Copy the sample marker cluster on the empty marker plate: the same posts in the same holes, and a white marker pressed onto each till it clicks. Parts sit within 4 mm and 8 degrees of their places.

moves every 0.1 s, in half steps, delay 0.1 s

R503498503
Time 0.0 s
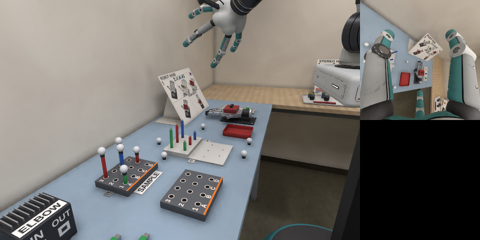C519 R523496437461549578584486552158t500410647i585472647m553573647r447573647l415472647e626409423

R501502504499502501500t500504500i496501500m498497500r502497500l504501500
R497510506494506503500t500507500i493502500m496494500r504494500l507502500
R494516509492510506500t500510500i491503500m494492500r506492500l509503500
R492522511489512509500t500510500i491503500m494492500r506492500l509503500
R489528514485514510500t500508500i490503500m494492500r506492500l510503500
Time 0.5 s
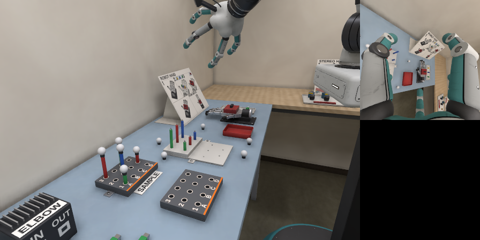C519 R522499439463552577587490548145t500419647i577475647m548565647r453565647l423475647e624409422

R489530517485516510500t500506500i490503500m494492500r506492500l510503500
R488532519485518510500t500505500i490504500m494491500r506491500l510504500
R488534519483518512500t500506500i490504500m494491500r506491500l510504500
R486534517483518512500t500507500i490504500m493491500r507491500l510504500
R488532519483518512500t500507500i489503500m493491500r507491500l511503500
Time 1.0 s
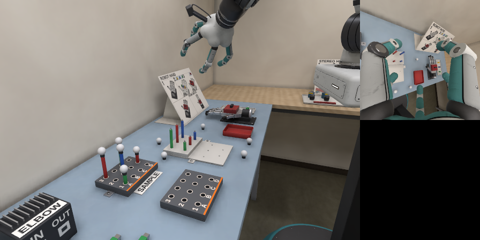C519 R518509443471560574595507532114t500431647i560481647m537551647r463551647l440481647e615412422

R488534519483516512500t500508500i489503500m493491500r507491500l511503500
R486534520485516513500t500508500i489503500m493491500r507491500l511503500
R485534519485516510500t500509500i489504500m493491500r507491500l511504500
R485534519485518510500t500508500i489504500m493491500r507491500l511504500
R486536520483518512500t500509500i489504500m493490500r507491500l511504500
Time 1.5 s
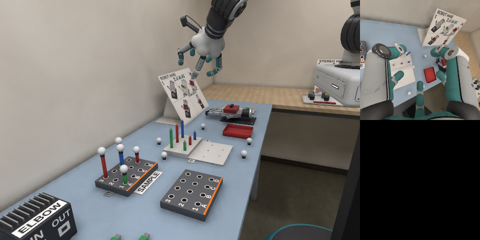C519 R513518447475567570597519516086t500443647i545485647m528539647r472539647l455485647e609414422

R486536520483516512500t500510500i489504500m493490500r507490500l511504500
R488536521483516512500t500511500i489503500m493490500r507490500l511503500
R485536521485518513500t500511499i489503499m493491499r507490499l511503499
R483536520485518513500t500511499i494502499m496495499r504495499l506502499
R486538520483518512500t500511500i495502500m497496500r503496500l505502500
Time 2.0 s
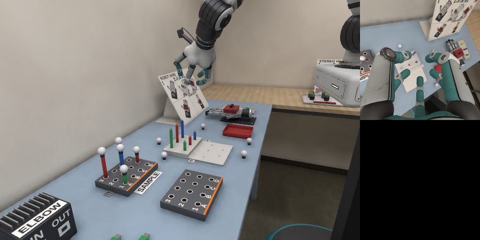C519 R509529452479575563595530496052t500459647i529490647m518525647r482525647l471490647e602417424

R486538520483516512500t500511500i497501500l503501500
R485538521483516512500t500502499i495502498m497495498r503495498l505502498
R485538521485518510500t500512495i481506491m489484491r512484491l519506491
R485538521485518510500t500503500i500500501m501500500r499500500l500500501
R486540520483516512500i505498503l495498503
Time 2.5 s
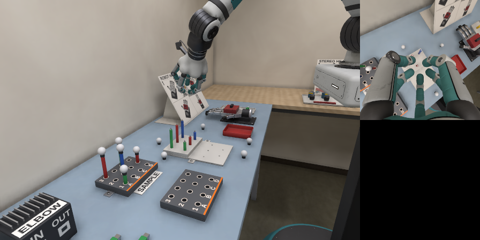C519 R504540457481582555590537476025t500474644i517495642m510514642r490514643l483495642e594422427

R486538520483516512500t500499501i503499502m502503502r498503502l497499502
R488540521485518513500t500500501i504499501m502504502r498504502l496499501
R486540520485518513500
R486540520483516512500
R486540520483516512500
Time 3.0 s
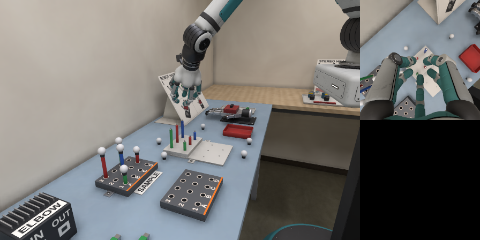C519 R499552462480587545580541456036t500473646i524492646m515521647r485521647l476492646e587427432

R488542519483518512500
R488544519483518512500
R489542517486516512500
R492540514486516512500
R493536513487514510500
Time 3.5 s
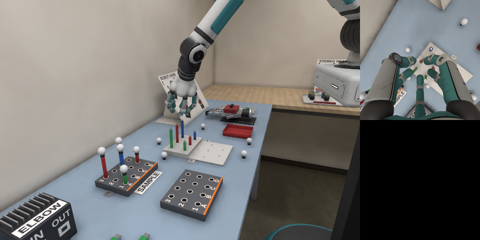C519 R495564466478591535567541438037t500473647i525492646m516522647r485522647l475492646e581433437

R495534511489510509500
R497528509492508506500
R499522507493506504500
R500514503
hold
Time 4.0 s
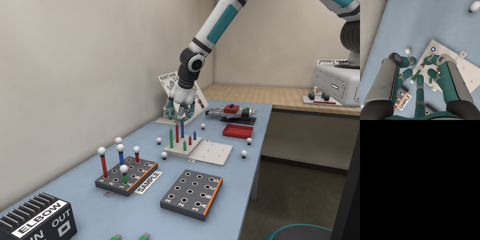C519 R494572468476592530559538429037t500473647i525492646m516522647r485522647l475492646e577438440

hold
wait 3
R503498503
R506496503
hold
hold
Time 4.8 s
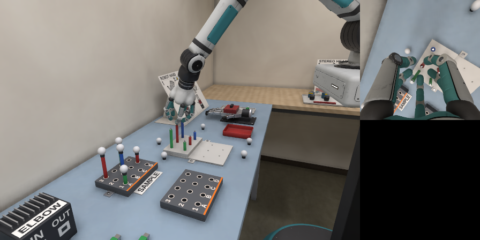C519 R494572468475592530559538429037t500473647i525492646m516522647r485522647l475492646e577438440

R501498501
Rm500499500r500499500
R500514500t500504500i497501500m498496500r502496500l503501500
R500536497t500505500i496501500m497495500r503495500l504501500
R500548497t500505500i495501500m497495500r503495500l505501500
R500542500t500505500i495501500m496495500r504495500l505501500
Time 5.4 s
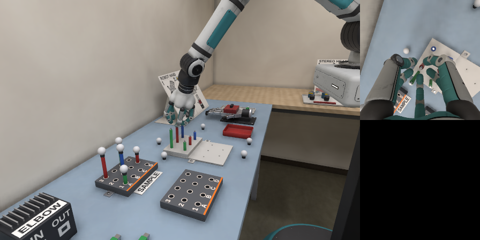C519 R493577468475592530559538429029t500477647i523493647m514518647r487518647l477493647e575440440

R501528501t500505500i495501500m496495500r504495500l505501500
R504516501t500505500i495502500m496495500r504495500l505502500
R504506501t500505500i495502500m496495499r504495499l505502500
Rt500505500i495502500m496495499r504495499l505502500
Rt500505500i495502500m496495500r504495500l505502500
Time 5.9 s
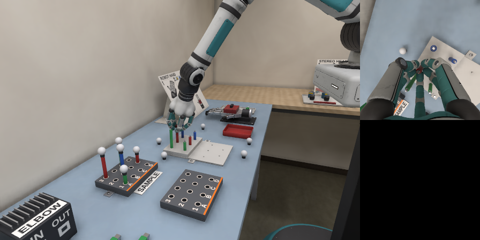C519 R493583468475592530559538429013t500485647i516495647m508511647r492511647l484495647e571445441

R501498501t500501500i495502500m499500500r500499500l505502500
Rt500500499i494502500m500500499r500500499l506502500
Rt500503498i498501499m498497498r502497498l502501499
R501494501t500512494i487504491m490487491r510487491l513504491
R503484500t500519489i477507482m484478483r516478483l523507482
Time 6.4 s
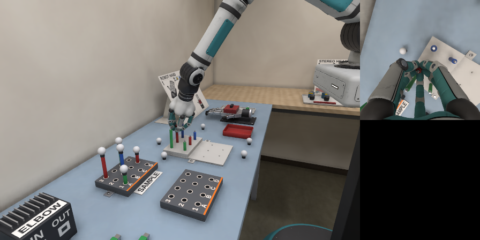C519 R493583468475592529559538429010t500486647i512496648m507510647r493510647l488496648e571445441

R503472500t500523486i472509477m481474477r519474477l529509477
R501460501t500522486l528510478
R503466503m482476479r518476478
R503484503i473509479m482476478
hold
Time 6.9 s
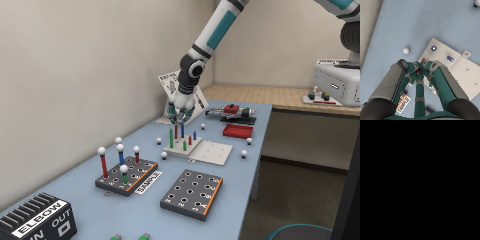C519 R494576468475592529559539429006t500488646i510497646m506508647r494508647l489497646e574441440

R501498501
hold
R504482499
R503460497
R501432487500498500500
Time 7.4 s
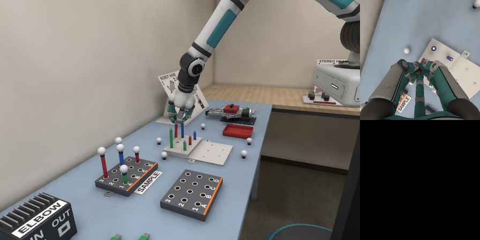C519 R493574468475592529559538429006t500488646i510497646m506508647r494508647l489497646e575440440

R501414476500496500500
R501412453499492499500
R500426431497486497500
R499446412497482497500
R498468401497482497500
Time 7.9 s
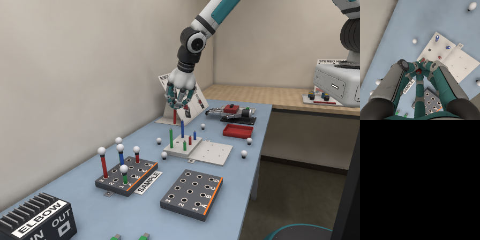C519 R493554455474593527565537434006t500488646i510497646m506508647r494508647l489497646e585429435

R498488395496482496500
R498504395496480496500
R498514398496478496500
R500522397497480497500
R498528398496480499500
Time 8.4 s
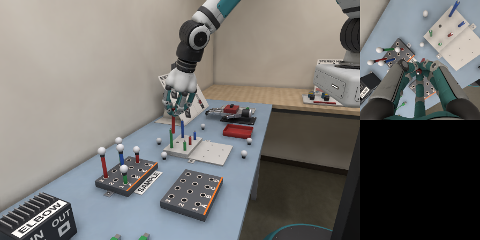C519 R492554427473594519578533446006t500488646i510497646m506508647r494508647l489497646e586428425

R498532398494480497500
R498536401496482496500
R498540404497482497500
R498546407496482499500t500520487i473508479r519476478l528510477
R500548408496482499500
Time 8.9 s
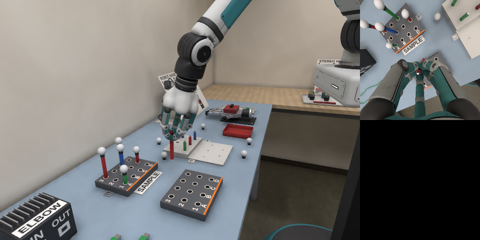C519 R491566397473596511587529461006t500488646i510497646m506508647r494508647l489497646e580437411

R501546418496484499500
R500542431496486499500
R499536452497490500500
R501528470499494499500
R501516484499496499500
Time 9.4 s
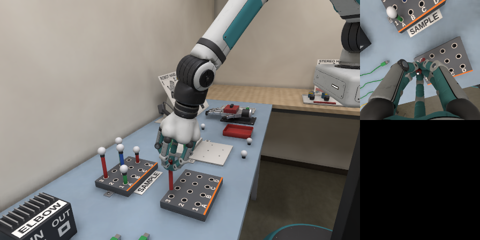C519 R491577380473596507591527470006t500488646i510497646m506508647r494508647l489497646e576444404

hold
hold
R503496503499500501500
hold
hold
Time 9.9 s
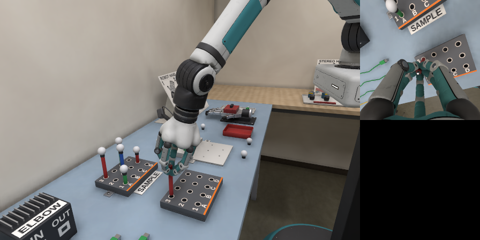C519 R491578379474596506592527471006t500488646i510497646m506508647r494508647l489497646e575446403

R503500500
R503502497
R503504497
R503506500
R503510503
R501514501
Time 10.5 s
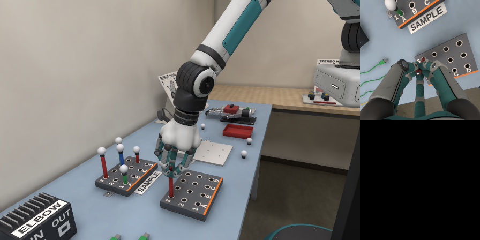C519 R491580379474596506592527471006t500488646i510497646m506508647r494508647l489497646e574448402

R501516501
R503514500
R504510501
R503506503
R503504503
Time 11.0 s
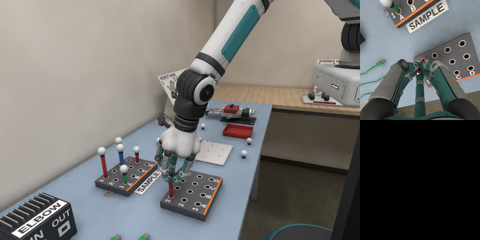C519 R491584378474596506592527471006t500488646i510497646m506508647r494508647l489497646e573450402

hold
hold
Rt500514491i480506486m487482485r514482485l521507484
Rt500504498i494502497m496495497r504494497l507502497
Rt500499500i501500500m500501500r500501500l499500500
Rr500501500
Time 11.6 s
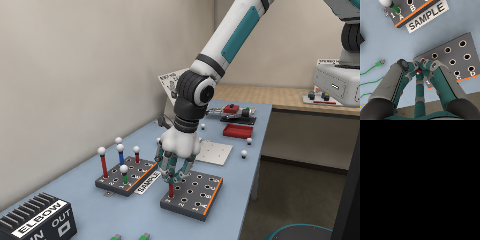C519 R490584379473596506592527471007t500487647i511496647m507509647r493509647l489496647e573450402

R504500501t500500499i500500499m500501499r500501499
Rt500500499i500500499r500501499l500500499
Rt500497499i503499499m502502499r498502499l497499499
Rt500494500i506498500m505506500r495506500l494498500
R501498501i506498500m505507500r496506500l494498500
Rt500498500i503499500m503504500r498504500l497499500
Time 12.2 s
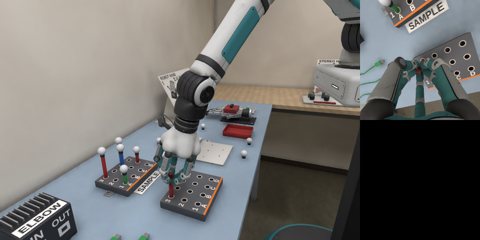C519 R491584379474596506592527471018t500481646i516495646m510513646r490513647l484495646e573450402

Rt500501500i501500500l499500500
Rm499500500
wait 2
R503474503t500497500i503499500m502502500r498502500l498499500
R503450508t500494500i506498500m504505500r496505500l494498500
R501436534501506501500t500492500i507498500m505506500r496506500l493498500
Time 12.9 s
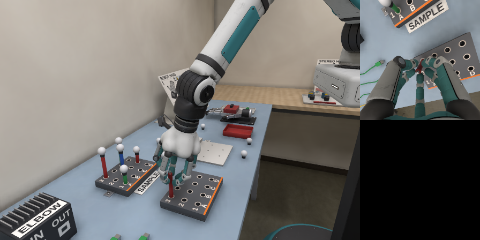C519 R491581379474596506592527471025t500480646i519494646m512517646r488517646l481494646e575447403

R500438564503510503500i505498501
R501450588503514503500i503499501
R500466600503516503500r499501500
R498480606504516504500
R499488608504518504500
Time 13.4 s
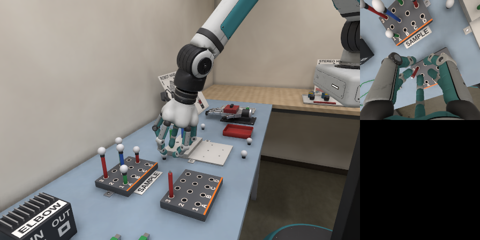C519 R490569396472596510588529463038t500473646i525492647m516522646r485522646l475492646e578439411

R499494608504518504500
R499498608504518504500
R500502609504518504500
R500506609504516504500
R500510606504516504500
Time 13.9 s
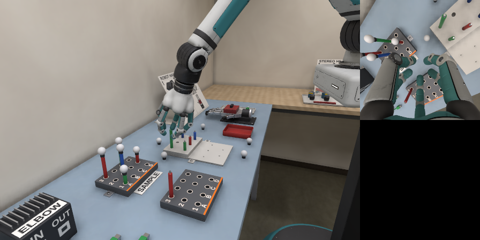C519 R489568425471594518580534450038t500473646i525492647m516522646r484522646l475492646e578436423

R500514603504516504500
R499514593503516506500
R500516578501512504500
R501518557503508503500
R502518535501506501500
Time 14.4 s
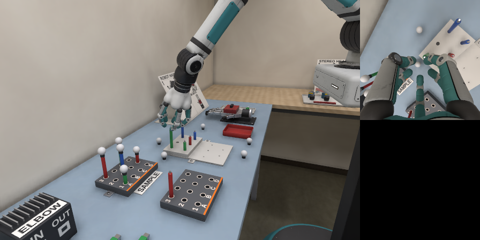C519 R488572451471593524571538441038t500473646i525492647m516522646r484522646l475492646e575439434

R502508518501504501500
hold
R503498500
hold
R501502501t500501500i498500500m499499500r501499500l501500500
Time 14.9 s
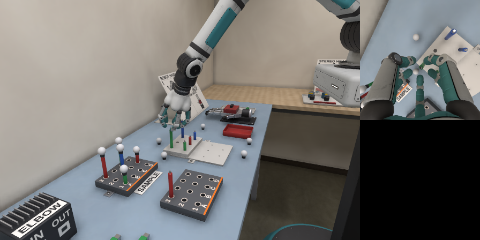C519 R488575456471592526569539439038t500473646i525492647m516522646r484522646l475492646e574441435

R501516499t500505500i495501500m497497500r502496500l504501500
R500532497i495502500
R500534497t500505500i495502500m497496500r503496500l504501500
R503526500t500505500i495502500m498496500r503496500l504501500
R503516500t500505500i495502500m498496500r503496500l504501500
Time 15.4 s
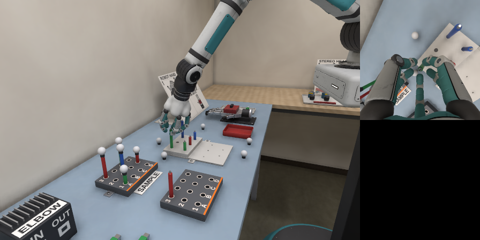C519 R488581455471592526569539439030t500478646i521493647m513519646r486518647l478493646e571445435

R503508500t500505500i495502500m497496500r503496500l505501500
R501502501t500505500i494502500m497496500r503496500l505501500
Rt500505500i494502500m497496500r503496500l505502500
Rt500505500i494502499m497496500r503496500l505502500
R504498501t500505500i494502499m497496500r503496500l505502500
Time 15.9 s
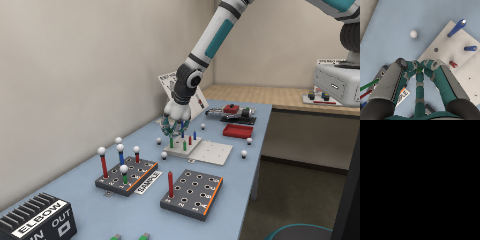C519 R488584455471592526569539439015t500486647i513496647m510513647r491513647l485495647e570446435

Ri498500500m497496500r501499500l505502500
Rt500500499i499500499m499499499l506502499
R501490501t500509495i487504492m493491493r508489493l511503493
R501480501t500517490i476507484m487482485r514480485l521507485
R501466501t500522485i469510476m482475478r519474477l528509477
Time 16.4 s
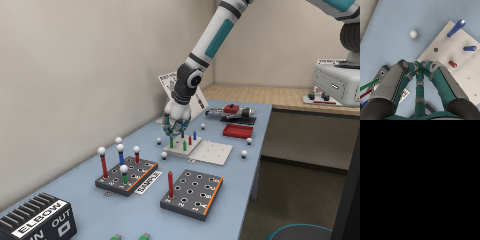C519 R488583455471592526569539439010t500488647i511497647m508511647r492511647l489496647e570446435

R503462500t500521486m483476479r518476477l527509478
R501472501i471509477r519476477
R504490501t500519487
hold
hold
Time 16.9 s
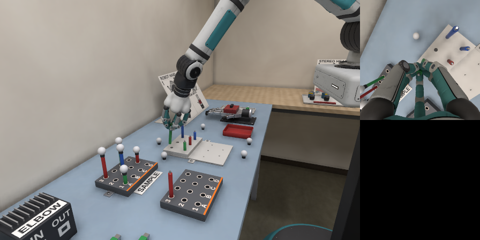C519 R488577455471592526569539439007t500490646i509498646m507510646r492509647l490496646e573442435

R505488483499496499500
R509478462499494499500
R513478435497490497500
R518484415497486494500
R520490402496484493500
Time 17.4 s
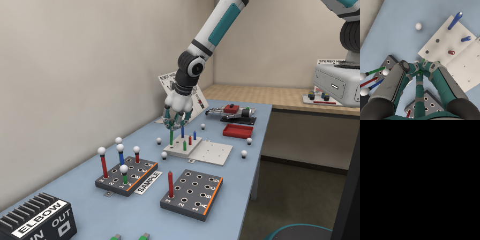C519 R490573445471593523573537442007t500490646i509498646m507510646r492509647l490496646e575439432

R520496399494484494500r520477477l526510478
R520500399494482494500
R522502399494482494500
R521506401494484494500
R518508404494484494500
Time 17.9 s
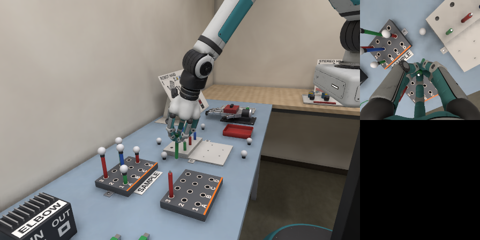C519 R495573417473595515583530453007t500491646i509498646m507510646r492510647l490497646e578437420

R517512416494486494500
R516514432496488496500
R512514453497492497500
R507514473
R504508490497498500500
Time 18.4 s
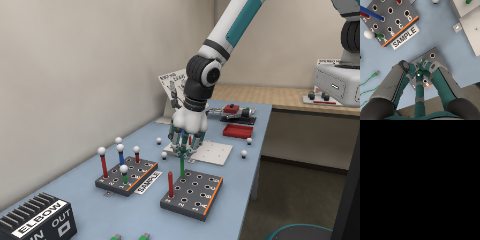C519 R498577398476597509589526462007t500491646i509498646m507510646r492510647l490497646e578439412

R503502497
hold
Rr521478477l526510479
hold
R503500503
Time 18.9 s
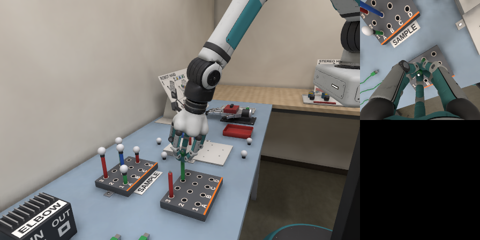C519 R498579397476597508589525462007t500491646i509497647m507510646r492510647l490497646e577440411

R504502501
R504506501
R503508500
R501512501
R501514501
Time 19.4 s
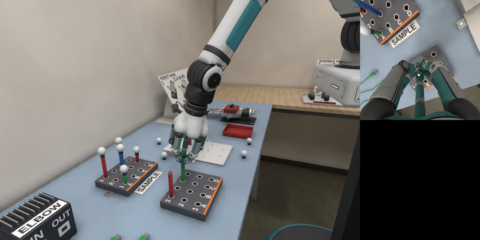C519 R498580397476597508589526462007t500491646i509497647m507510646r492510647l490497646e577441411

R504514501
R504514501
R503510500
R501506501
Rt500518488r521477477l525510479
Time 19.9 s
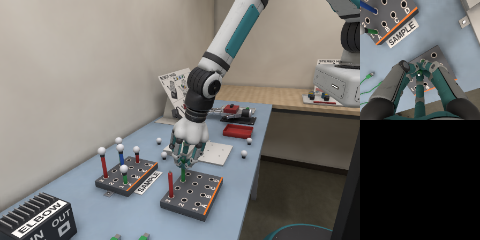C519 R498584397476597508589526462007t500491646i509497647m507510646r493510647l490497646e575443410

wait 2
Rt500509495i484505490m491488491r512488490l514506491
Rt500501500i499500500m500499500r500499500l501500500
Rt500499500i501500500m500501500r500501500l499500500
hold
Rt500500499i500500499m500500499r500500499l500500499
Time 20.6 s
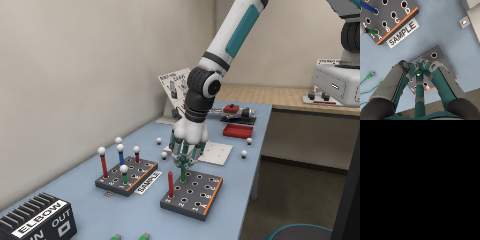C519 R498584397476597508589526462010t500489647i511497647m508511647r491511648l488496647e575444410

Rt500499499i500500499m501501499r500501499l500500499
Rt500495499i504499499m503504499r498504499l496499499
Rt500493500i508497499m504506500r497505500l493498500
R501496501m503505501
Ri504498501m501502501r499501501l497499501
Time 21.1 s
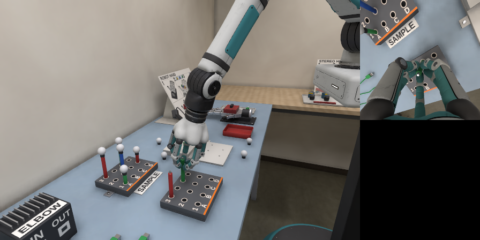C519 R499585397476597508589525462018t500484646i515496646m511514645r490514646l485495646e575444410

Rm499499501
Rm499499500
Rr500500499
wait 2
R504478501t500496500i503499499m503503500r498503500l496499500
R504454504t500493500i506498499m505506500r496506500l493498500
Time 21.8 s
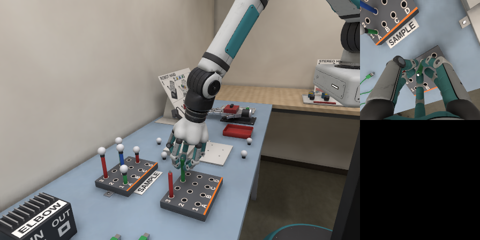C519 R499584397476597508589525462022t500481646i519494647m511516646r489516646l482494647e575444410

R505434518501504501500t500493500i507498500l493498500
R506428539501508501500
R511440566503514503500
R514462586503518503500i501500500
R517486597504520504500
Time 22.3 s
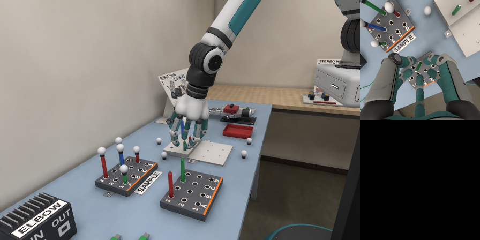C519 R500568410475596512584528454037t500473646i526492647m516521646r485521646l475492647e583432417

R517502600504520504500
R516512599504520504500
R516518599506520503500
R517526597506520503500
R516530596504520504500
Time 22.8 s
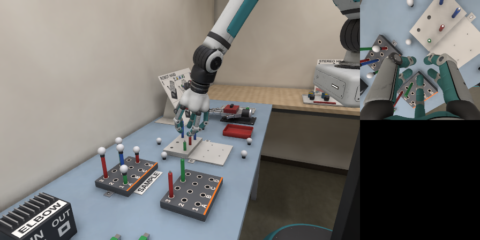C519 R504571434475595520575532442037t500473646i526492646m516521646r485521646l474492647e583431425

R516534593504520504500
R516536587504518504500
R513536576504516504500
R511534561504512504500
R506528542503508503500
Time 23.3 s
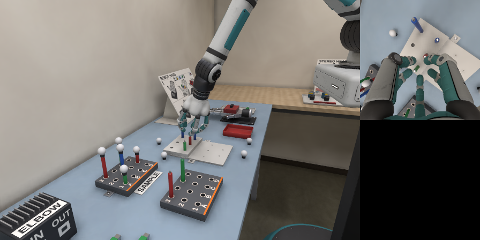C519 R507581457475593527563536432037t500473646i526492646m516521646r485521646l474492647e578436435

R506522525501506501500
R504512513
hold
hold
hold
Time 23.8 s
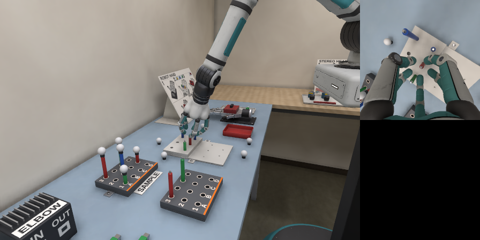C519 R507585462475593528560537430037t500473646i526492646m516521646r485521646l474492647e575440438

R500516500t500503500i497501500m498498500r502498500l503501500
R500532500t500504500i496501500m497497500r502497500l505501500
R501534499t500504500i496501500m497496500r502497500
R501526499t500504500i495501500m497496500r502496500l505501500
R503518500t500504500i495501500m497496500r502496500l505502500
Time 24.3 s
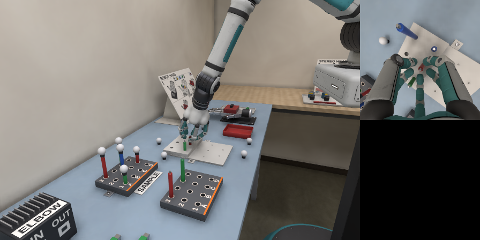C519 R507591462476593528561537430030t500477646i522493647m513518646r487519646l479493647e572444439

R503508503t500504500i495502500m497496500r503496500l505502500
Rt500504500i495502500m497496500r503496500l505502500
Rt500504500i495502500m497496500r503496500l505502500
R503498500t500504500i495502500m497496500r503496500l505502500
Rt500504501i495502500m497496500r503496500l506502500
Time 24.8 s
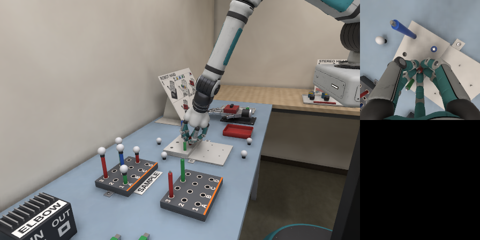C519 R507593462475593528561538430016t500483646i515495647m509513647r490513647l486495647e571446439

Rt500504501i495502500m497495500r503496500l506502500
Rt500505500i494502499m500499499r503496500l502501499
R501490501t500505497i494502496m496495496r503495497l507502496
R501482501t500512492i483505488m489485489r510486489l518506488
R501468501t500518487i474508480m484477481r516478480l528509479
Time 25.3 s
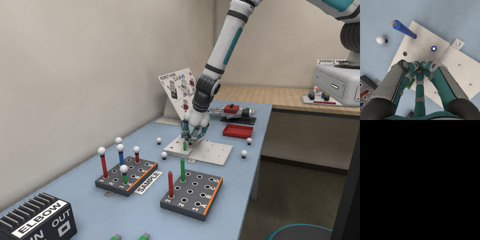C519 R507592462475593528561538430009t500487647i511497647m507511647r492510647l489497648e571445439

R504460501t500520486i471509477m482475478r518476477l530510476
R504472501i472509478m483476479r517477478
R501490501
Rl529509477
Rt500518488
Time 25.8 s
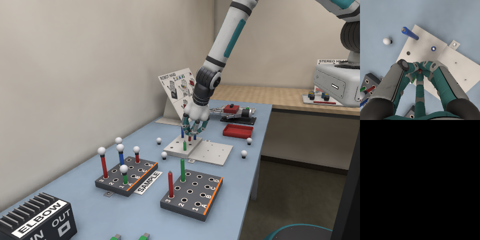C519 R507587462475593528561538430006t500489646i510497646m506509646r493509646l490497647e574441438

R504494499
R504480487500496500500
R505468469499492499500
R506466439497486497500
R508476414496482496500
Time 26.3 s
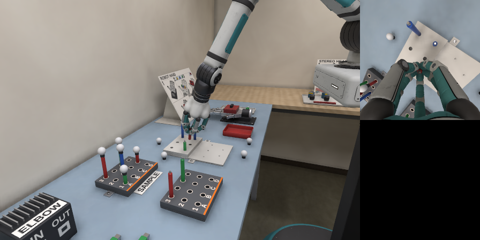C519 R508582457475593527564537432006t500489646i510497646m506509646r493509646l490497647e576438436

R510486398494478494500
R511496394494476494500
R510504395493476496500
R510510395493476496500
R510514395494476494500
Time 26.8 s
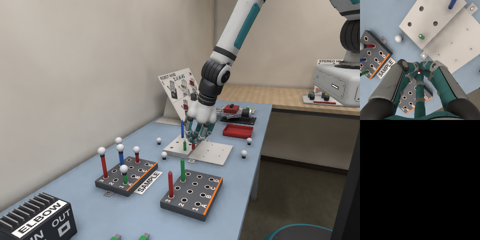C519 R509581429474595517578531445006t500489646i510497646m506509646r493509646l490497647e579434425

R510516398494478494500
R508518411493480496500
R509520428494484497500
R506520450496490499500
R504518470497494497500
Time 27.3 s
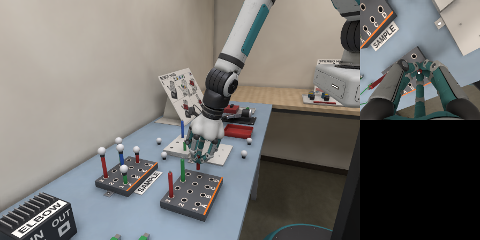C519 R511587403476597509588526460006t500489646i510497646m506509646r493509646l490497647e578439412

R504512487499496499500
hold
hold
hold
R503500503
R506502503
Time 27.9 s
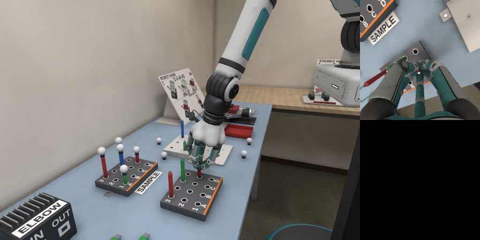C519 R512588402476597508589525461006t500489646i510497646m506509646r493509646l490497647e577440411

R506506503
R504508501
R501512501
R501514501
R501514501
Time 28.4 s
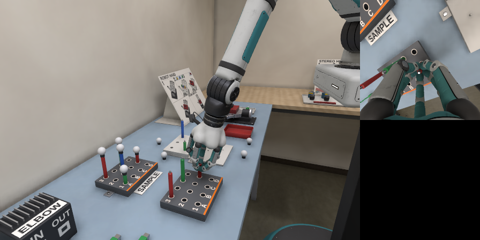C519 R512591402477597508589525461006t500489646i510497646m506509646r493509646l490497647e576442411

R501514501
R504510501
R504506501
hold
hold
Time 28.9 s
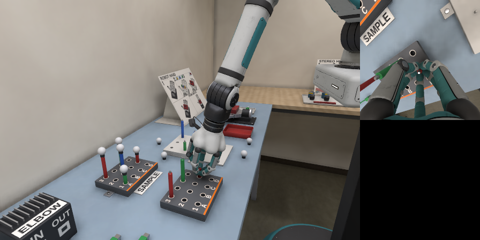C519 R512594402476597508589525461006t500489646i510497646m506509646r493509646l490497647e574444411

R501500501t500509495i485505491m491487491r509487491l516506490
Rt500501500i499500500m500499500r501500500l501500500
Rt500499500i501500500m500501500r500501500l499500500
Rr500500499
Rt500500499i500500499m500500499r500500499l500500499
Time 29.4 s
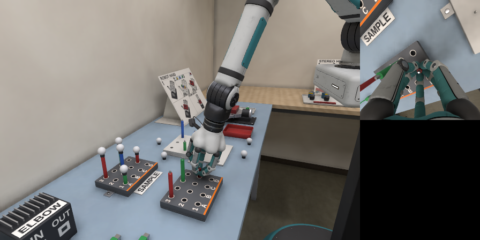C519 R512594402476597508589525461010t500487647i512496647m507510647r492510647l488496648e574444411

Rt500499499i501500499m500501499r500500499l500500499
Rt500495499i505498499m503504499r497504499l496499499
Rt500494500i507498500m504505500r496505500l493498499
Ri505498501
Rt500499501i502499501m502502501r499502501l497499501
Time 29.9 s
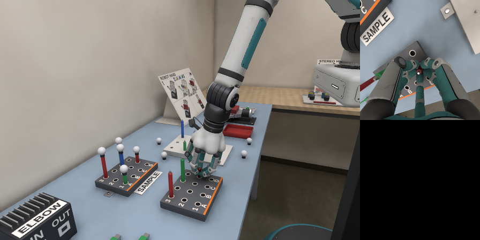C519 R512595402477597508589525461018t500482645i516495646m509514646r490513645l485495646e574444411

hold
hold
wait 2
R503474503t500496500i503499500m502502500r498503500l497499499
R503448506t500493500i507498500m504505500r496506500l494498499
R499424518501504501500t500492500i507498500m504506500r495506500l493498500
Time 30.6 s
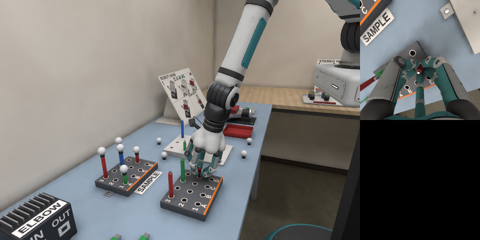C519 R512591402476597508589525461025t500479646i519494647m512517647r488516646l481494646e577440412

R494418538501506501500t500495500
R488432567503510503500
R483454589506516506500l499499500
R482480602507518507500
R479498605507518507500
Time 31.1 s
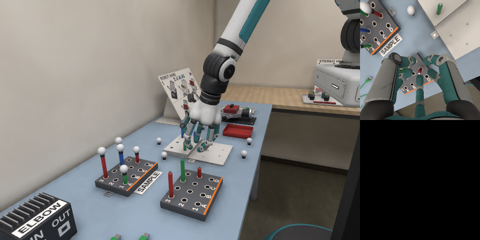C519 R509575415475596512585528455038t500473646i525492647m516522647r484522646l475492647e583432419

R479514605507518507500
R480524601506518508500
R485530588504516507500
R487532571506514506500
R491530550
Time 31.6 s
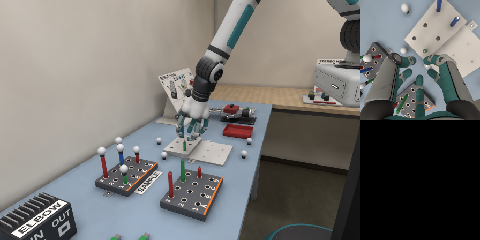C519 R503580442472594521575535443038t500473646i525492647m516522647r484522646l475491647e578436430

R496526530503504503500
R500514514
R501504504501502501500
R501498501
hold
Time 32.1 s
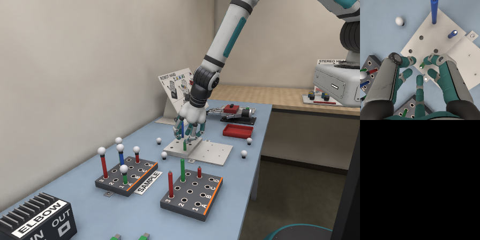C519 R502585450471593524571538441038t500473646i525492647m516522647r484522646l475491647e574441433

R503500503t500501500i498501500m499498500r501499500l502501500
R503516500t500505500i495502500m497496500r503496500l505502500
R501532499m497496500
R501534499t500505500i495502500m497496500r503496500l505502500
R503526500t500505500i495502500m497496500r503496500l505502500
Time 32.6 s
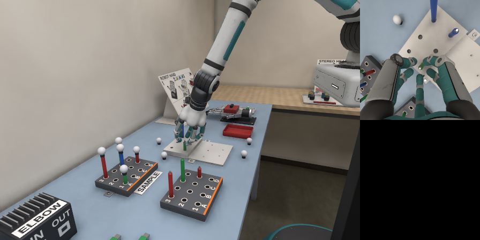C519 R502589449471593525571538441031t500477646i522493647m514519647r486519647l478493647e572443433

R503516500t500505500i495501500m497496500r503496500l505502500
R503508500t500505500i494501500m497495500r503496500l505502500
R501502501t500505500i494502500m497495500r503496500l505502500
Rt500505500i494502500m497495500r503496500l506502500
Rt500505500i494502499m496495499r504496499l506502499
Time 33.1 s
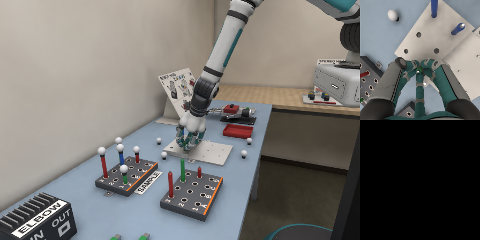C519 R501594449471592525571538441017t500484647i515495647m510513647r490514647l485495647e570447433

Rt500505500i494502499m496495499r504496499l506502499
Rt500501499i497501498m498498498r501499499l503500498
R503496500t500508495i487504492m492489492r507490493l513504492
R503490500t500516489i477508483m486480483r513481484l523507483
R501480501t500521486i471509477m482475477r517476478l529509477
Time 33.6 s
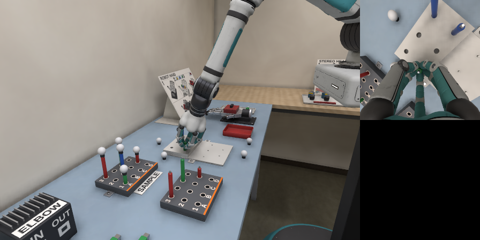C519 R501594449471592524571538441010t500488647i511497647m508510647r492511647l489496647e570446433

R501468501t500519487r517478480
R503462503
R503472503m483477479l527510479
hold
hold
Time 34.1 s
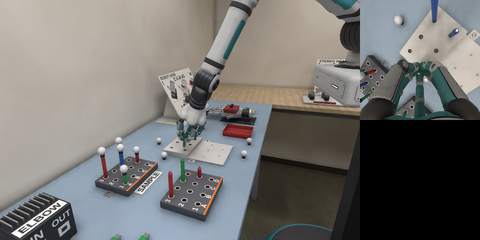C519 R502587449471592524571538441006t500490645i510497646m507509646r492509645l490497646e573442433

hold
R503482486500496500500
R505468466499494499500
R508458443499490499500
R510458423499484496500
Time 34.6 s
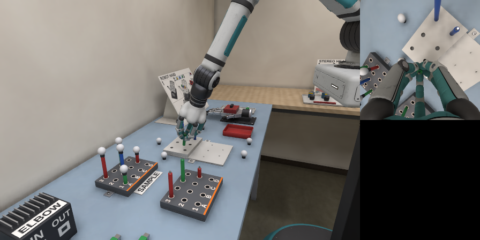C519 R502583444471593523573537443006t500490645i510497646m507509646r492509645l490497646e576438429

R508458411499482496500
R510462406499480496500
R511466405497480494500
R510470404497480494500
R508474402497480494500
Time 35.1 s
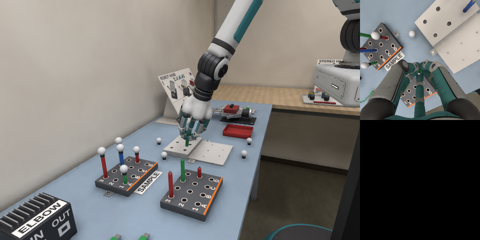C519 R504573422471594518582534455006t500490645i510497646m507509646r492509645l490497646e582432421

R510478401499480496500
R511486399499480496500
R510492398497478494500
R510504401497480494500
R510516404496480496500
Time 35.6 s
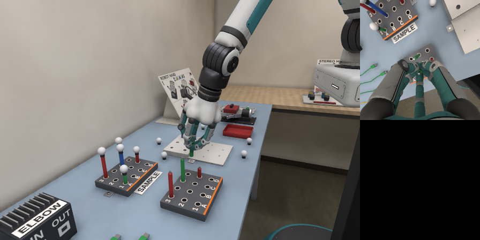C519 R506569395472595511591530471006t500490645i509497646m507509646r492509645l490497646e586431410

R510536412497482497500
R507550423497484497500
R508562446499488496500
R505562469499492499500
R504550487
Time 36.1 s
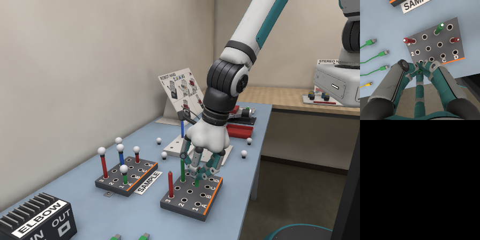C519 R508580373475597506596526485006t500490645i509497646m507509646r492509645l490497646e582441399

R503534497
R503516500
hold
R501498501i472509478m482477478r518479481l527511479
hold
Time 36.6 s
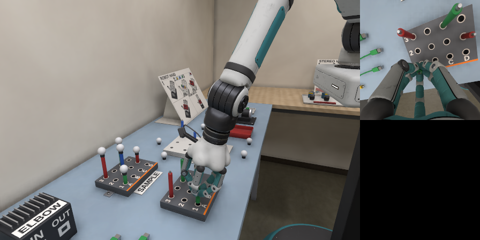C519 R508589371475597505596526486006t500490645i509497646m507509646r492509645l490497646e578446396

hold
R503500500
R503502500
R503504500
R501508501
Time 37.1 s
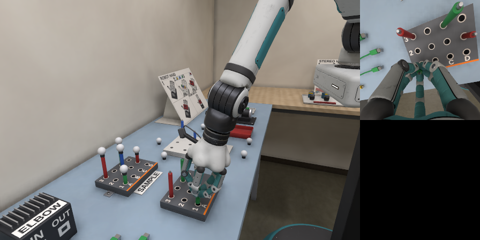C519 R508589370475597505596526486006t500490645i510497646m507509646r493510646l490497646e578447396

R503512503
R504514501
R503516500
R501514501
R501510501
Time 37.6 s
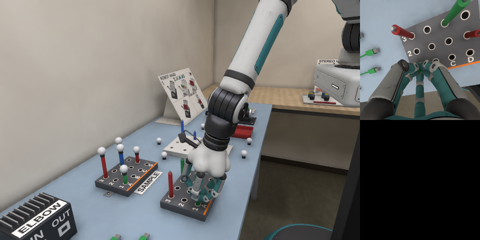C519 R508593370475597505596526486007t500490645i510497646m507509646r493510646l490497646e577449395

R503506503
hold
hold
hold
Rt500509495i485505490m490487490r510489491l515506491
Rt500501500i499500500m500499500r500499500l501500500
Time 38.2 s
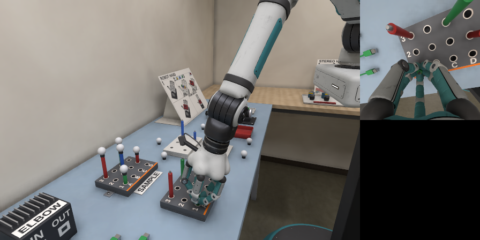C519 R508595370475597505596526486007t500490645i510497646m507509646r493510646l490497646e576450395

Rt500499500i501500500m500501500r500501500l499500500
hold
R503500500t500500499i500500499m500500499r500500499l500500499
Rt500499499i500500499m500500499r500501499l499500499
Rt500495499i504499499m503504499r497504499l495499499
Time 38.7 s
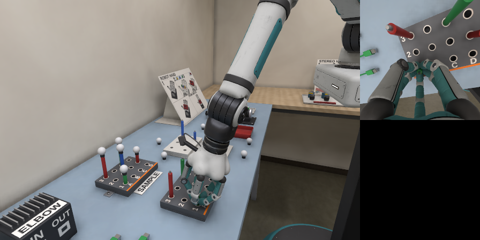C519 R508595370475597505596526486011t500488646i512496647m508511647r491511646l488496647e576451395

R503498503t500493500i507498499m503505499r496505500l494498499
Rt500495501i507498500m503504500r497504501l495498500
Ri504499501m501502501r499501501l497499501
Rl499499501
Ri500500501
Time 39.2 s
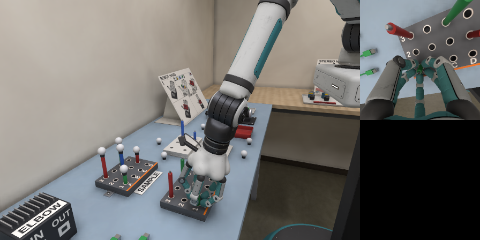C519 R508595370475597505596526486022t500481646i519494647m511516646r488515646l482494646e576451395

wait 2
R501474501t500496500i504499499m502503500r498504500l496499500
R502450507t500492500i507497499m504506500r496507500l493498500
R500430528500504500500i507497500m504506500
R499424552501510501500
R496432576501516501500
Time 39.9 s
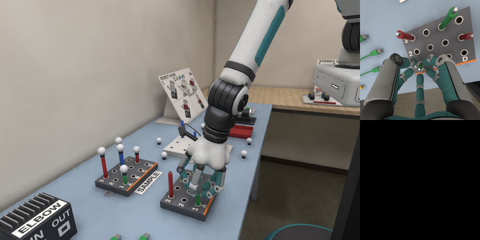C519 R508586373475597505595526485034t500474646i524492646m514520646r486520646l476492646e579444398

R496448591500518503500
R496462602501520504500
R496470605503520503500
R495476606503522503500
R493482608503522503500
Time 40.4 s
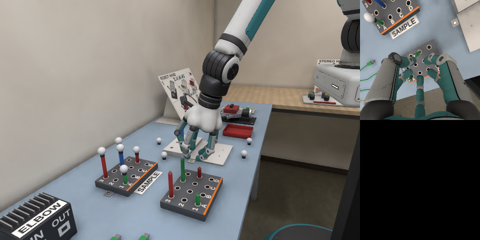C519 R506573397473596510591529470038t500473646i526491647m516522646r484522646l475492646e584433411

R495486609501522504500
R493488608503520506500
R493490608504520504500
R496494608503522503500
R495498609501522504500
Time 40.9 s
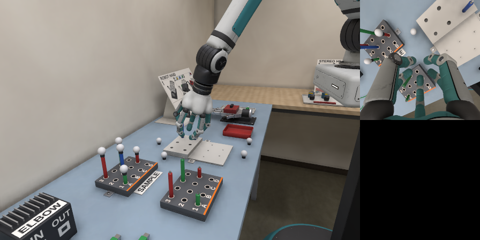C519 R504570426473595517582532453038t500473646i526491647m516522647r484522646l475492646e584430423

R495500609501522504500
R495502609503522503500
R495502609504522504500
R493504608504520504500
R496508605501520504500
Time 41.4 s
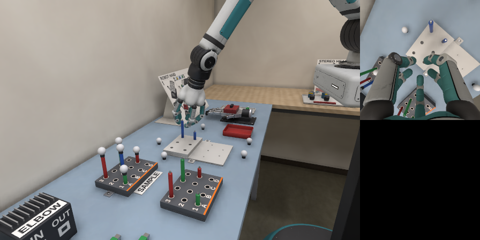C519 R501570455474594524570535438038t500473646i526491647m516522647r484522646l475492646e582432436

R496510593501518504500
R496512579503516503500
R497514558503512503500
R499514538501508501500
R502508518
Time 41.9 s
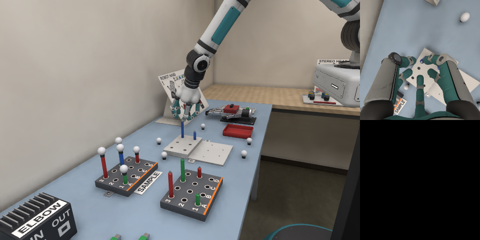C519 R500574479476593529558538428038t500473646i526491647m516522647r484522646l475492646e578438446

hold
hold
hold
R501498501
R501508501t500503500i497501500m498497500r501497500l503501500
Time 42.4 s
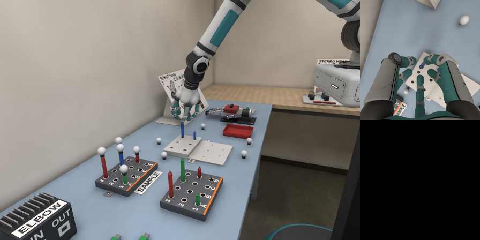C519 R500575481476592530558538428038t500473646i526491647m516522647r484522646l475492646e578438447

R503524500t500504500i495502500m497496500r502496500l504501500
R501534499t500504500l504501500
R500530500t500504500i495502500m497496500r503496500l505501500
R503522500t500504500i495502500m497496500r503496500l505502500
R503512500t500504500i495502500m497496500l505502500
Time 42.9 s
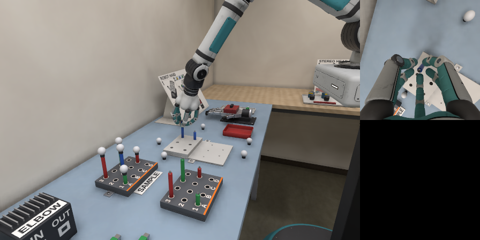C519 R499583480476592530558538428026t500479646i520494647m512517647r487517647l481493647e574443447

R503506500t500504500i495502500m497496500r503496500l505502500
Rt500504500i495502500m497496500r503496500l505502500
R501498501t500504500i495502500m497495500r503496500l505502500
Rt500504501i494502500m497495500r503496500l505502500
Rt500504501i494501500m497495500r503496500l506502500
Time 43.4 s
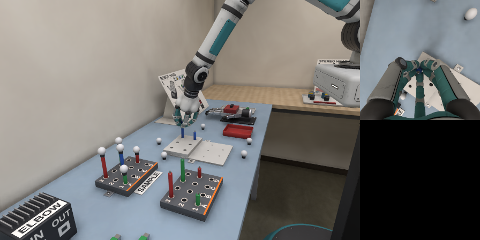C519 R499583480476592530558538428014t500485646i513496647m508511647r491512647l487496647e574444447

Rt500505500m499499499r503496500l501500499
R503494500t500503499i496501498m498497498r502498499l504501498
R503486500t500510494i485505491m491488491r508489492l515505491
R501474501t500517489i475508482m485479483r514480483l525508483
R503462503t500521485i470510475m482474477r518475477l530510476
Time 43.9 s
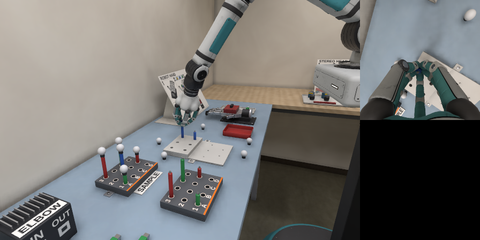C519 R499582480476592530558538428008t500487647i511497648m507509647r493510647l489497647e574443447

R503466503m482475478
R504482501i471509477m483476478l530509477
Rt500519487l529508478
hold
hold
R503482486500498500500
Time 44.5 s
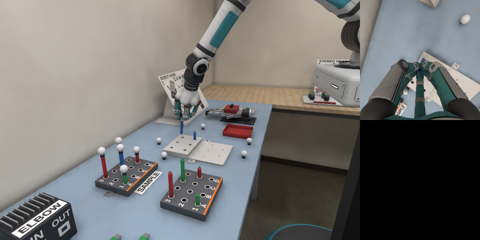C519 R500577480476592530558538428006t500489646i510498647m506509646r493509646l489497647e577439447

R504468467500494500500
R505456443499490499500
R506454425497488497500
R504452412497484497500
R506456408497482497500
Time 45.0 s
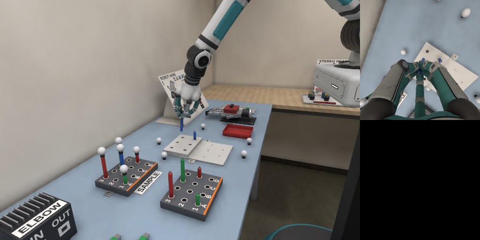C519 R500568469475593528563537432006t500489646i510498647m506509646r493509646l489497647e581433441

R506458408496482496500
R507460407494484497500
R507464404494484497500
R505468402496482496500
R504472401496480496500
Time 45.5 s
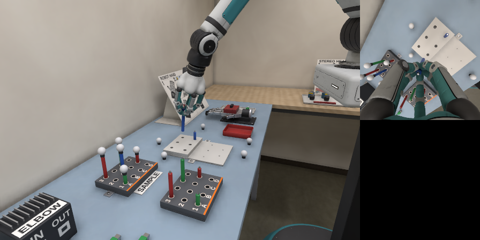C519 R501558443474594521574533441006t500489646i510498647m506509646r493509646l489497647e589426430

R505476402496482496500
R507482401496482499500
R505488399496482499500t500518488r517476477l529509477
R505496399496482496500
R505506399496482496500
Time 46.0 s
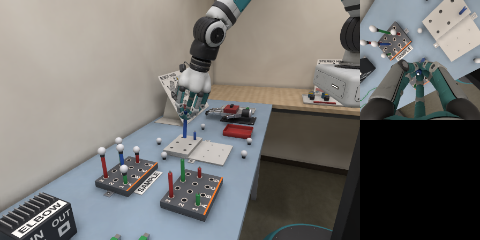C519 R502553416473595514584530454006t500489646i510498647m506509646r493509646l489497647e593423421

R507520404496482496500
R506534408494482497500
R506556422496484499500
R505570438497488497500
R505574460499492499500
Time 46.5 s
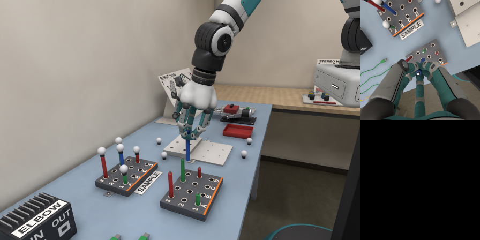C519 R503561390475597507591526467006t500489646i510498647m506509646r493509646l489497647e588429411

R504568479
R503554491
R501538499
R504518501
R504504501
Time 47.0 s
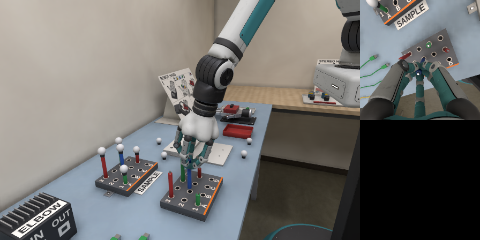C519 R503577384476597506592525471006t500489646i510498647m506509646r493509646l489497647e580439405

hold
hold
R501500501
R501502501i471508477r518476476
R503506503
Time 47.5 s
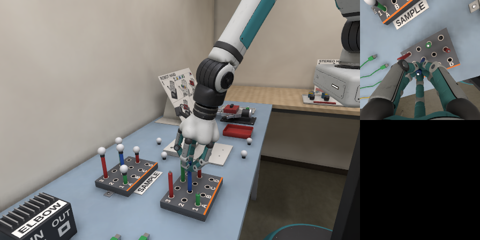C519 R503579384476597505592525471006t500489646i510498647m506509646r493509646l489497647e580439405

R503508503
R504510501
R503514500
R501516501m482477479
R501514501
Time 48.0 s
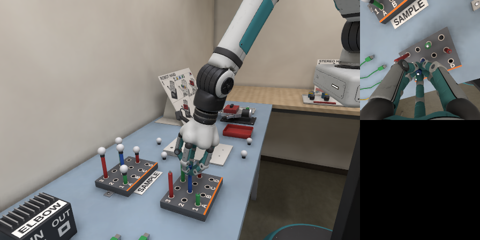C519 R504582384476597505592525471006t500489646i510497647m506509646r493509646l489497647e578441404

R501508501499500501500
R503504500
hold
hold
Rt500509495i484505490m491488491r510486490l516505490
Rt500499500i499500500m500499500r500499500l501500500
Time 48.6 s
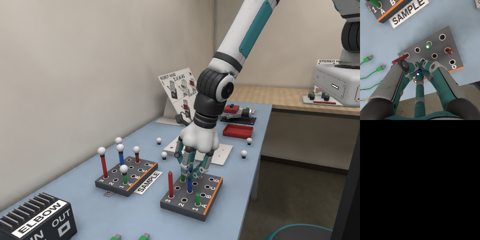C519 R503584384475597505592525470006t500489646i510497647m506509646r493509646l489497647e577443404

Ri501500500m500501500r500501500l499500500
Rr500501499
Rt500500499i500500499m500501499l500500499
Ri500500499r500501499l500500499
Rt500496499i504499499m503504499r498504499l496499499
Rt500493500i508497499m505506500r496505500l494498499
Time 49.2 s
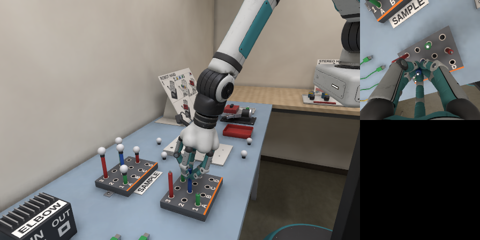C519 R503584384475597505592525470011t500486646i512496647m507511646r492511646l486496647e577443404

Rr497504500
Rt500498501i504498501m502503501r498502501l497499501
Rm500500501r500500501l500499501
Rm500499500
hold
hold
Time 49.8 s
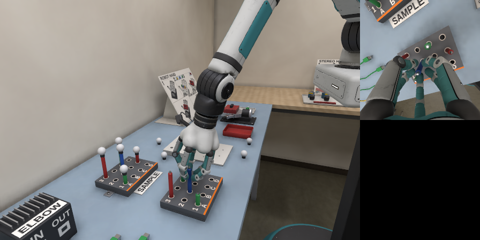C519 R503584384475597505592525470022t500481647i519494647m511515647r489515647l482494647e577443404

R501476501t500497500i503499500m502503500r498503500l497499500
R501454504t500493500i506498500m504506500r496506500l493498500
R497434517501502501500t500490500i509497500m506508500r494508500l490497500
R492428537503504500500t500489500i510497500m507509500r493509500l489497500
R481442560506506503500t500492500i509497500m505508500r494508500l491497500
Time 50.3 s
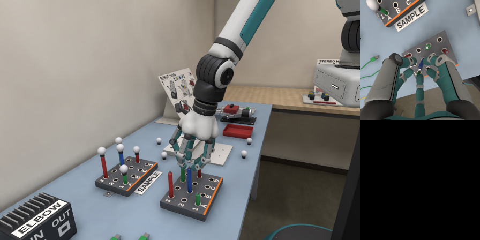C519 R503574386475597506592526470037t500472647i525492647m516521646r485521647l475492647e581438406

R473466580507508504500
R470490591509510506500
R470506594509512506500m501501500
R470520591509512506500
R470528591510510507500
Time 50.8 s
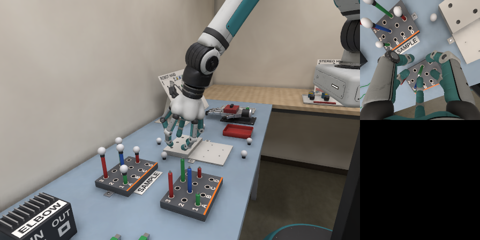C519 R495570408472595514588531464052t500466647i532489647m520528646r480528647l468489647e581435415

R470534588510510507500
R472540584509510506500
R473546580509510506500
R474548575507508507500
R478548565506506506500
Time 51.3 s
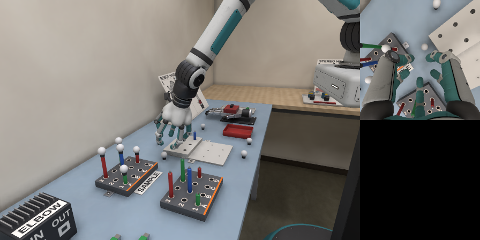C519 R485582433469592525582539458052t500466647i533489647m520528646r480528647l468489647e570446424

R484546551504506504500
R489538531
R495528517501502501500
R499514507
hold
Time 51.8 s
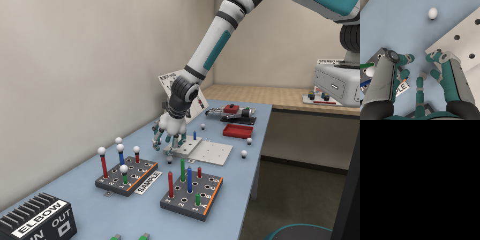C519 R482591441469591528580541457052t500466647i533489647m520528646r480528647l468489647e566454427

hold
hold
R506482494500500503500
R514468486499500504500
R531472466499500507500
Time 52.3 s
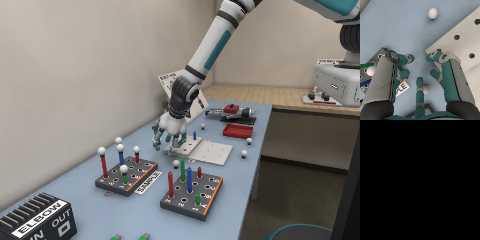C519 R483589440467590528580542457052t500466647i533489647m520528646r480528647l468489647e566453427

R543488450496500510500
R546504447495500511500
R537516456496500510500
R526522470497500506500
R517522483499500504500
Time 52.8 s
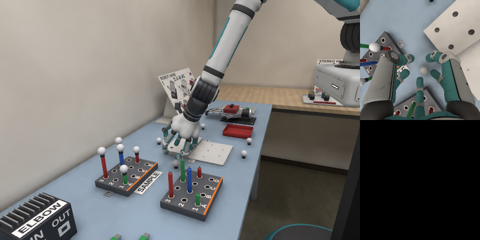C519 R492590427460588525576547455052t500466647i533489647m520528646r480528647l467489647e570447420

R508518494
R503512500
R500504503
hold
hold
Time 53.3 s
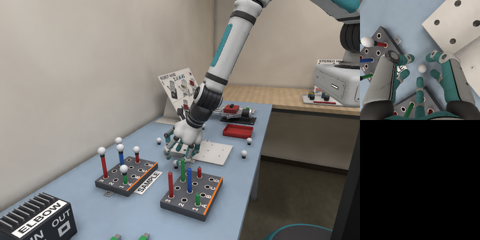C519 R493593427459588525575548455052t500466647i533489647m520528646r480528647l467489647e569449419

R504516496t500502500i497501500m499499500r501498500l502501500
R503534491t500505500i494502500m497496500r503496500l505502500
R501536493t500505500r503496500l505502500
R500526500t500505500i494502500m497496500r503496500l505502500
R501516501t500505500i494502500m497496500r503496500l505502500
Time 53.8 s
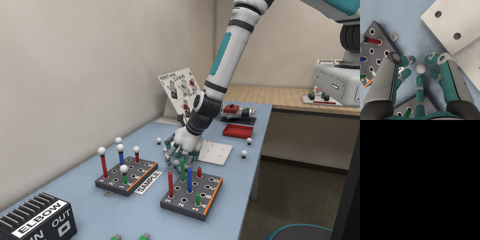C519 R493599425459588525575548455043t500471647i528491647m518524646r482523647l472491647e566454418

R503510503t500505500i494502499m497496500r504497500l505502499
R504506501500500500500t500505500i494502499m497496500r504498500l506501499
Rt500505500i494502500m497496500r504498501l505501500
Rt500505500m497496500r504499501l504501500
Rt500505500i495502500m497496500r504498500l504502500
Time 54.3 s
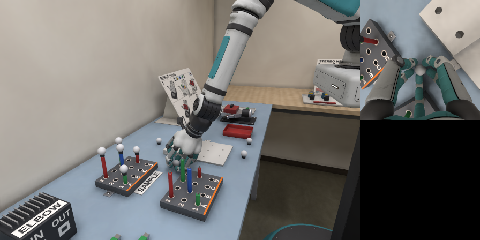C519 R492601425459588524575547455027t500479647i519494647m513519647r486515646l479493647e565456418

Rt500505500i494502500m497496500r505497500l505502500
R501496501t500501500i499500499m497496500r501501500
R501488501t500502499i497501498m499499499r502499499l501500499
R501478501t500510495i486505492m493490493r509489492l511503493
R503464503t500517490i475508485m486481486r515480485l522507486
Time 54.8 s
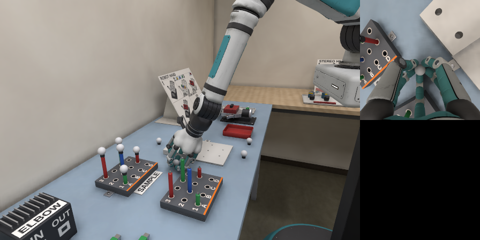C519 R492600425459588524575548455022t500482647i518494647m511516647r488515647l482494647e566455418

R504456501t500522486i470510478m483476480r519475479l528509480
R501468501i471510479l527508482
Rt500520488l526508482
hold
R503498500
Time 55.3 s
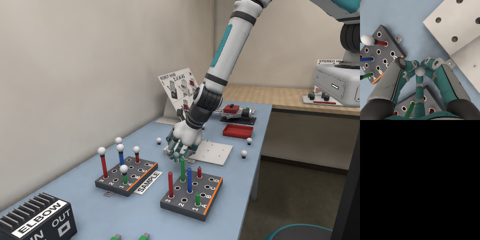C519 R492593425459588524575548455018t500484646i516495646m510515646r489514646l484495645e569450418

R506494500
R511482491500498500500
R519470480500496500500
R533462463501490501500
R549462447501486501500
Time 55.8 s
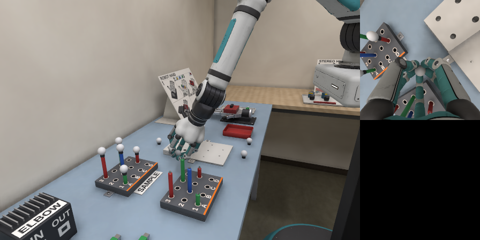C519 R495589422458588524576548457018t500484646i516495646m510515646r489514646l484495645e571447417

R556466437500486500500
R555476434500486500500
R551486441500486500500
R543496453500488500500
R529504470500492500500
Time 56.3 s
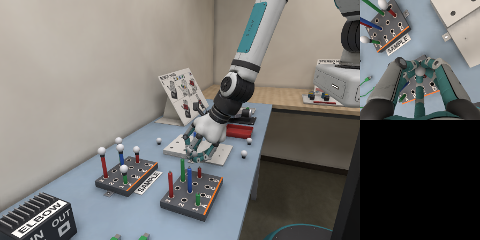C519 R509583406455587519581549468018t500484646i516495646m510515646r489514646l484495645e580437410

R518510481500494500500
R510508493
hold
hold
R504502501
R504506501
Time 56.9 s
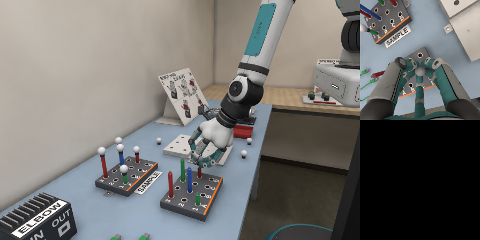C519 R512585402454587517582549471018t500484646i516495646m510515646r489514646l484495645e581438407

R503508500
R501508501
R501508501
R503508503
R503508503
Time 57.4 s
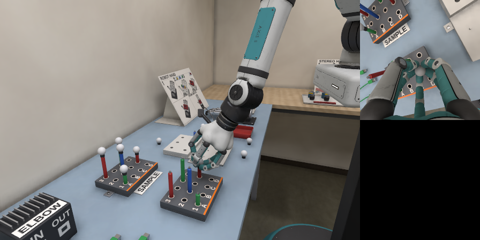C519 R512587402454587517582549471018t500484646i516495646m510515646r489514646l484495645e579439406

hold
R501498501
R501490501t500520487r518477480l525509482
R501486501
R504486501
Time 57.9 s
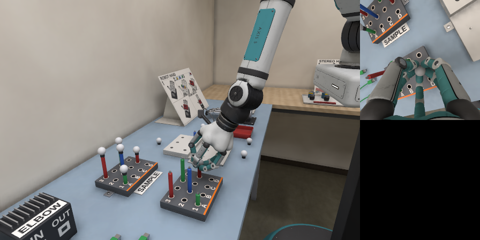C519 R512587402454587517582549471018t500484646i516495646m510514646r489513646l484495645e579439406

R504490501
hold
R501498501
hold
R501500501
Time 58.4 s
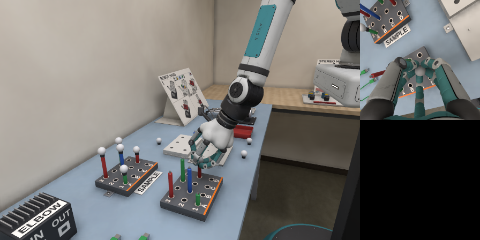C519 R512586402454587517582549471018t500484646i516495646m510514646r489513646l484495645e580438406

R504508501
R504514501
R501512501
hold
hold
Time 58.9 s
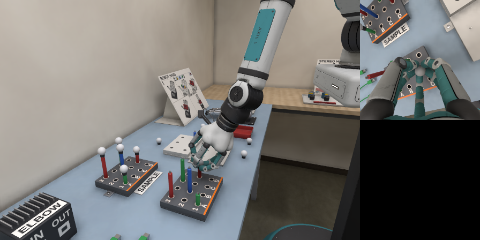C519 R512588402454587517582549471018t500484646i516495646m510514645r489513646l484495645e579440406

Rt500515491i478507486m488482487r514482486l519507488
Rt500505497i492503496m496494496r505493496l507503496
R501500501t500499500i500501500m500501500r500500501l500501500
Ri501500500r500501500l499500500
Rm500501500r500501500
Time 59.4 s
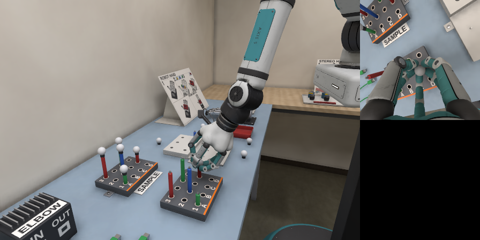C519 R512588402454587517582549471021t500481647i517494647m511515646r488514647l482494646e579440406

Rt500500499i500500499r500501499l500500499
Rt500498499i502500499m502502499r499502499l498500499
Rt500493500i507498500m504505500r497506500l494498500
Rt500493500l493498500
Rt500496500l496498501
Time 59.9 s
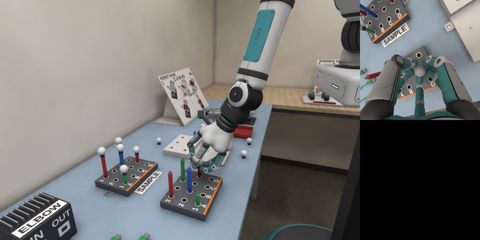C519 R512588402454587517582549471032t500475646i523493647m514519646r485519646l477493645e579440406

Rt500499500i502500500m501501501l499499501
Rl500500501
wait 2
R504476501t500496500i504498500m502503500r498503500l496499500
R510456507500504500500t500492500i507497500m504506500r496506500l493498500
R533454523499514499500i507497500m505506500r496506500l492498500
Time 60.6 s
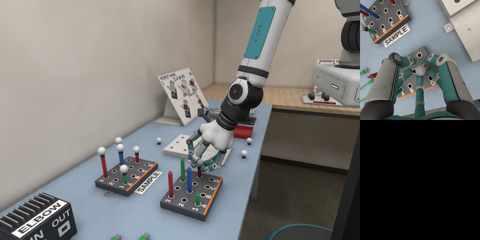C519 R512585402454587517582549470039t500472646i526492647m516522647r484522646l474492646e580439406

R557466541499524499500l495498500
R572480553499532499500
R576496557499534499500i501500500
R577506558499534499500
R579512559497536497500
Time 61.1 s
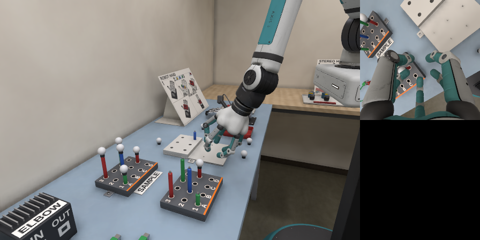C519 R528579414461588527573547450051t500467646i532489647m520527647r480527647l468489646e588430410

R579516559497536497500
R579520559499534499500
R577522558500534497500
R573524557500534497500
R565526551499530499500
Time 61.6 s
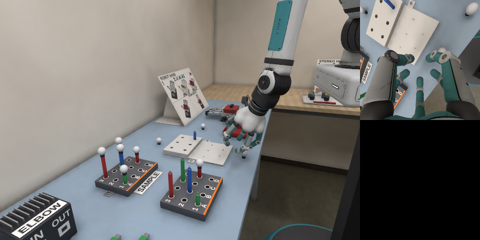C519 R548585430473589536554545429051t500467646i532490647m520527647r480527647l468489647e587429414

R555528544499524499500
R540526533499518499500
R524522521500512500500
R513512510
hold
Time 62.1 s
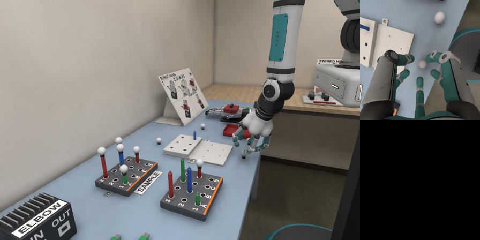C519 R559592439480590539540544420051t500467646i532490647m520527647r480527647l468489647e582433417

hold
R501520504t500501500i498501500m498499500r501499500l501501500
R499540507t500504500i495502500m497496500r503496500l504502500
R496542507m497496500
R497530506t500504500i495502500m497496500r503496500l505501500
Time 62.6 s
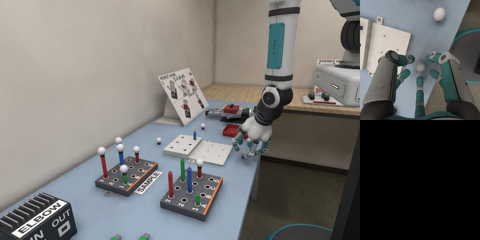C519 R559597440480590539540544420046t500469646i529491647m518525647r482525647l470490647e577438416

R499520504t500504500i495502500m497496500r503496500l505501500
R501512504t500504501i495501500m497496500r503496500l505501500
Rt500504501i495501500m497496500r503496500l505502500
Rt500505500i494501500m497496500r503496500l505502500
Rt500506500i495502500m497496500r503496500l505502500
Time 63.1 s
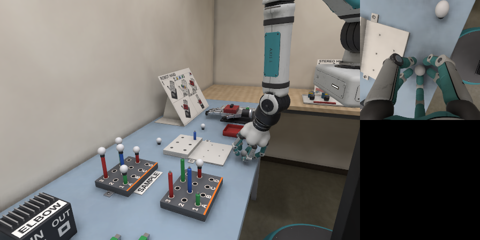C519 R558601441480590539540544420032t500475647i522493647m514519647r486519647l477492647e573443417

Rt500506500i494502500m497496500r503496500l505502500
Rt500505500i494502500m497496500r503496500l505502500
R503496500t500506500i494502500m497496500r503496500l505502500
R503488500t500504498i493502497m496495497r504495497l506502497
R501478501t500512493i483506489m490486490r511486490l517505490
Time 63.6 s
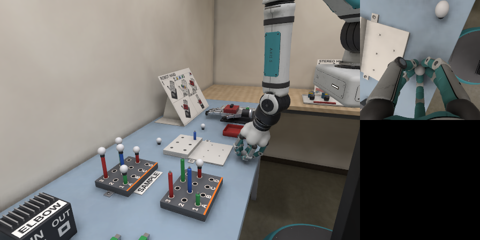C519 R558601440480590539540544420022t500482648i517494649m511515648r488516648l482494648e573443417

R501464501t500519487i473509480m484478481r517477481l526508481
R503458500t500520486i471509478m483476479r518476479l528509479
R503470500t500519487i472509479m483477480l527508480
R503488503t500519488l527508481
Rr517477480
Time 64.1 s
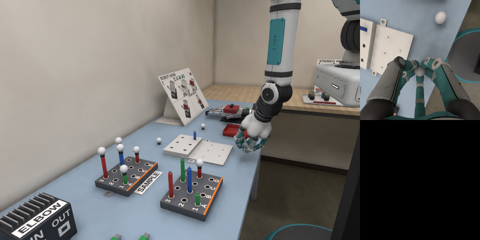C519 R558593440480590539541544420018t500483645i515495647m510514646r490514646l483495646e579436418

hold
R500496500
R491482492500498500500
R480466481500494500500
R461458462500490500500
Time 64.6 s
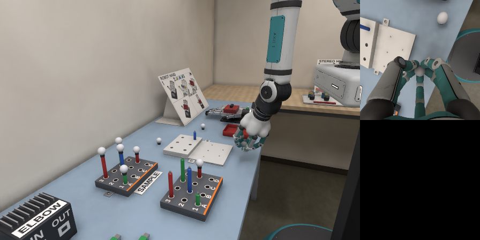C519 R557591439479590539541544420018t500483646i515495647m510514646r490514646l483495646e581434418

R443458447500486500500
R431462439500482500500
R428466436500480500500
R424470435500480500500
R424472432500482500500
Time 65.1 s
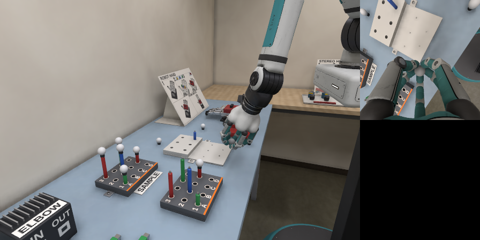C519 R540581424474590536553544428018t500483646i515495646m510514646r490514646l483495646e588429413

R424476432499480501500
R425478433499480501500
R425478433500480500500
R424480432500480500500
R422482431499480501500
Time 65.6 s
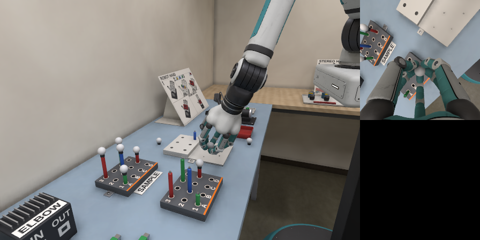C519 R519575405468590531565544438018t500483646i515495646m510514646r490514646l483495646e587431407

R422484433499480501500
R424486435499480501500
R427490435499480501500
R435494440499484501500
R447498451500486503500
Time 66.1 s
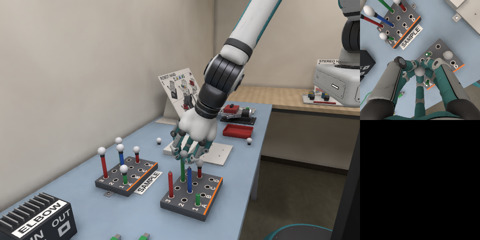C519 R497572386463590524575544451018t500483646i515495646m510514646r490514646l483495646e582439401

R463502467500490503500t500518489i472510479r517476480
R477506481499494501500
R491504492
R499500499500498500500
hold
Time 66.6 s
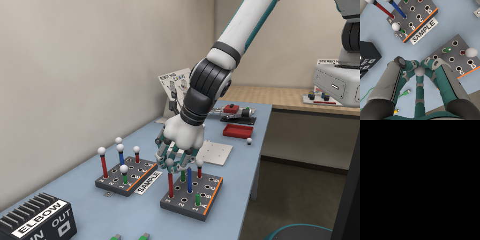C519 R490574379461590522578544455018t500483646i515495646m510514646r489514646l483495646e578445398

hold
R504500501499500501500
R506502500
R506504500
R503508500
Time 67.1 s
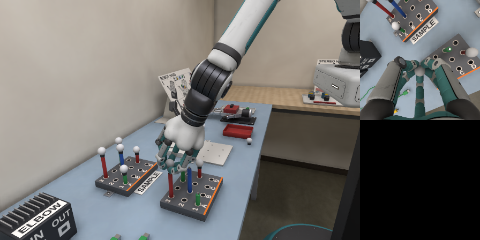C519 R490574379461590521578545456018t500483646i515495646m510514646r489514646l483495646e578445398

R501510501
R503510503
R503506503
hold
R501496501
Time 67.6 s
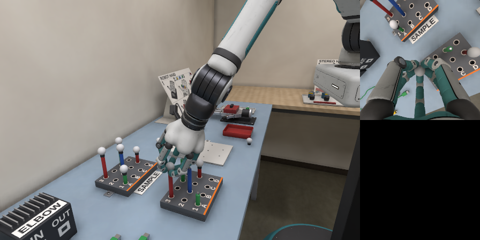C519 R490577379461589521578545456018t500483646i515495646m510513646r489514646l483495646e578446397

R501490501m483478481r517477480l526510481
R499486504497500497500
R497484506496500496500
R499488504
hold
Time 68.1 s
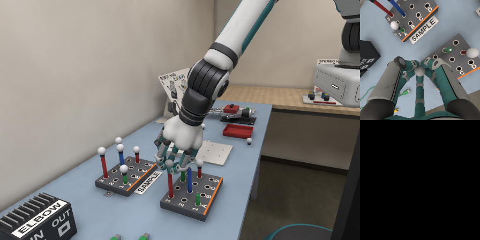C519 R489575379463591520579542455018t500483646i515495646m510514646r489514646l483495646e578445399

hold
R506508500501500501500
R508516497504500504500
R507512496
hold
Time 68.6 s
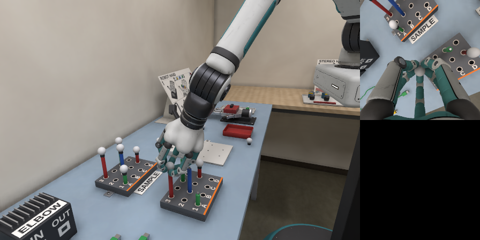C519 R490577379461590521578544456018t500483646i515495646m510514646r490514646l483495646e577446398

R503500503
hold
Rt500513493i478508485m487483487r513482486l521507487
Rt500505498i492503496m495494496r505493496l508503496
Rt500499500i500500501m500500501r500500501l500501500
Ri501500500m500501500r500501500l499500500
R503500503t500500499
Rt500500499i500500499m500501499r500501499l500500499
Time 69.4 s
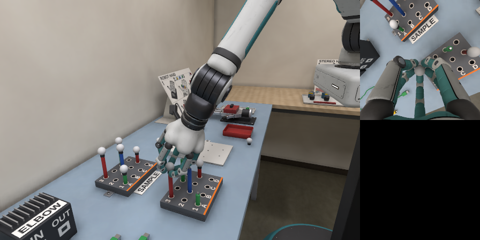C519 R490577379461590522578544456022t500481646i517494648m511515647r488515647l481494647e578446397

Rt500498499i502500499m502502499r498502499l498500499
Rt500494500i507498499m504505500r496505500l495498500
Rt500493500i508498499l494498500
Rt500496501i505498500r498503501l496498501
hold
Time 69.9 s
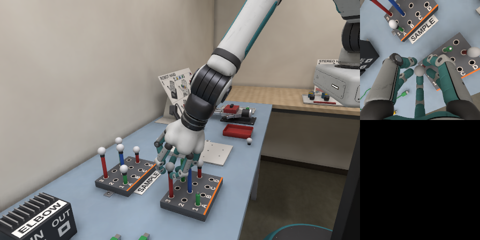C519 R490577379461590522578544456033t500475646i523492646m514519646r485520646l476493646e578447397

hold
hold
hold
R501474501t500497500i503499500m502503500r499502500l498499500
R502450507t500494500i506498500m504505500r497505500l494498500
R499436533501502501500t500492500i508498500m505507500r495507500l493498500
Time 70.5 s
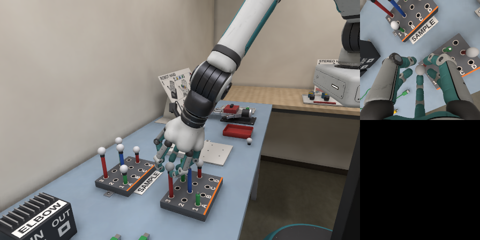C519 R490573379461590522578544456037t500473646i526491646m516521646r484521647l474491647e578445398

R494438561501504501500
R489456586500506500500
R486482603500508500500
R485502608501508501500
R486510606503508503500
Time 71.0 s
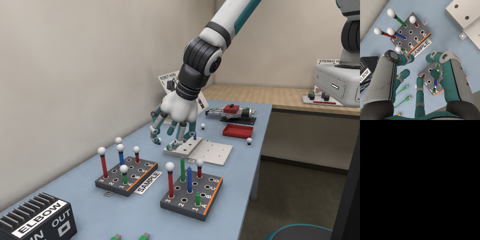C519 R487563399462589524576545452052t500466646i533490646m520528646r480528647l468490647e581437408

R488518608503508503500
R486522606501508501500
R488526605501508501500
R486530603500508503500
R488534602500508503500
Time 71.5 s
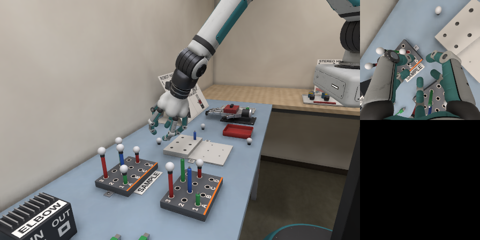C519 R482570427463588528571547448052t500466646i533490646m520528646r480528647l468490647e576439419

R486534603503508503500
R486536601503508503500
R488538599501506501500
R486540598501506501500
R487542596501508501500
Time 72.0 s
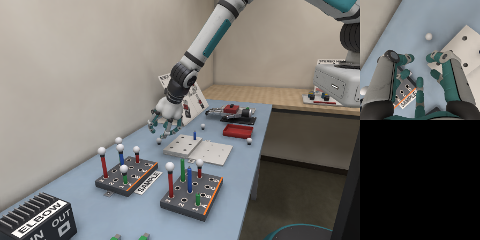C519 R477581457464588531567548443052t500466646i533490646m520528646r480528647l468490647e568450434

R489540586
R490536571501504504500
R492530551503504503500
R496524533
R499512516
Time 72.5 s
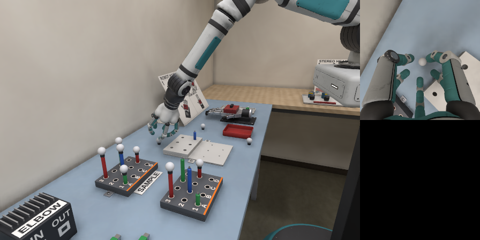C519 R475591474464587534564549441052t500466646i533490646m520528646r480528647l468490647e564458442

hold
hold
hold
R497518503t500503500i497501500m498498500r502497500l504501500
R493538504t500505500i496501500m497497500r503495500l505502500
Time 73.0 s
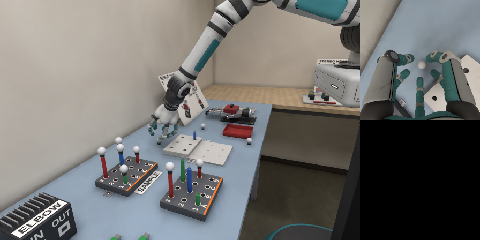C519 R474592475464587534564550441052t500466646i533490646m520528646r480528647l468490647e563460443

R494542506i496501500m498497500r503495500l505502500
R496532504t500505500i496501500m498496500r504495499l506502499
R499520504499500501500t500505500i496501500m498496500r504495499l506502499
R500510503t500505500i496501500m497497500r503496500l505502500
Rt500505500i496501500m497497500r503496500l504501500
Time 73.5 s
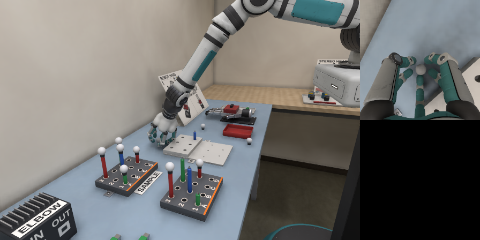C519 R472601476464587534564549441036t500474646i527491646m517522646r485520646l477492646e560468444

Rt500505500i496501500m497498500r503496500l504501500
Rt500505500i496501500m497498501r503496500l505501500
Rt500505500i496502500m497497501r503496500
Rt500505500i496502500m498497500r503496500l505502500
R501496501t500500499i496502500m497496500r503496500l505502500
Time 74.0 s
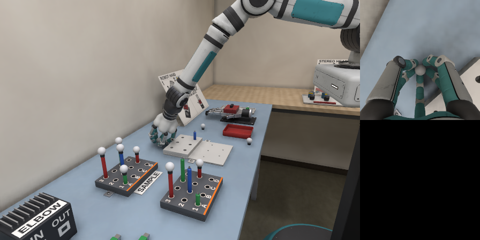C519 R472601476464587533564549441023t500481647i521493647m512517647r489516647l482494647e560469444

R501488501t500499500i495501500m499499500r500500499l501500500
R503478503t500502499i499500499m499499499r502498498l502501498
R504462501t500511496i489503494m493490494r508489493l513505493
R503456500t500517491i479507486m486482486r514480486l523508485
R500468500l522507487
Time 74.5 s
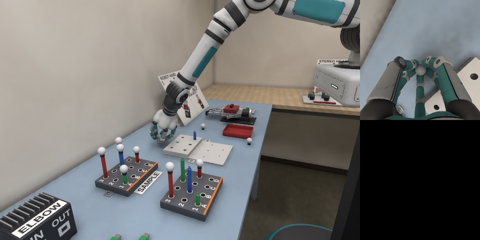C519 R472595476463587534563550441019t500483646i518494646m512515646r491514646l485495646e562463444

R503488500i480506488l520506487
Rm487483488
Ri481506489
R503494500
R507478493
R510458479500498500500
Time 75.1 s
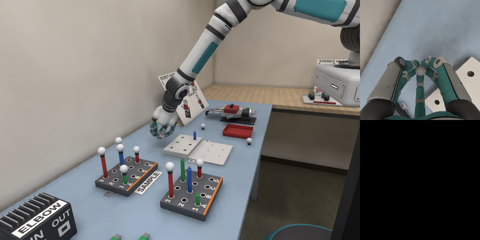C519 R472593476464587533564549441019t500483646i518494646m511515646r491514646l485495646e563462444

R518444453500494500500
R527442429500490500500
R534448413500488500500
R535456406500488500500t500517490i479508486m486481485r514480484l522507485
R535464403500488500500t500519489i476508484m484479483r516477482l525508483
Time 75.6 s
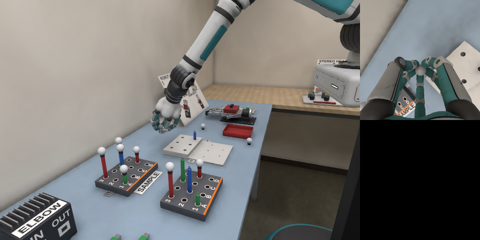C519 R477580461461587531567550445019t500483646i518494646m511515646r491514646l485495646e569449436

R537470402500488500500t500520487i474509482m483477481r518475479l527509480
R538474400500488500500
R536476399499486499500t500518488i476508484m484479483r516478482l524508483
R536480399499486499500t500516491i479508487m486481486r514480485l522507486
R538484400500486500500t500518489i477508485m484479483r516478482l524507483
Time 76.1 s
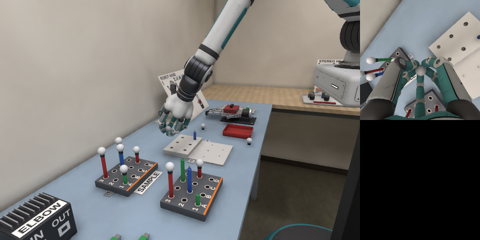C519 R486572434458587527573550454018t500484646i518494645m511515646r491514646l486495646e576438424

R536486399500488500500t500517490i478508486m485480485r515479484l523507485
R538490398499488499500t500515492i482507489m487483488r513482487l519506488
R538494398499486499500
R538498398500486500500
R536504399499486501500
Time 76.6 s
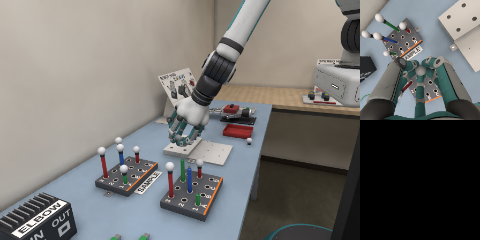C519 R496570406455587522578550463019t500483646i518494646m511515646r491514646l485495646e583434411

R536510399499486501500
R537520402500486500500
R534530405500488500500
R528542425499490499500
R522548446499492499500
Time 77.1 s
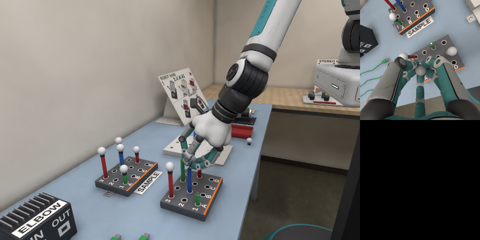C519 R506575376452586516582551474019t500483646i518494646m511515646r491514646l485495646e586438395

R512544470t501516490i481507488m486482486r514480485l520506487
R507536487499498501500t501515491i482507490m487483488r513482486l519506488
R504520499t501515491
R503504500t501515491
hold
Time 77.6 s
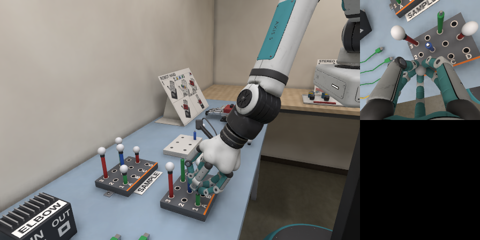C519 R508585370452586514583550476019t500484646i518494646m511515646r491514646l485495646e583444391

hold
R501500501
R501504501
R503506500
R503506500
R501508501
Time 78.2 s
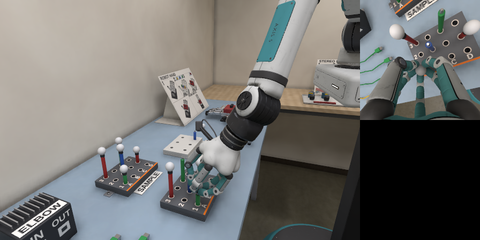C519 R508586370452587514583550476019t500484646i518495646m511515646r491514646l485495646e583444391

R501510501
R503508503
R504504501
R504496501t501517490i479508488m485481486r515479484l521506487
R504488501t501519488i477509485m484479483r517477481l524507484
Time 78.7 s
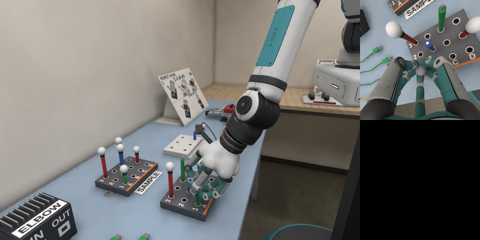C519 R508588370452586514583550476019t500483646i518494646m511515646r491514646l486495646e582446390

R501484501t501518489i479508487m485480485r516479483l522507486
R503486503t501515491i482507490m487483488r514482486l518506489
Rt501515491
R501494501t501515491
Rt501515491i482507489
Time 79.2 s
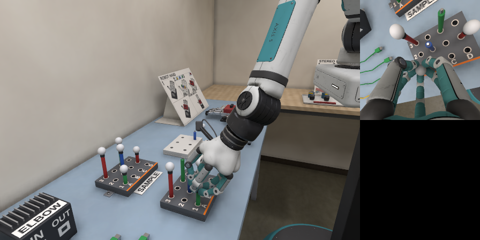C519 R508586370452586514583550476019t500483646i518494646m511515646r491514646l485495646e583444391

hold
R503500500t501515491
R503506500t501515491
R503514503t501515491l518505489
R503512503t501515491i482508489
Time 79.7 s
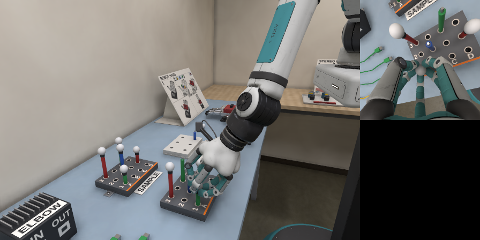C519 R508586370452586514583550476019t500483646i518494646m512515646r491514646l485495646e583445391

Rt501515491
Rt501517490i481508488m486482486r514480485l520506488
Rt501516491i482508489m487483487r514481486l518506489
Rt501513493i486506492m489486490r511485489l515504492
Rt500505497i494502497m496494497r505494496l506502497
Rt500499500i501500500m501500500r501500500l500500499
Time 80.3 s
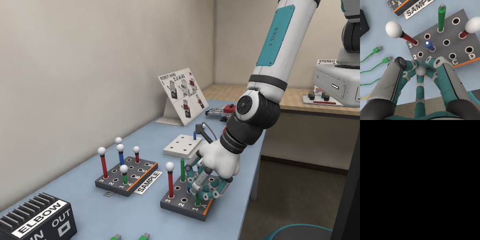C519 R508588370452586514583550476019t500483646i518495646m511515646r491514646l485495646e582446390

Rr500501500l499500500
Rm500501500r500501500
R501498501t500500499i500500499m500501500
Rt500498499i502500499m501502499r499502499l498500499
Rt500494500i506498500m504505500r496506500l492498500
Rt500493501i506498501m503505500r495506500l491497500
Rt500496500i503499500m502503500r496504500l494498500
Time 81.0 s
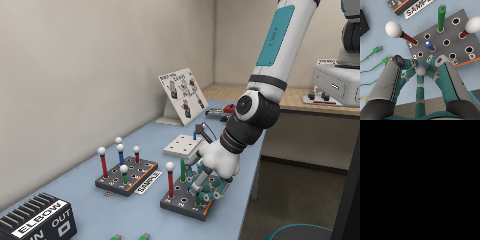C519 R508588370452587514583550476027t500479646i522493646m514518646r489517646l481494646e582446390

Rt500499500i500499500m499500500r498501500l498499500
Ri499500500m499499500
hold
hold
R504476504t500496500i503499500m502503500r498503500l496499500
R510456513500504500500t500492500i507498500m504506500r496506500l493498500
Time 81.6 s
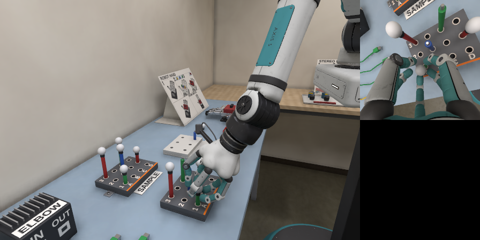C519 R508587370452587514583550476035t500475646i525492646m515520646r485521646l476492646e582446390

R529454539500516500500t500492500i507498500m505507500r495506500l492498500
R548468568499528499500
R558480584499534499500
R561490589499536499500
R562498591499536499500
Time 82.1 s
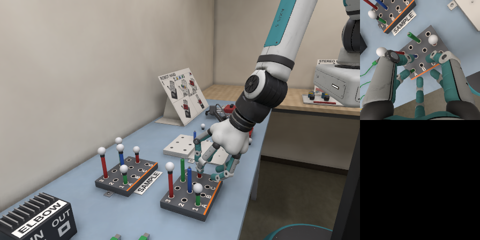C519 R518579385456587522577549459051t500466646i532490646m520527646r480527646l468490646e588436396

R562502591499536499500
R561504589499536499500
R561504589499538499500
R561506589500536497500
R562508591500536497500
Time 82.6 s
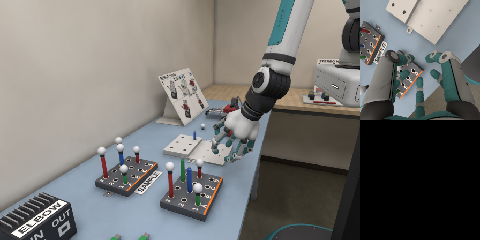C519 R534580409467588534559547434052t500466646i532490646m520528646r480527646l467490646e590430404

R561508592499536499500
R560510591499536499500
R561512589499536499500
R561512589499536499500
R562514591500536497500
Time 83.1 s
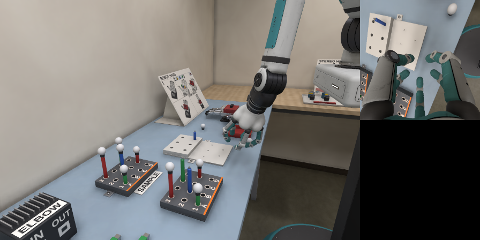C519 R550583434481589541535545418052t500466646i532490646m520528646r480527646l467490646e588428414

R561516592500536497500
R560516591499536499500
R558518587500534500500
R552518575500530500500
R545518566499526499500
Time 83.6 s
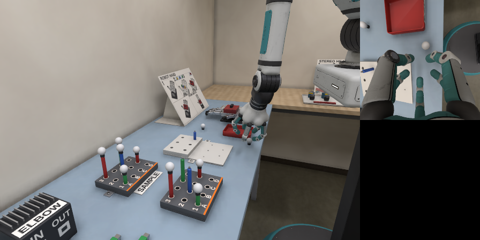C519 R566588458496590544507544410052t500466646i532490646m520528646r480527646l467490646e584430429

R533518549499520499500
R520516534501512499500
R512508517
R506502506501502501500
hold
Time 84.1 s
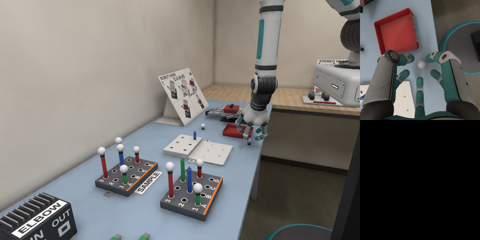C519 R572592467502590543496543410052t500466646i532490646m520528646r480527646l467490646e580434439

R503498500500500500500
hold
hold
R499520504t500501500i499500500m499499500r501499500l501500500
R499540507t500505500i496501500m497496500r503497500l504501500
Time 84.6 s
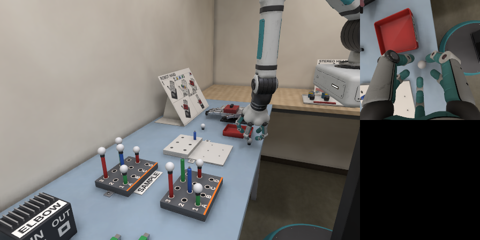C519 R572592467502590544496544410052t500466646i532490646m520528646r480527646l467490646e580434439

R500544508
R502532507t500505500i496501500m497496500r503496500l504501500
R501520504t500505500i496501500m497496500r503496500l504501500
R503510503t500504500i496501500m497496500r503496500l504501500
R503504503t500505500i496502500m497496500r503496500l504501500
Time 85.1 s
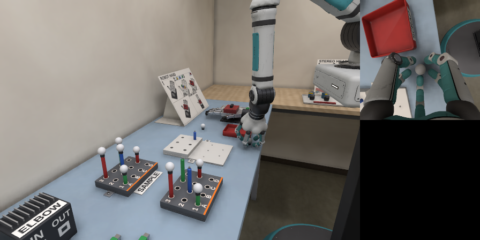C519 R572601469502590543496544410038t500474646i527491647m516522646r484522646l473491646e573443441

Rt500505500i496502500m497496500r503496500l504501500
Rt500505500i495502500m498496500r502497500l504501500
Rt500505500i495501500m497496500r503496500l504501500
Rt500505500i495501500m497496500r503496500l504501500
R501496501t500505500i495501500m497496500r503496500l504502500
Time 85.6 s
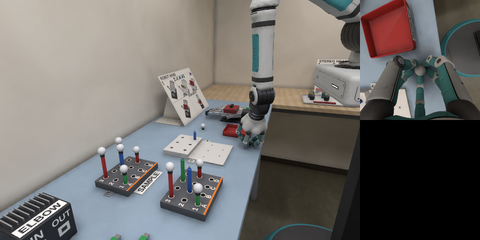C519 R572601469502590543496544410024t500481647i520493647m512516647r488517646l478493646e573443442

R501488501t500499500i495502500m500500499r501498500l504502500
R501478501t500499499i495502499m500500499r500500499l504502500
R503466500i500500499r500500499l505501500
R503458500t500506498i493503496m496494497r505493497l506502497
R501470501t500514493i482506489m489485490r512484490l516505489
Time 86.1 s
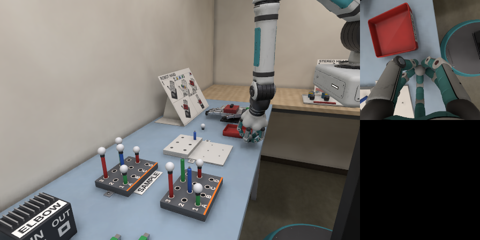C519 R572596469502590544496544410024t500481646i518494647m512516647r488516647l482495647e576439441

Rt500520488i472509481m483477482r517477482l525508481
R501498501t500518490i474508483m485479484r516479483l523507484
hold
R501496499l522507486
R490486487500494500500
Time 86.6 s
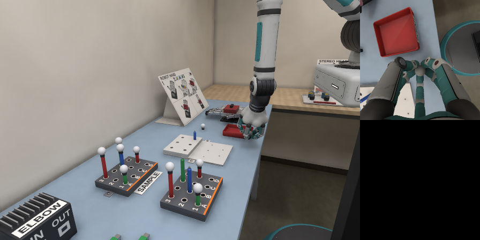C519 R571593469502590543496544410019t500484646i516495646m511515646r489514646l484495645e579436441

R473476474500484500500
R455470454500474500500
R441468440501468501500
R432470432501466501500
R430472432499464501500
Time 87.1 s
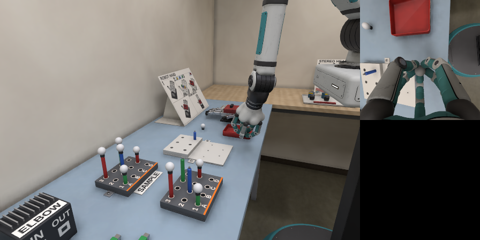C519 R560587458493590544514544411019t500484646i516495646m510515646r489514646l484495646e583431432

R430474432499464501500
R432474432499464501500t500518489i474508482m484479483r516478482l523507485
R431476430500462500500t500519488i473509481m484478482r517477481l524507484
R430478432500462500500t500520487i472509480m483477481r518476480l525508483
R431478433500464503500
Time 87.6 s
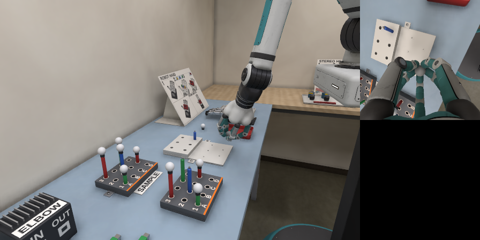C519 R540580438479590539543545421018t500484646i516495646m510515646r489514646l484495645e587428421

R431478433500464503500
R431480433499462501500
R430480432499462501500
R430482432499464501500
R431482430501464501500
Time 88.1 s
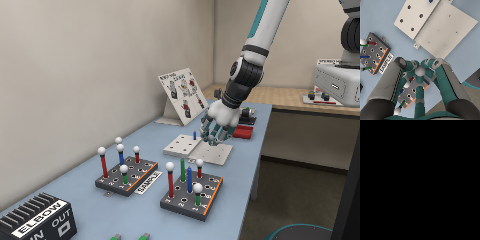C519 R521575419466589529566545440018t500484646i516495646m510515646r489514646l484495645e587429415

R431484433501464501500
R432486435499464501500
R441490443499468501500
R451494453499472501500l524508484
R465500464499480501500
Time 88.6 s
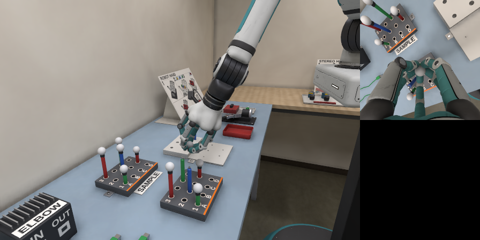C519 R501573400458589517582546466018t500484646i516495646m510515646r489514646l484495645e584433410

R477504478499488501500
R490504490
R499500499500498500500
hold
hold
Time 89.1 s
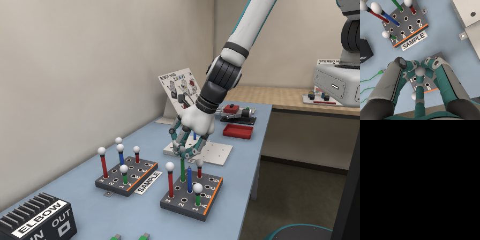C519 R498574397457589514584546471018t500484646i516495646m510515646r489514646l484495645e582435409

R504500501
R504504501
R504506501
R504506501t500520487r518475479l523507485
R504508501
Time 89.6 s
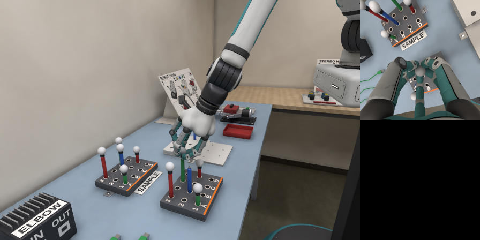C519 R498575397457589514584546471018t500484646i516495646m510515646r489514646l484495645e582436408

R503510503
R501508501
hold
R504496501
R503490503
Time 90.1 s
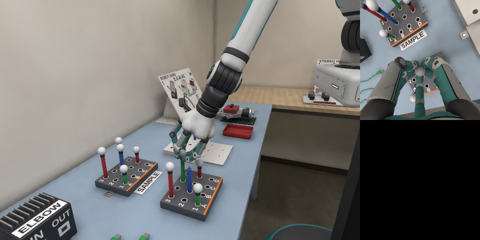C519 R498576397457589514584546471018t500484646i516495646m510515646r489514646l484495646e581437408

R499484504499500499500
R496486504497500494500
R497490503
hold
hold
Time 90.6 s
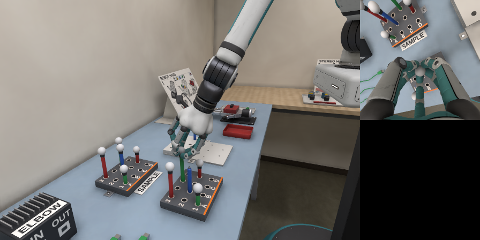C519 R497574397459590513585543470018t500484646i516495646m510515646r489514646l484495646e581436409

Rm484476481r519476479l522508486
R504500501
R507508501501500504500
R510516498503500506500
hold
R506502500
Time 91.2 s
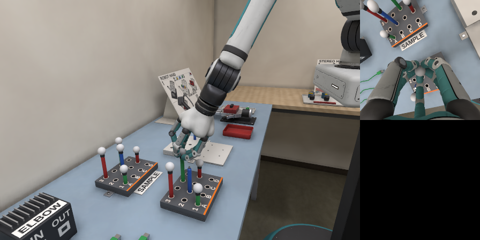C519 R498576397457589514584545471018t500484646i516495646m510515646r489514646l483495646e581437408

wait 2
Rt500516491i478507486m487482487r515481485l517506491
Rt500506497i492503496m495493496r506493496l506502497
Rt500499500i501500500m501500500r500500501l500500499
Rr500501500l499500500
Rt500500499m500500499r500500499
Rt500500499i500500499m500501499r500501499
Rt500498499i502499499m501502499r498502499l498499499
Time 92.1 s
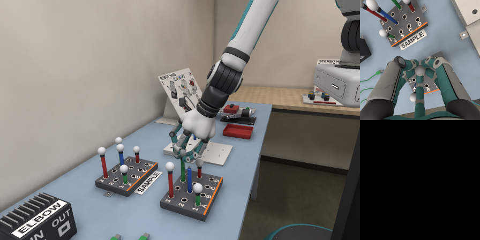C519 R498577397457589515584546471023t500481646i518494647m512516646r488516647l481494646e581437408

Rt500494500i507498500m504505500r496505500l494498500
Rt500493501i507498500m504505501r497505500l493498500
R501496501t500495501i505499501m502503501r498503501l496499501
hold
hold
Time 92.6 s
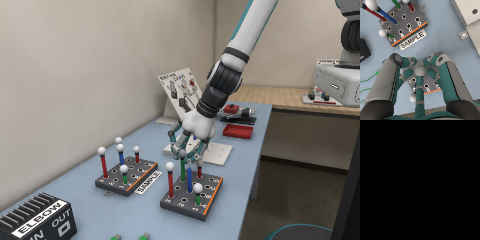C519 R498577397457589515584546471035t500475646i524492646m515521646r485521647l476492646e581437408

hold
R503474503t500496500i503499500m502503500r498503500l497498500
R504452507t500493500i506498500m504506500r496506500l493497500
R510438532499506501500t500493500i507497500m505506500r496506500l492497500
R518440562500514500500t500495500
R523456586500518500500
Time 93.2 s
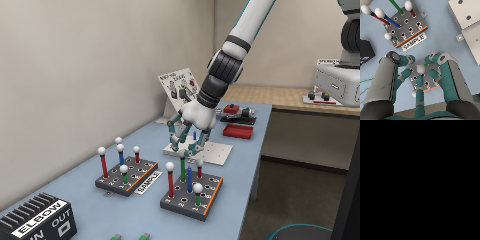C519 R499568400457589515583546469047t500468646i530491647m518525646r481525647l470490646e585432411

R527478599500520500500l499500500
R529496606501522501500
R529504606501524501500
R527510604501524499500
R529514603501522499500
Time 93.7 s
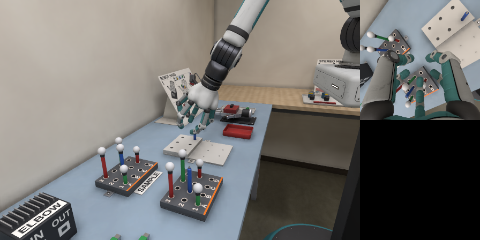C519 R505563426460589523576546454052t500466646i532489647m520527646r480527647l468489647e590425422

R529518603501522501500
R530520604501522501500
R527522604501522501500
R529524603503522500500
R527526601501522499500
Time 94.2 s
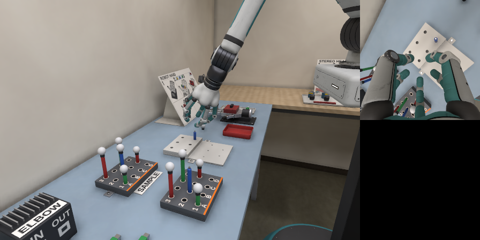C519 R512569454465588531565547440052t500466646i532489647m520527646r480527647l467490647e588426433

R527528601500522500500
R527528601501522501500
R527530601501522501500
R526532600501522501500
R526534600503522500500
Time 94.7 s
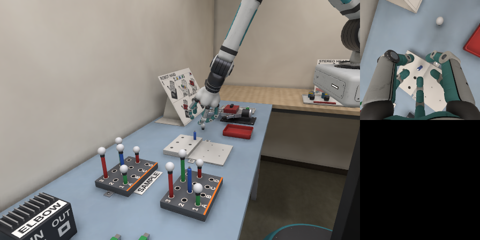C519 R519577481472588538551547428052t500466646i532489647m520527646r480527647l467490647e584432446

R524534599501522499500
R524536596500520500500
R523534586501518501500
R520532572501516501500
R514526552501510501500
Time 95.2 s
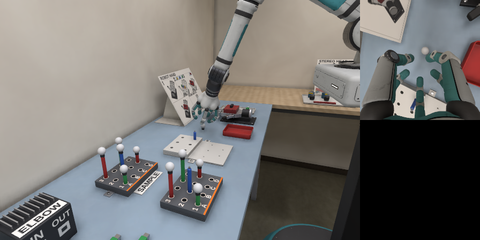C519 R526588509481588543536547419052t500466646i532489647m520527646r480527647l467490647e580443463

R509522534501506501500
R506512514
hold
hold
hold
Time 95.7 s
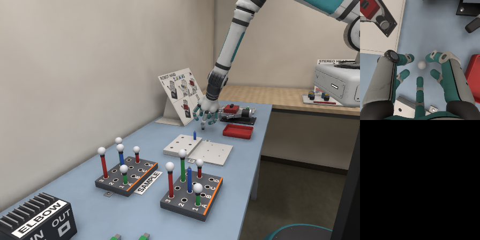C519 R527592515482588544532548418052t500466646i532489647m520527646r480527647l467490647e579446466

hold
R499518504t500503500i496501499m498498500r503496499l503501500
R494538506t500505500i495502499m497497500r504495499l505501500
R496542507i495502500m497497500r503495500
R497530506500500500500t500505500i496502500m497496500r503496500l505502500
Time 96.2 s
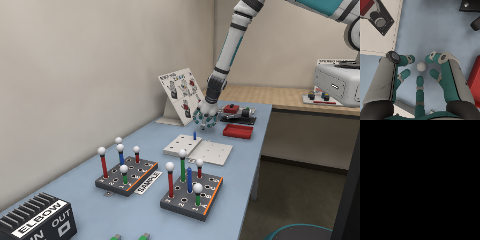C519 R526598516482588544532548418043t500470646i528491646m518525646r483523646l471490647e576451467

R501518504t500505500i496501500m498496500r503496500l505502500
R501510501t500505500i495501500m498496500r503496500l505502500
Rt500505500i496501500m497496500r503496500l505502500
Rt500505500i496502500m497497500r503496500l505502500
Rt500505500i495502500m497497500r503496500l505502500
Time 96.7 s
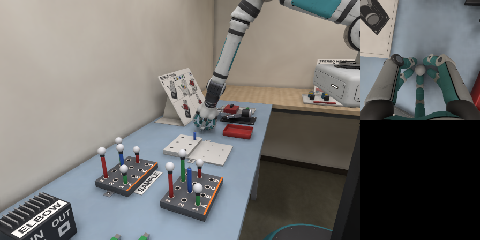C519 R526601517482588544532547418031t500477647i523492647m515520646r487518647l477493647e575454468

Rt500505500i495502500m497496500r503496500l505502500
Rt500505500i495501500m497496500r503496500l505501500
Rt500501500i497501500m497496500r501499500l506501500
R501490501t500499500i500500499m500500499l504501500
R501478501t500509495i488504493m493491494r508489493l511504493
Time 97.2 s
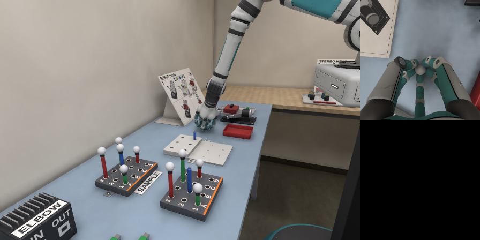C519 R526601517482588544532548418023t500481647i519494648m512516647r489515648l483494648e575454468

R503464500t500517490i477507486m487482487r514480485l521507485
R503458500t500522487i470509480m483476481r518475479l528509479
R501468501i471509480l527509480
R503488500
Ri472509481
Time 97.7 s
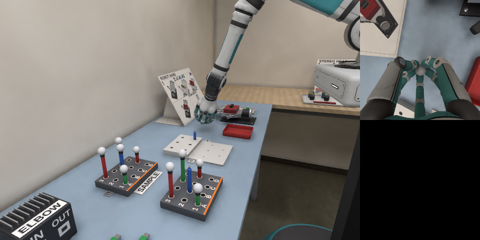C519 R526593517482588544532548418019t500483646i517495646m511515646r490514646l485495646e578448467

hold
R501496496
R498486479500496500500
R494476458500492500500
R490470429500488500500
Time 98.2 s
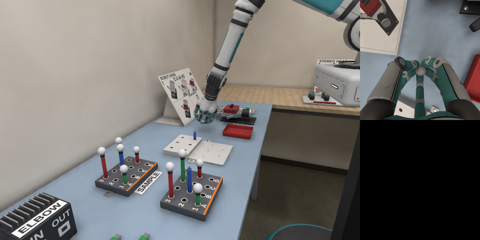C519 R525592514481588544534547419019t500484646i517495646m511515646r490514646l485495646e578446465

R489468408500482500500
R486470397500480500500
R483472394500480500500
R483474394500480500500
R484476393499478501500
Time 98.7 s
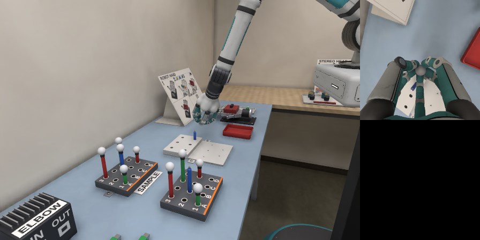C519 R521584488474588541547548426019t500484646i517495646m511515646r490514646l485495646e580438452

R485476394499478501500
R485476394500478500500
R484478393499480499500
R484478393497480500500
R484480393499478501500
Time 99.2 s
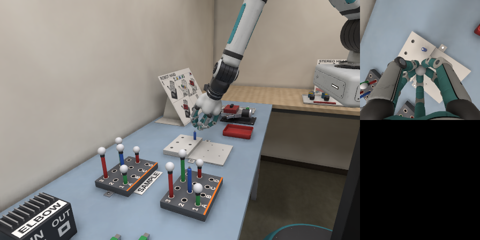C519 R516578459467588535560548436018t500484646i517495646m511515646r490514646l485495646e582432436

R483480394500478500500
R483482394500478500500
R483482394499478501500m484476481r519477480
R484482393497480500500
R484482393499480499500
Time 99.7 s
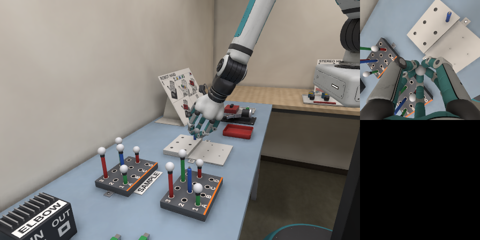C519 R511573429460587528572548450019t500484646i517495646m511515646r490514646l485495646e585429422

R484486393500478500500
R484488393499478501500
R483490394499478501500
R484494396499478501500
R487500407497480500500
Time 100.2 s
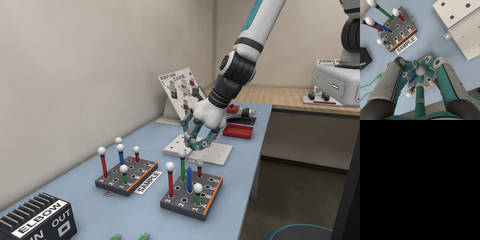C519 R506570400456587520580549465018t500484646i517495646m511515646r490514646l485496646e587430410

R489504422499484499500
R492512448500490500500
R497516469499494501500
R500510489
hold
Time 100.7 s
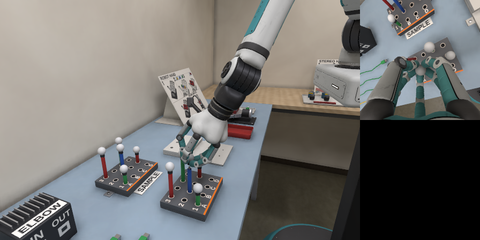C519 R503574383454588514583548473018t500484646i517495646m511515646r490514646l485496646e585435401

hold
R503500500
R501504499
R501506499
R501506501
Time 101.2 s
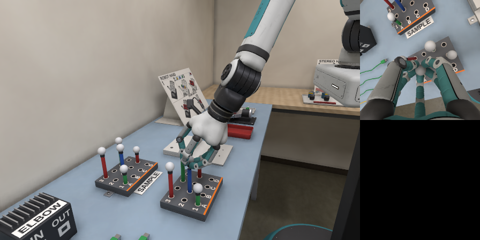C519 R503574383454588514583548473018t500484646i517495646m511515646r490514646l485496646e585436401

R503508503
R503510503
R503508500
hold
R503498503
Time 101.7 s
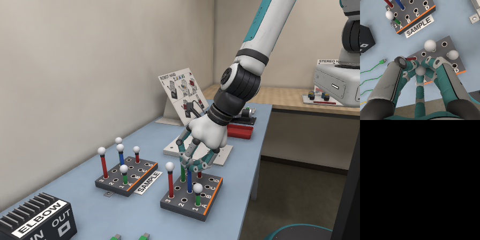C519 R503576383454588514583548473018t500483646i517494646m511515646r491514646l485495646e584437401

R503490503
R503486503
R503486500
R503490500
R501494501
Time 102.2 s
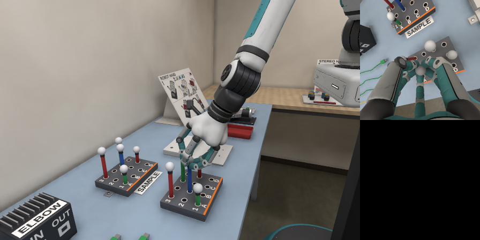C519 R503574383454588514583548473018t500484646i518494646m511515646r491514646l485495646e585436401

hold
hold
R503508500
R503516500
hold
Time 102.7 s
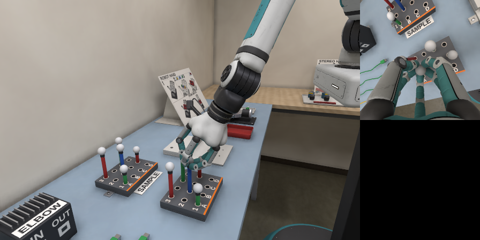C519 R503576383454588514583548473018t500484646i518494646m511515646r491514646l485495646e584437401

R503502503
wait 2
Rt501515491i478508486m488481486r514482486l520507486
Rt500505497i492503496m495493496r505493496l507502496
Rt500499500i500500501m500500501r500501500l499500500
Ri501500500m500501500
Rm500501500r500501500
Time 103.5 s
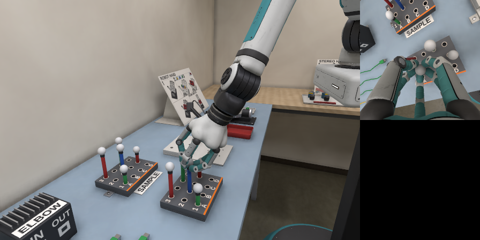C519 R503576383454588514583548473021t500481646i519493647m512516647r489514647l483494647e584437401

R501500501t500500499i500500499m500501499l500500499
Rt500498499i502500499m502502499r498502499l498500499
Rt500494500i506498500m504505500r495506500l493498500
Rt500493501i506498500l492497501
Rt500496501i503499501m502503501l495498501
Rr499501500
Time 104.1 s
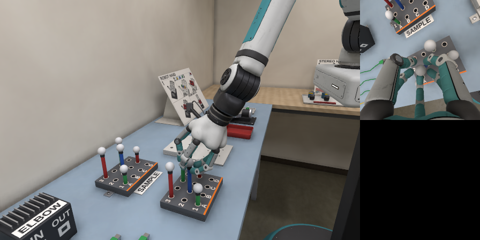C519 R503577383454588514583548473034t500475646i525492646m515521646r485520647l477493646e584437401

Ri499500500m499500500
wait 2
R504476501t500497500i503499500m502502500r498503500l496499500
R508454500t500493500i507498500m504505500r496506500l493498500
R524434495t500490500i509497500m506508500r494508500l490497500
R541424489t500491500i509497500m506508500r494508500l491497500
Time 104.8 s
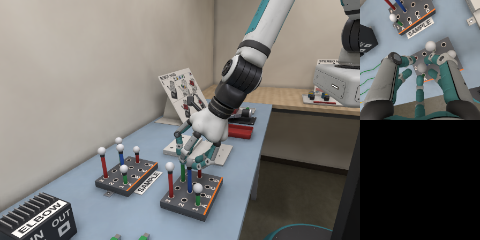C519 R504570383454588514583548473044t500470647i528491647m517524646r482524647l472491646e586434402

R552418486
R556418485r498503500
R555424486501500499500
R549434486
R541450489
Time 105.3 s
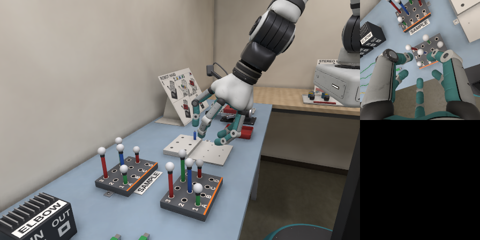C519 R517550379454587514583549474059t500463647i536488647m522531646r478531647l464489646e603420406

R530464492
R517480497
hold
hold
hold
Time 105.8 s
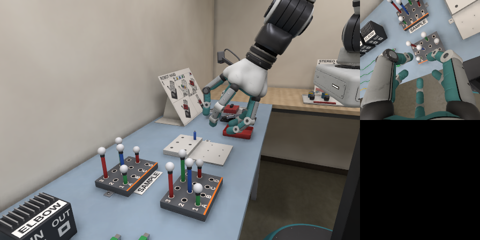C519 R522543377454588514584548474060t500462647i536488647m522531646r478531647l464489646e611416409

hold
hold
hold
hold
hold
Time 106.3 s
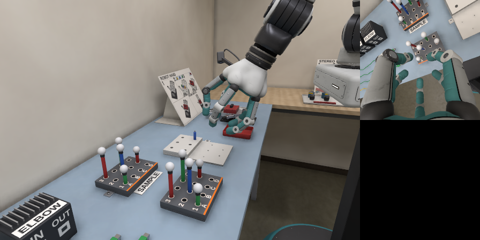C519 R522543377454588514584548474060t500462647i536488647m522531646r478531647l464489646e611416409

hold
hold
hold
hold
hold
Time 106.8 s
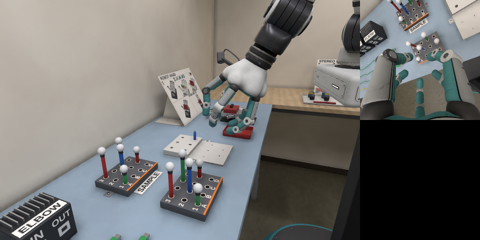C519 R522543377454588514584548474060t500462647i536488647m522531646r478531647l464489646e611416409

done
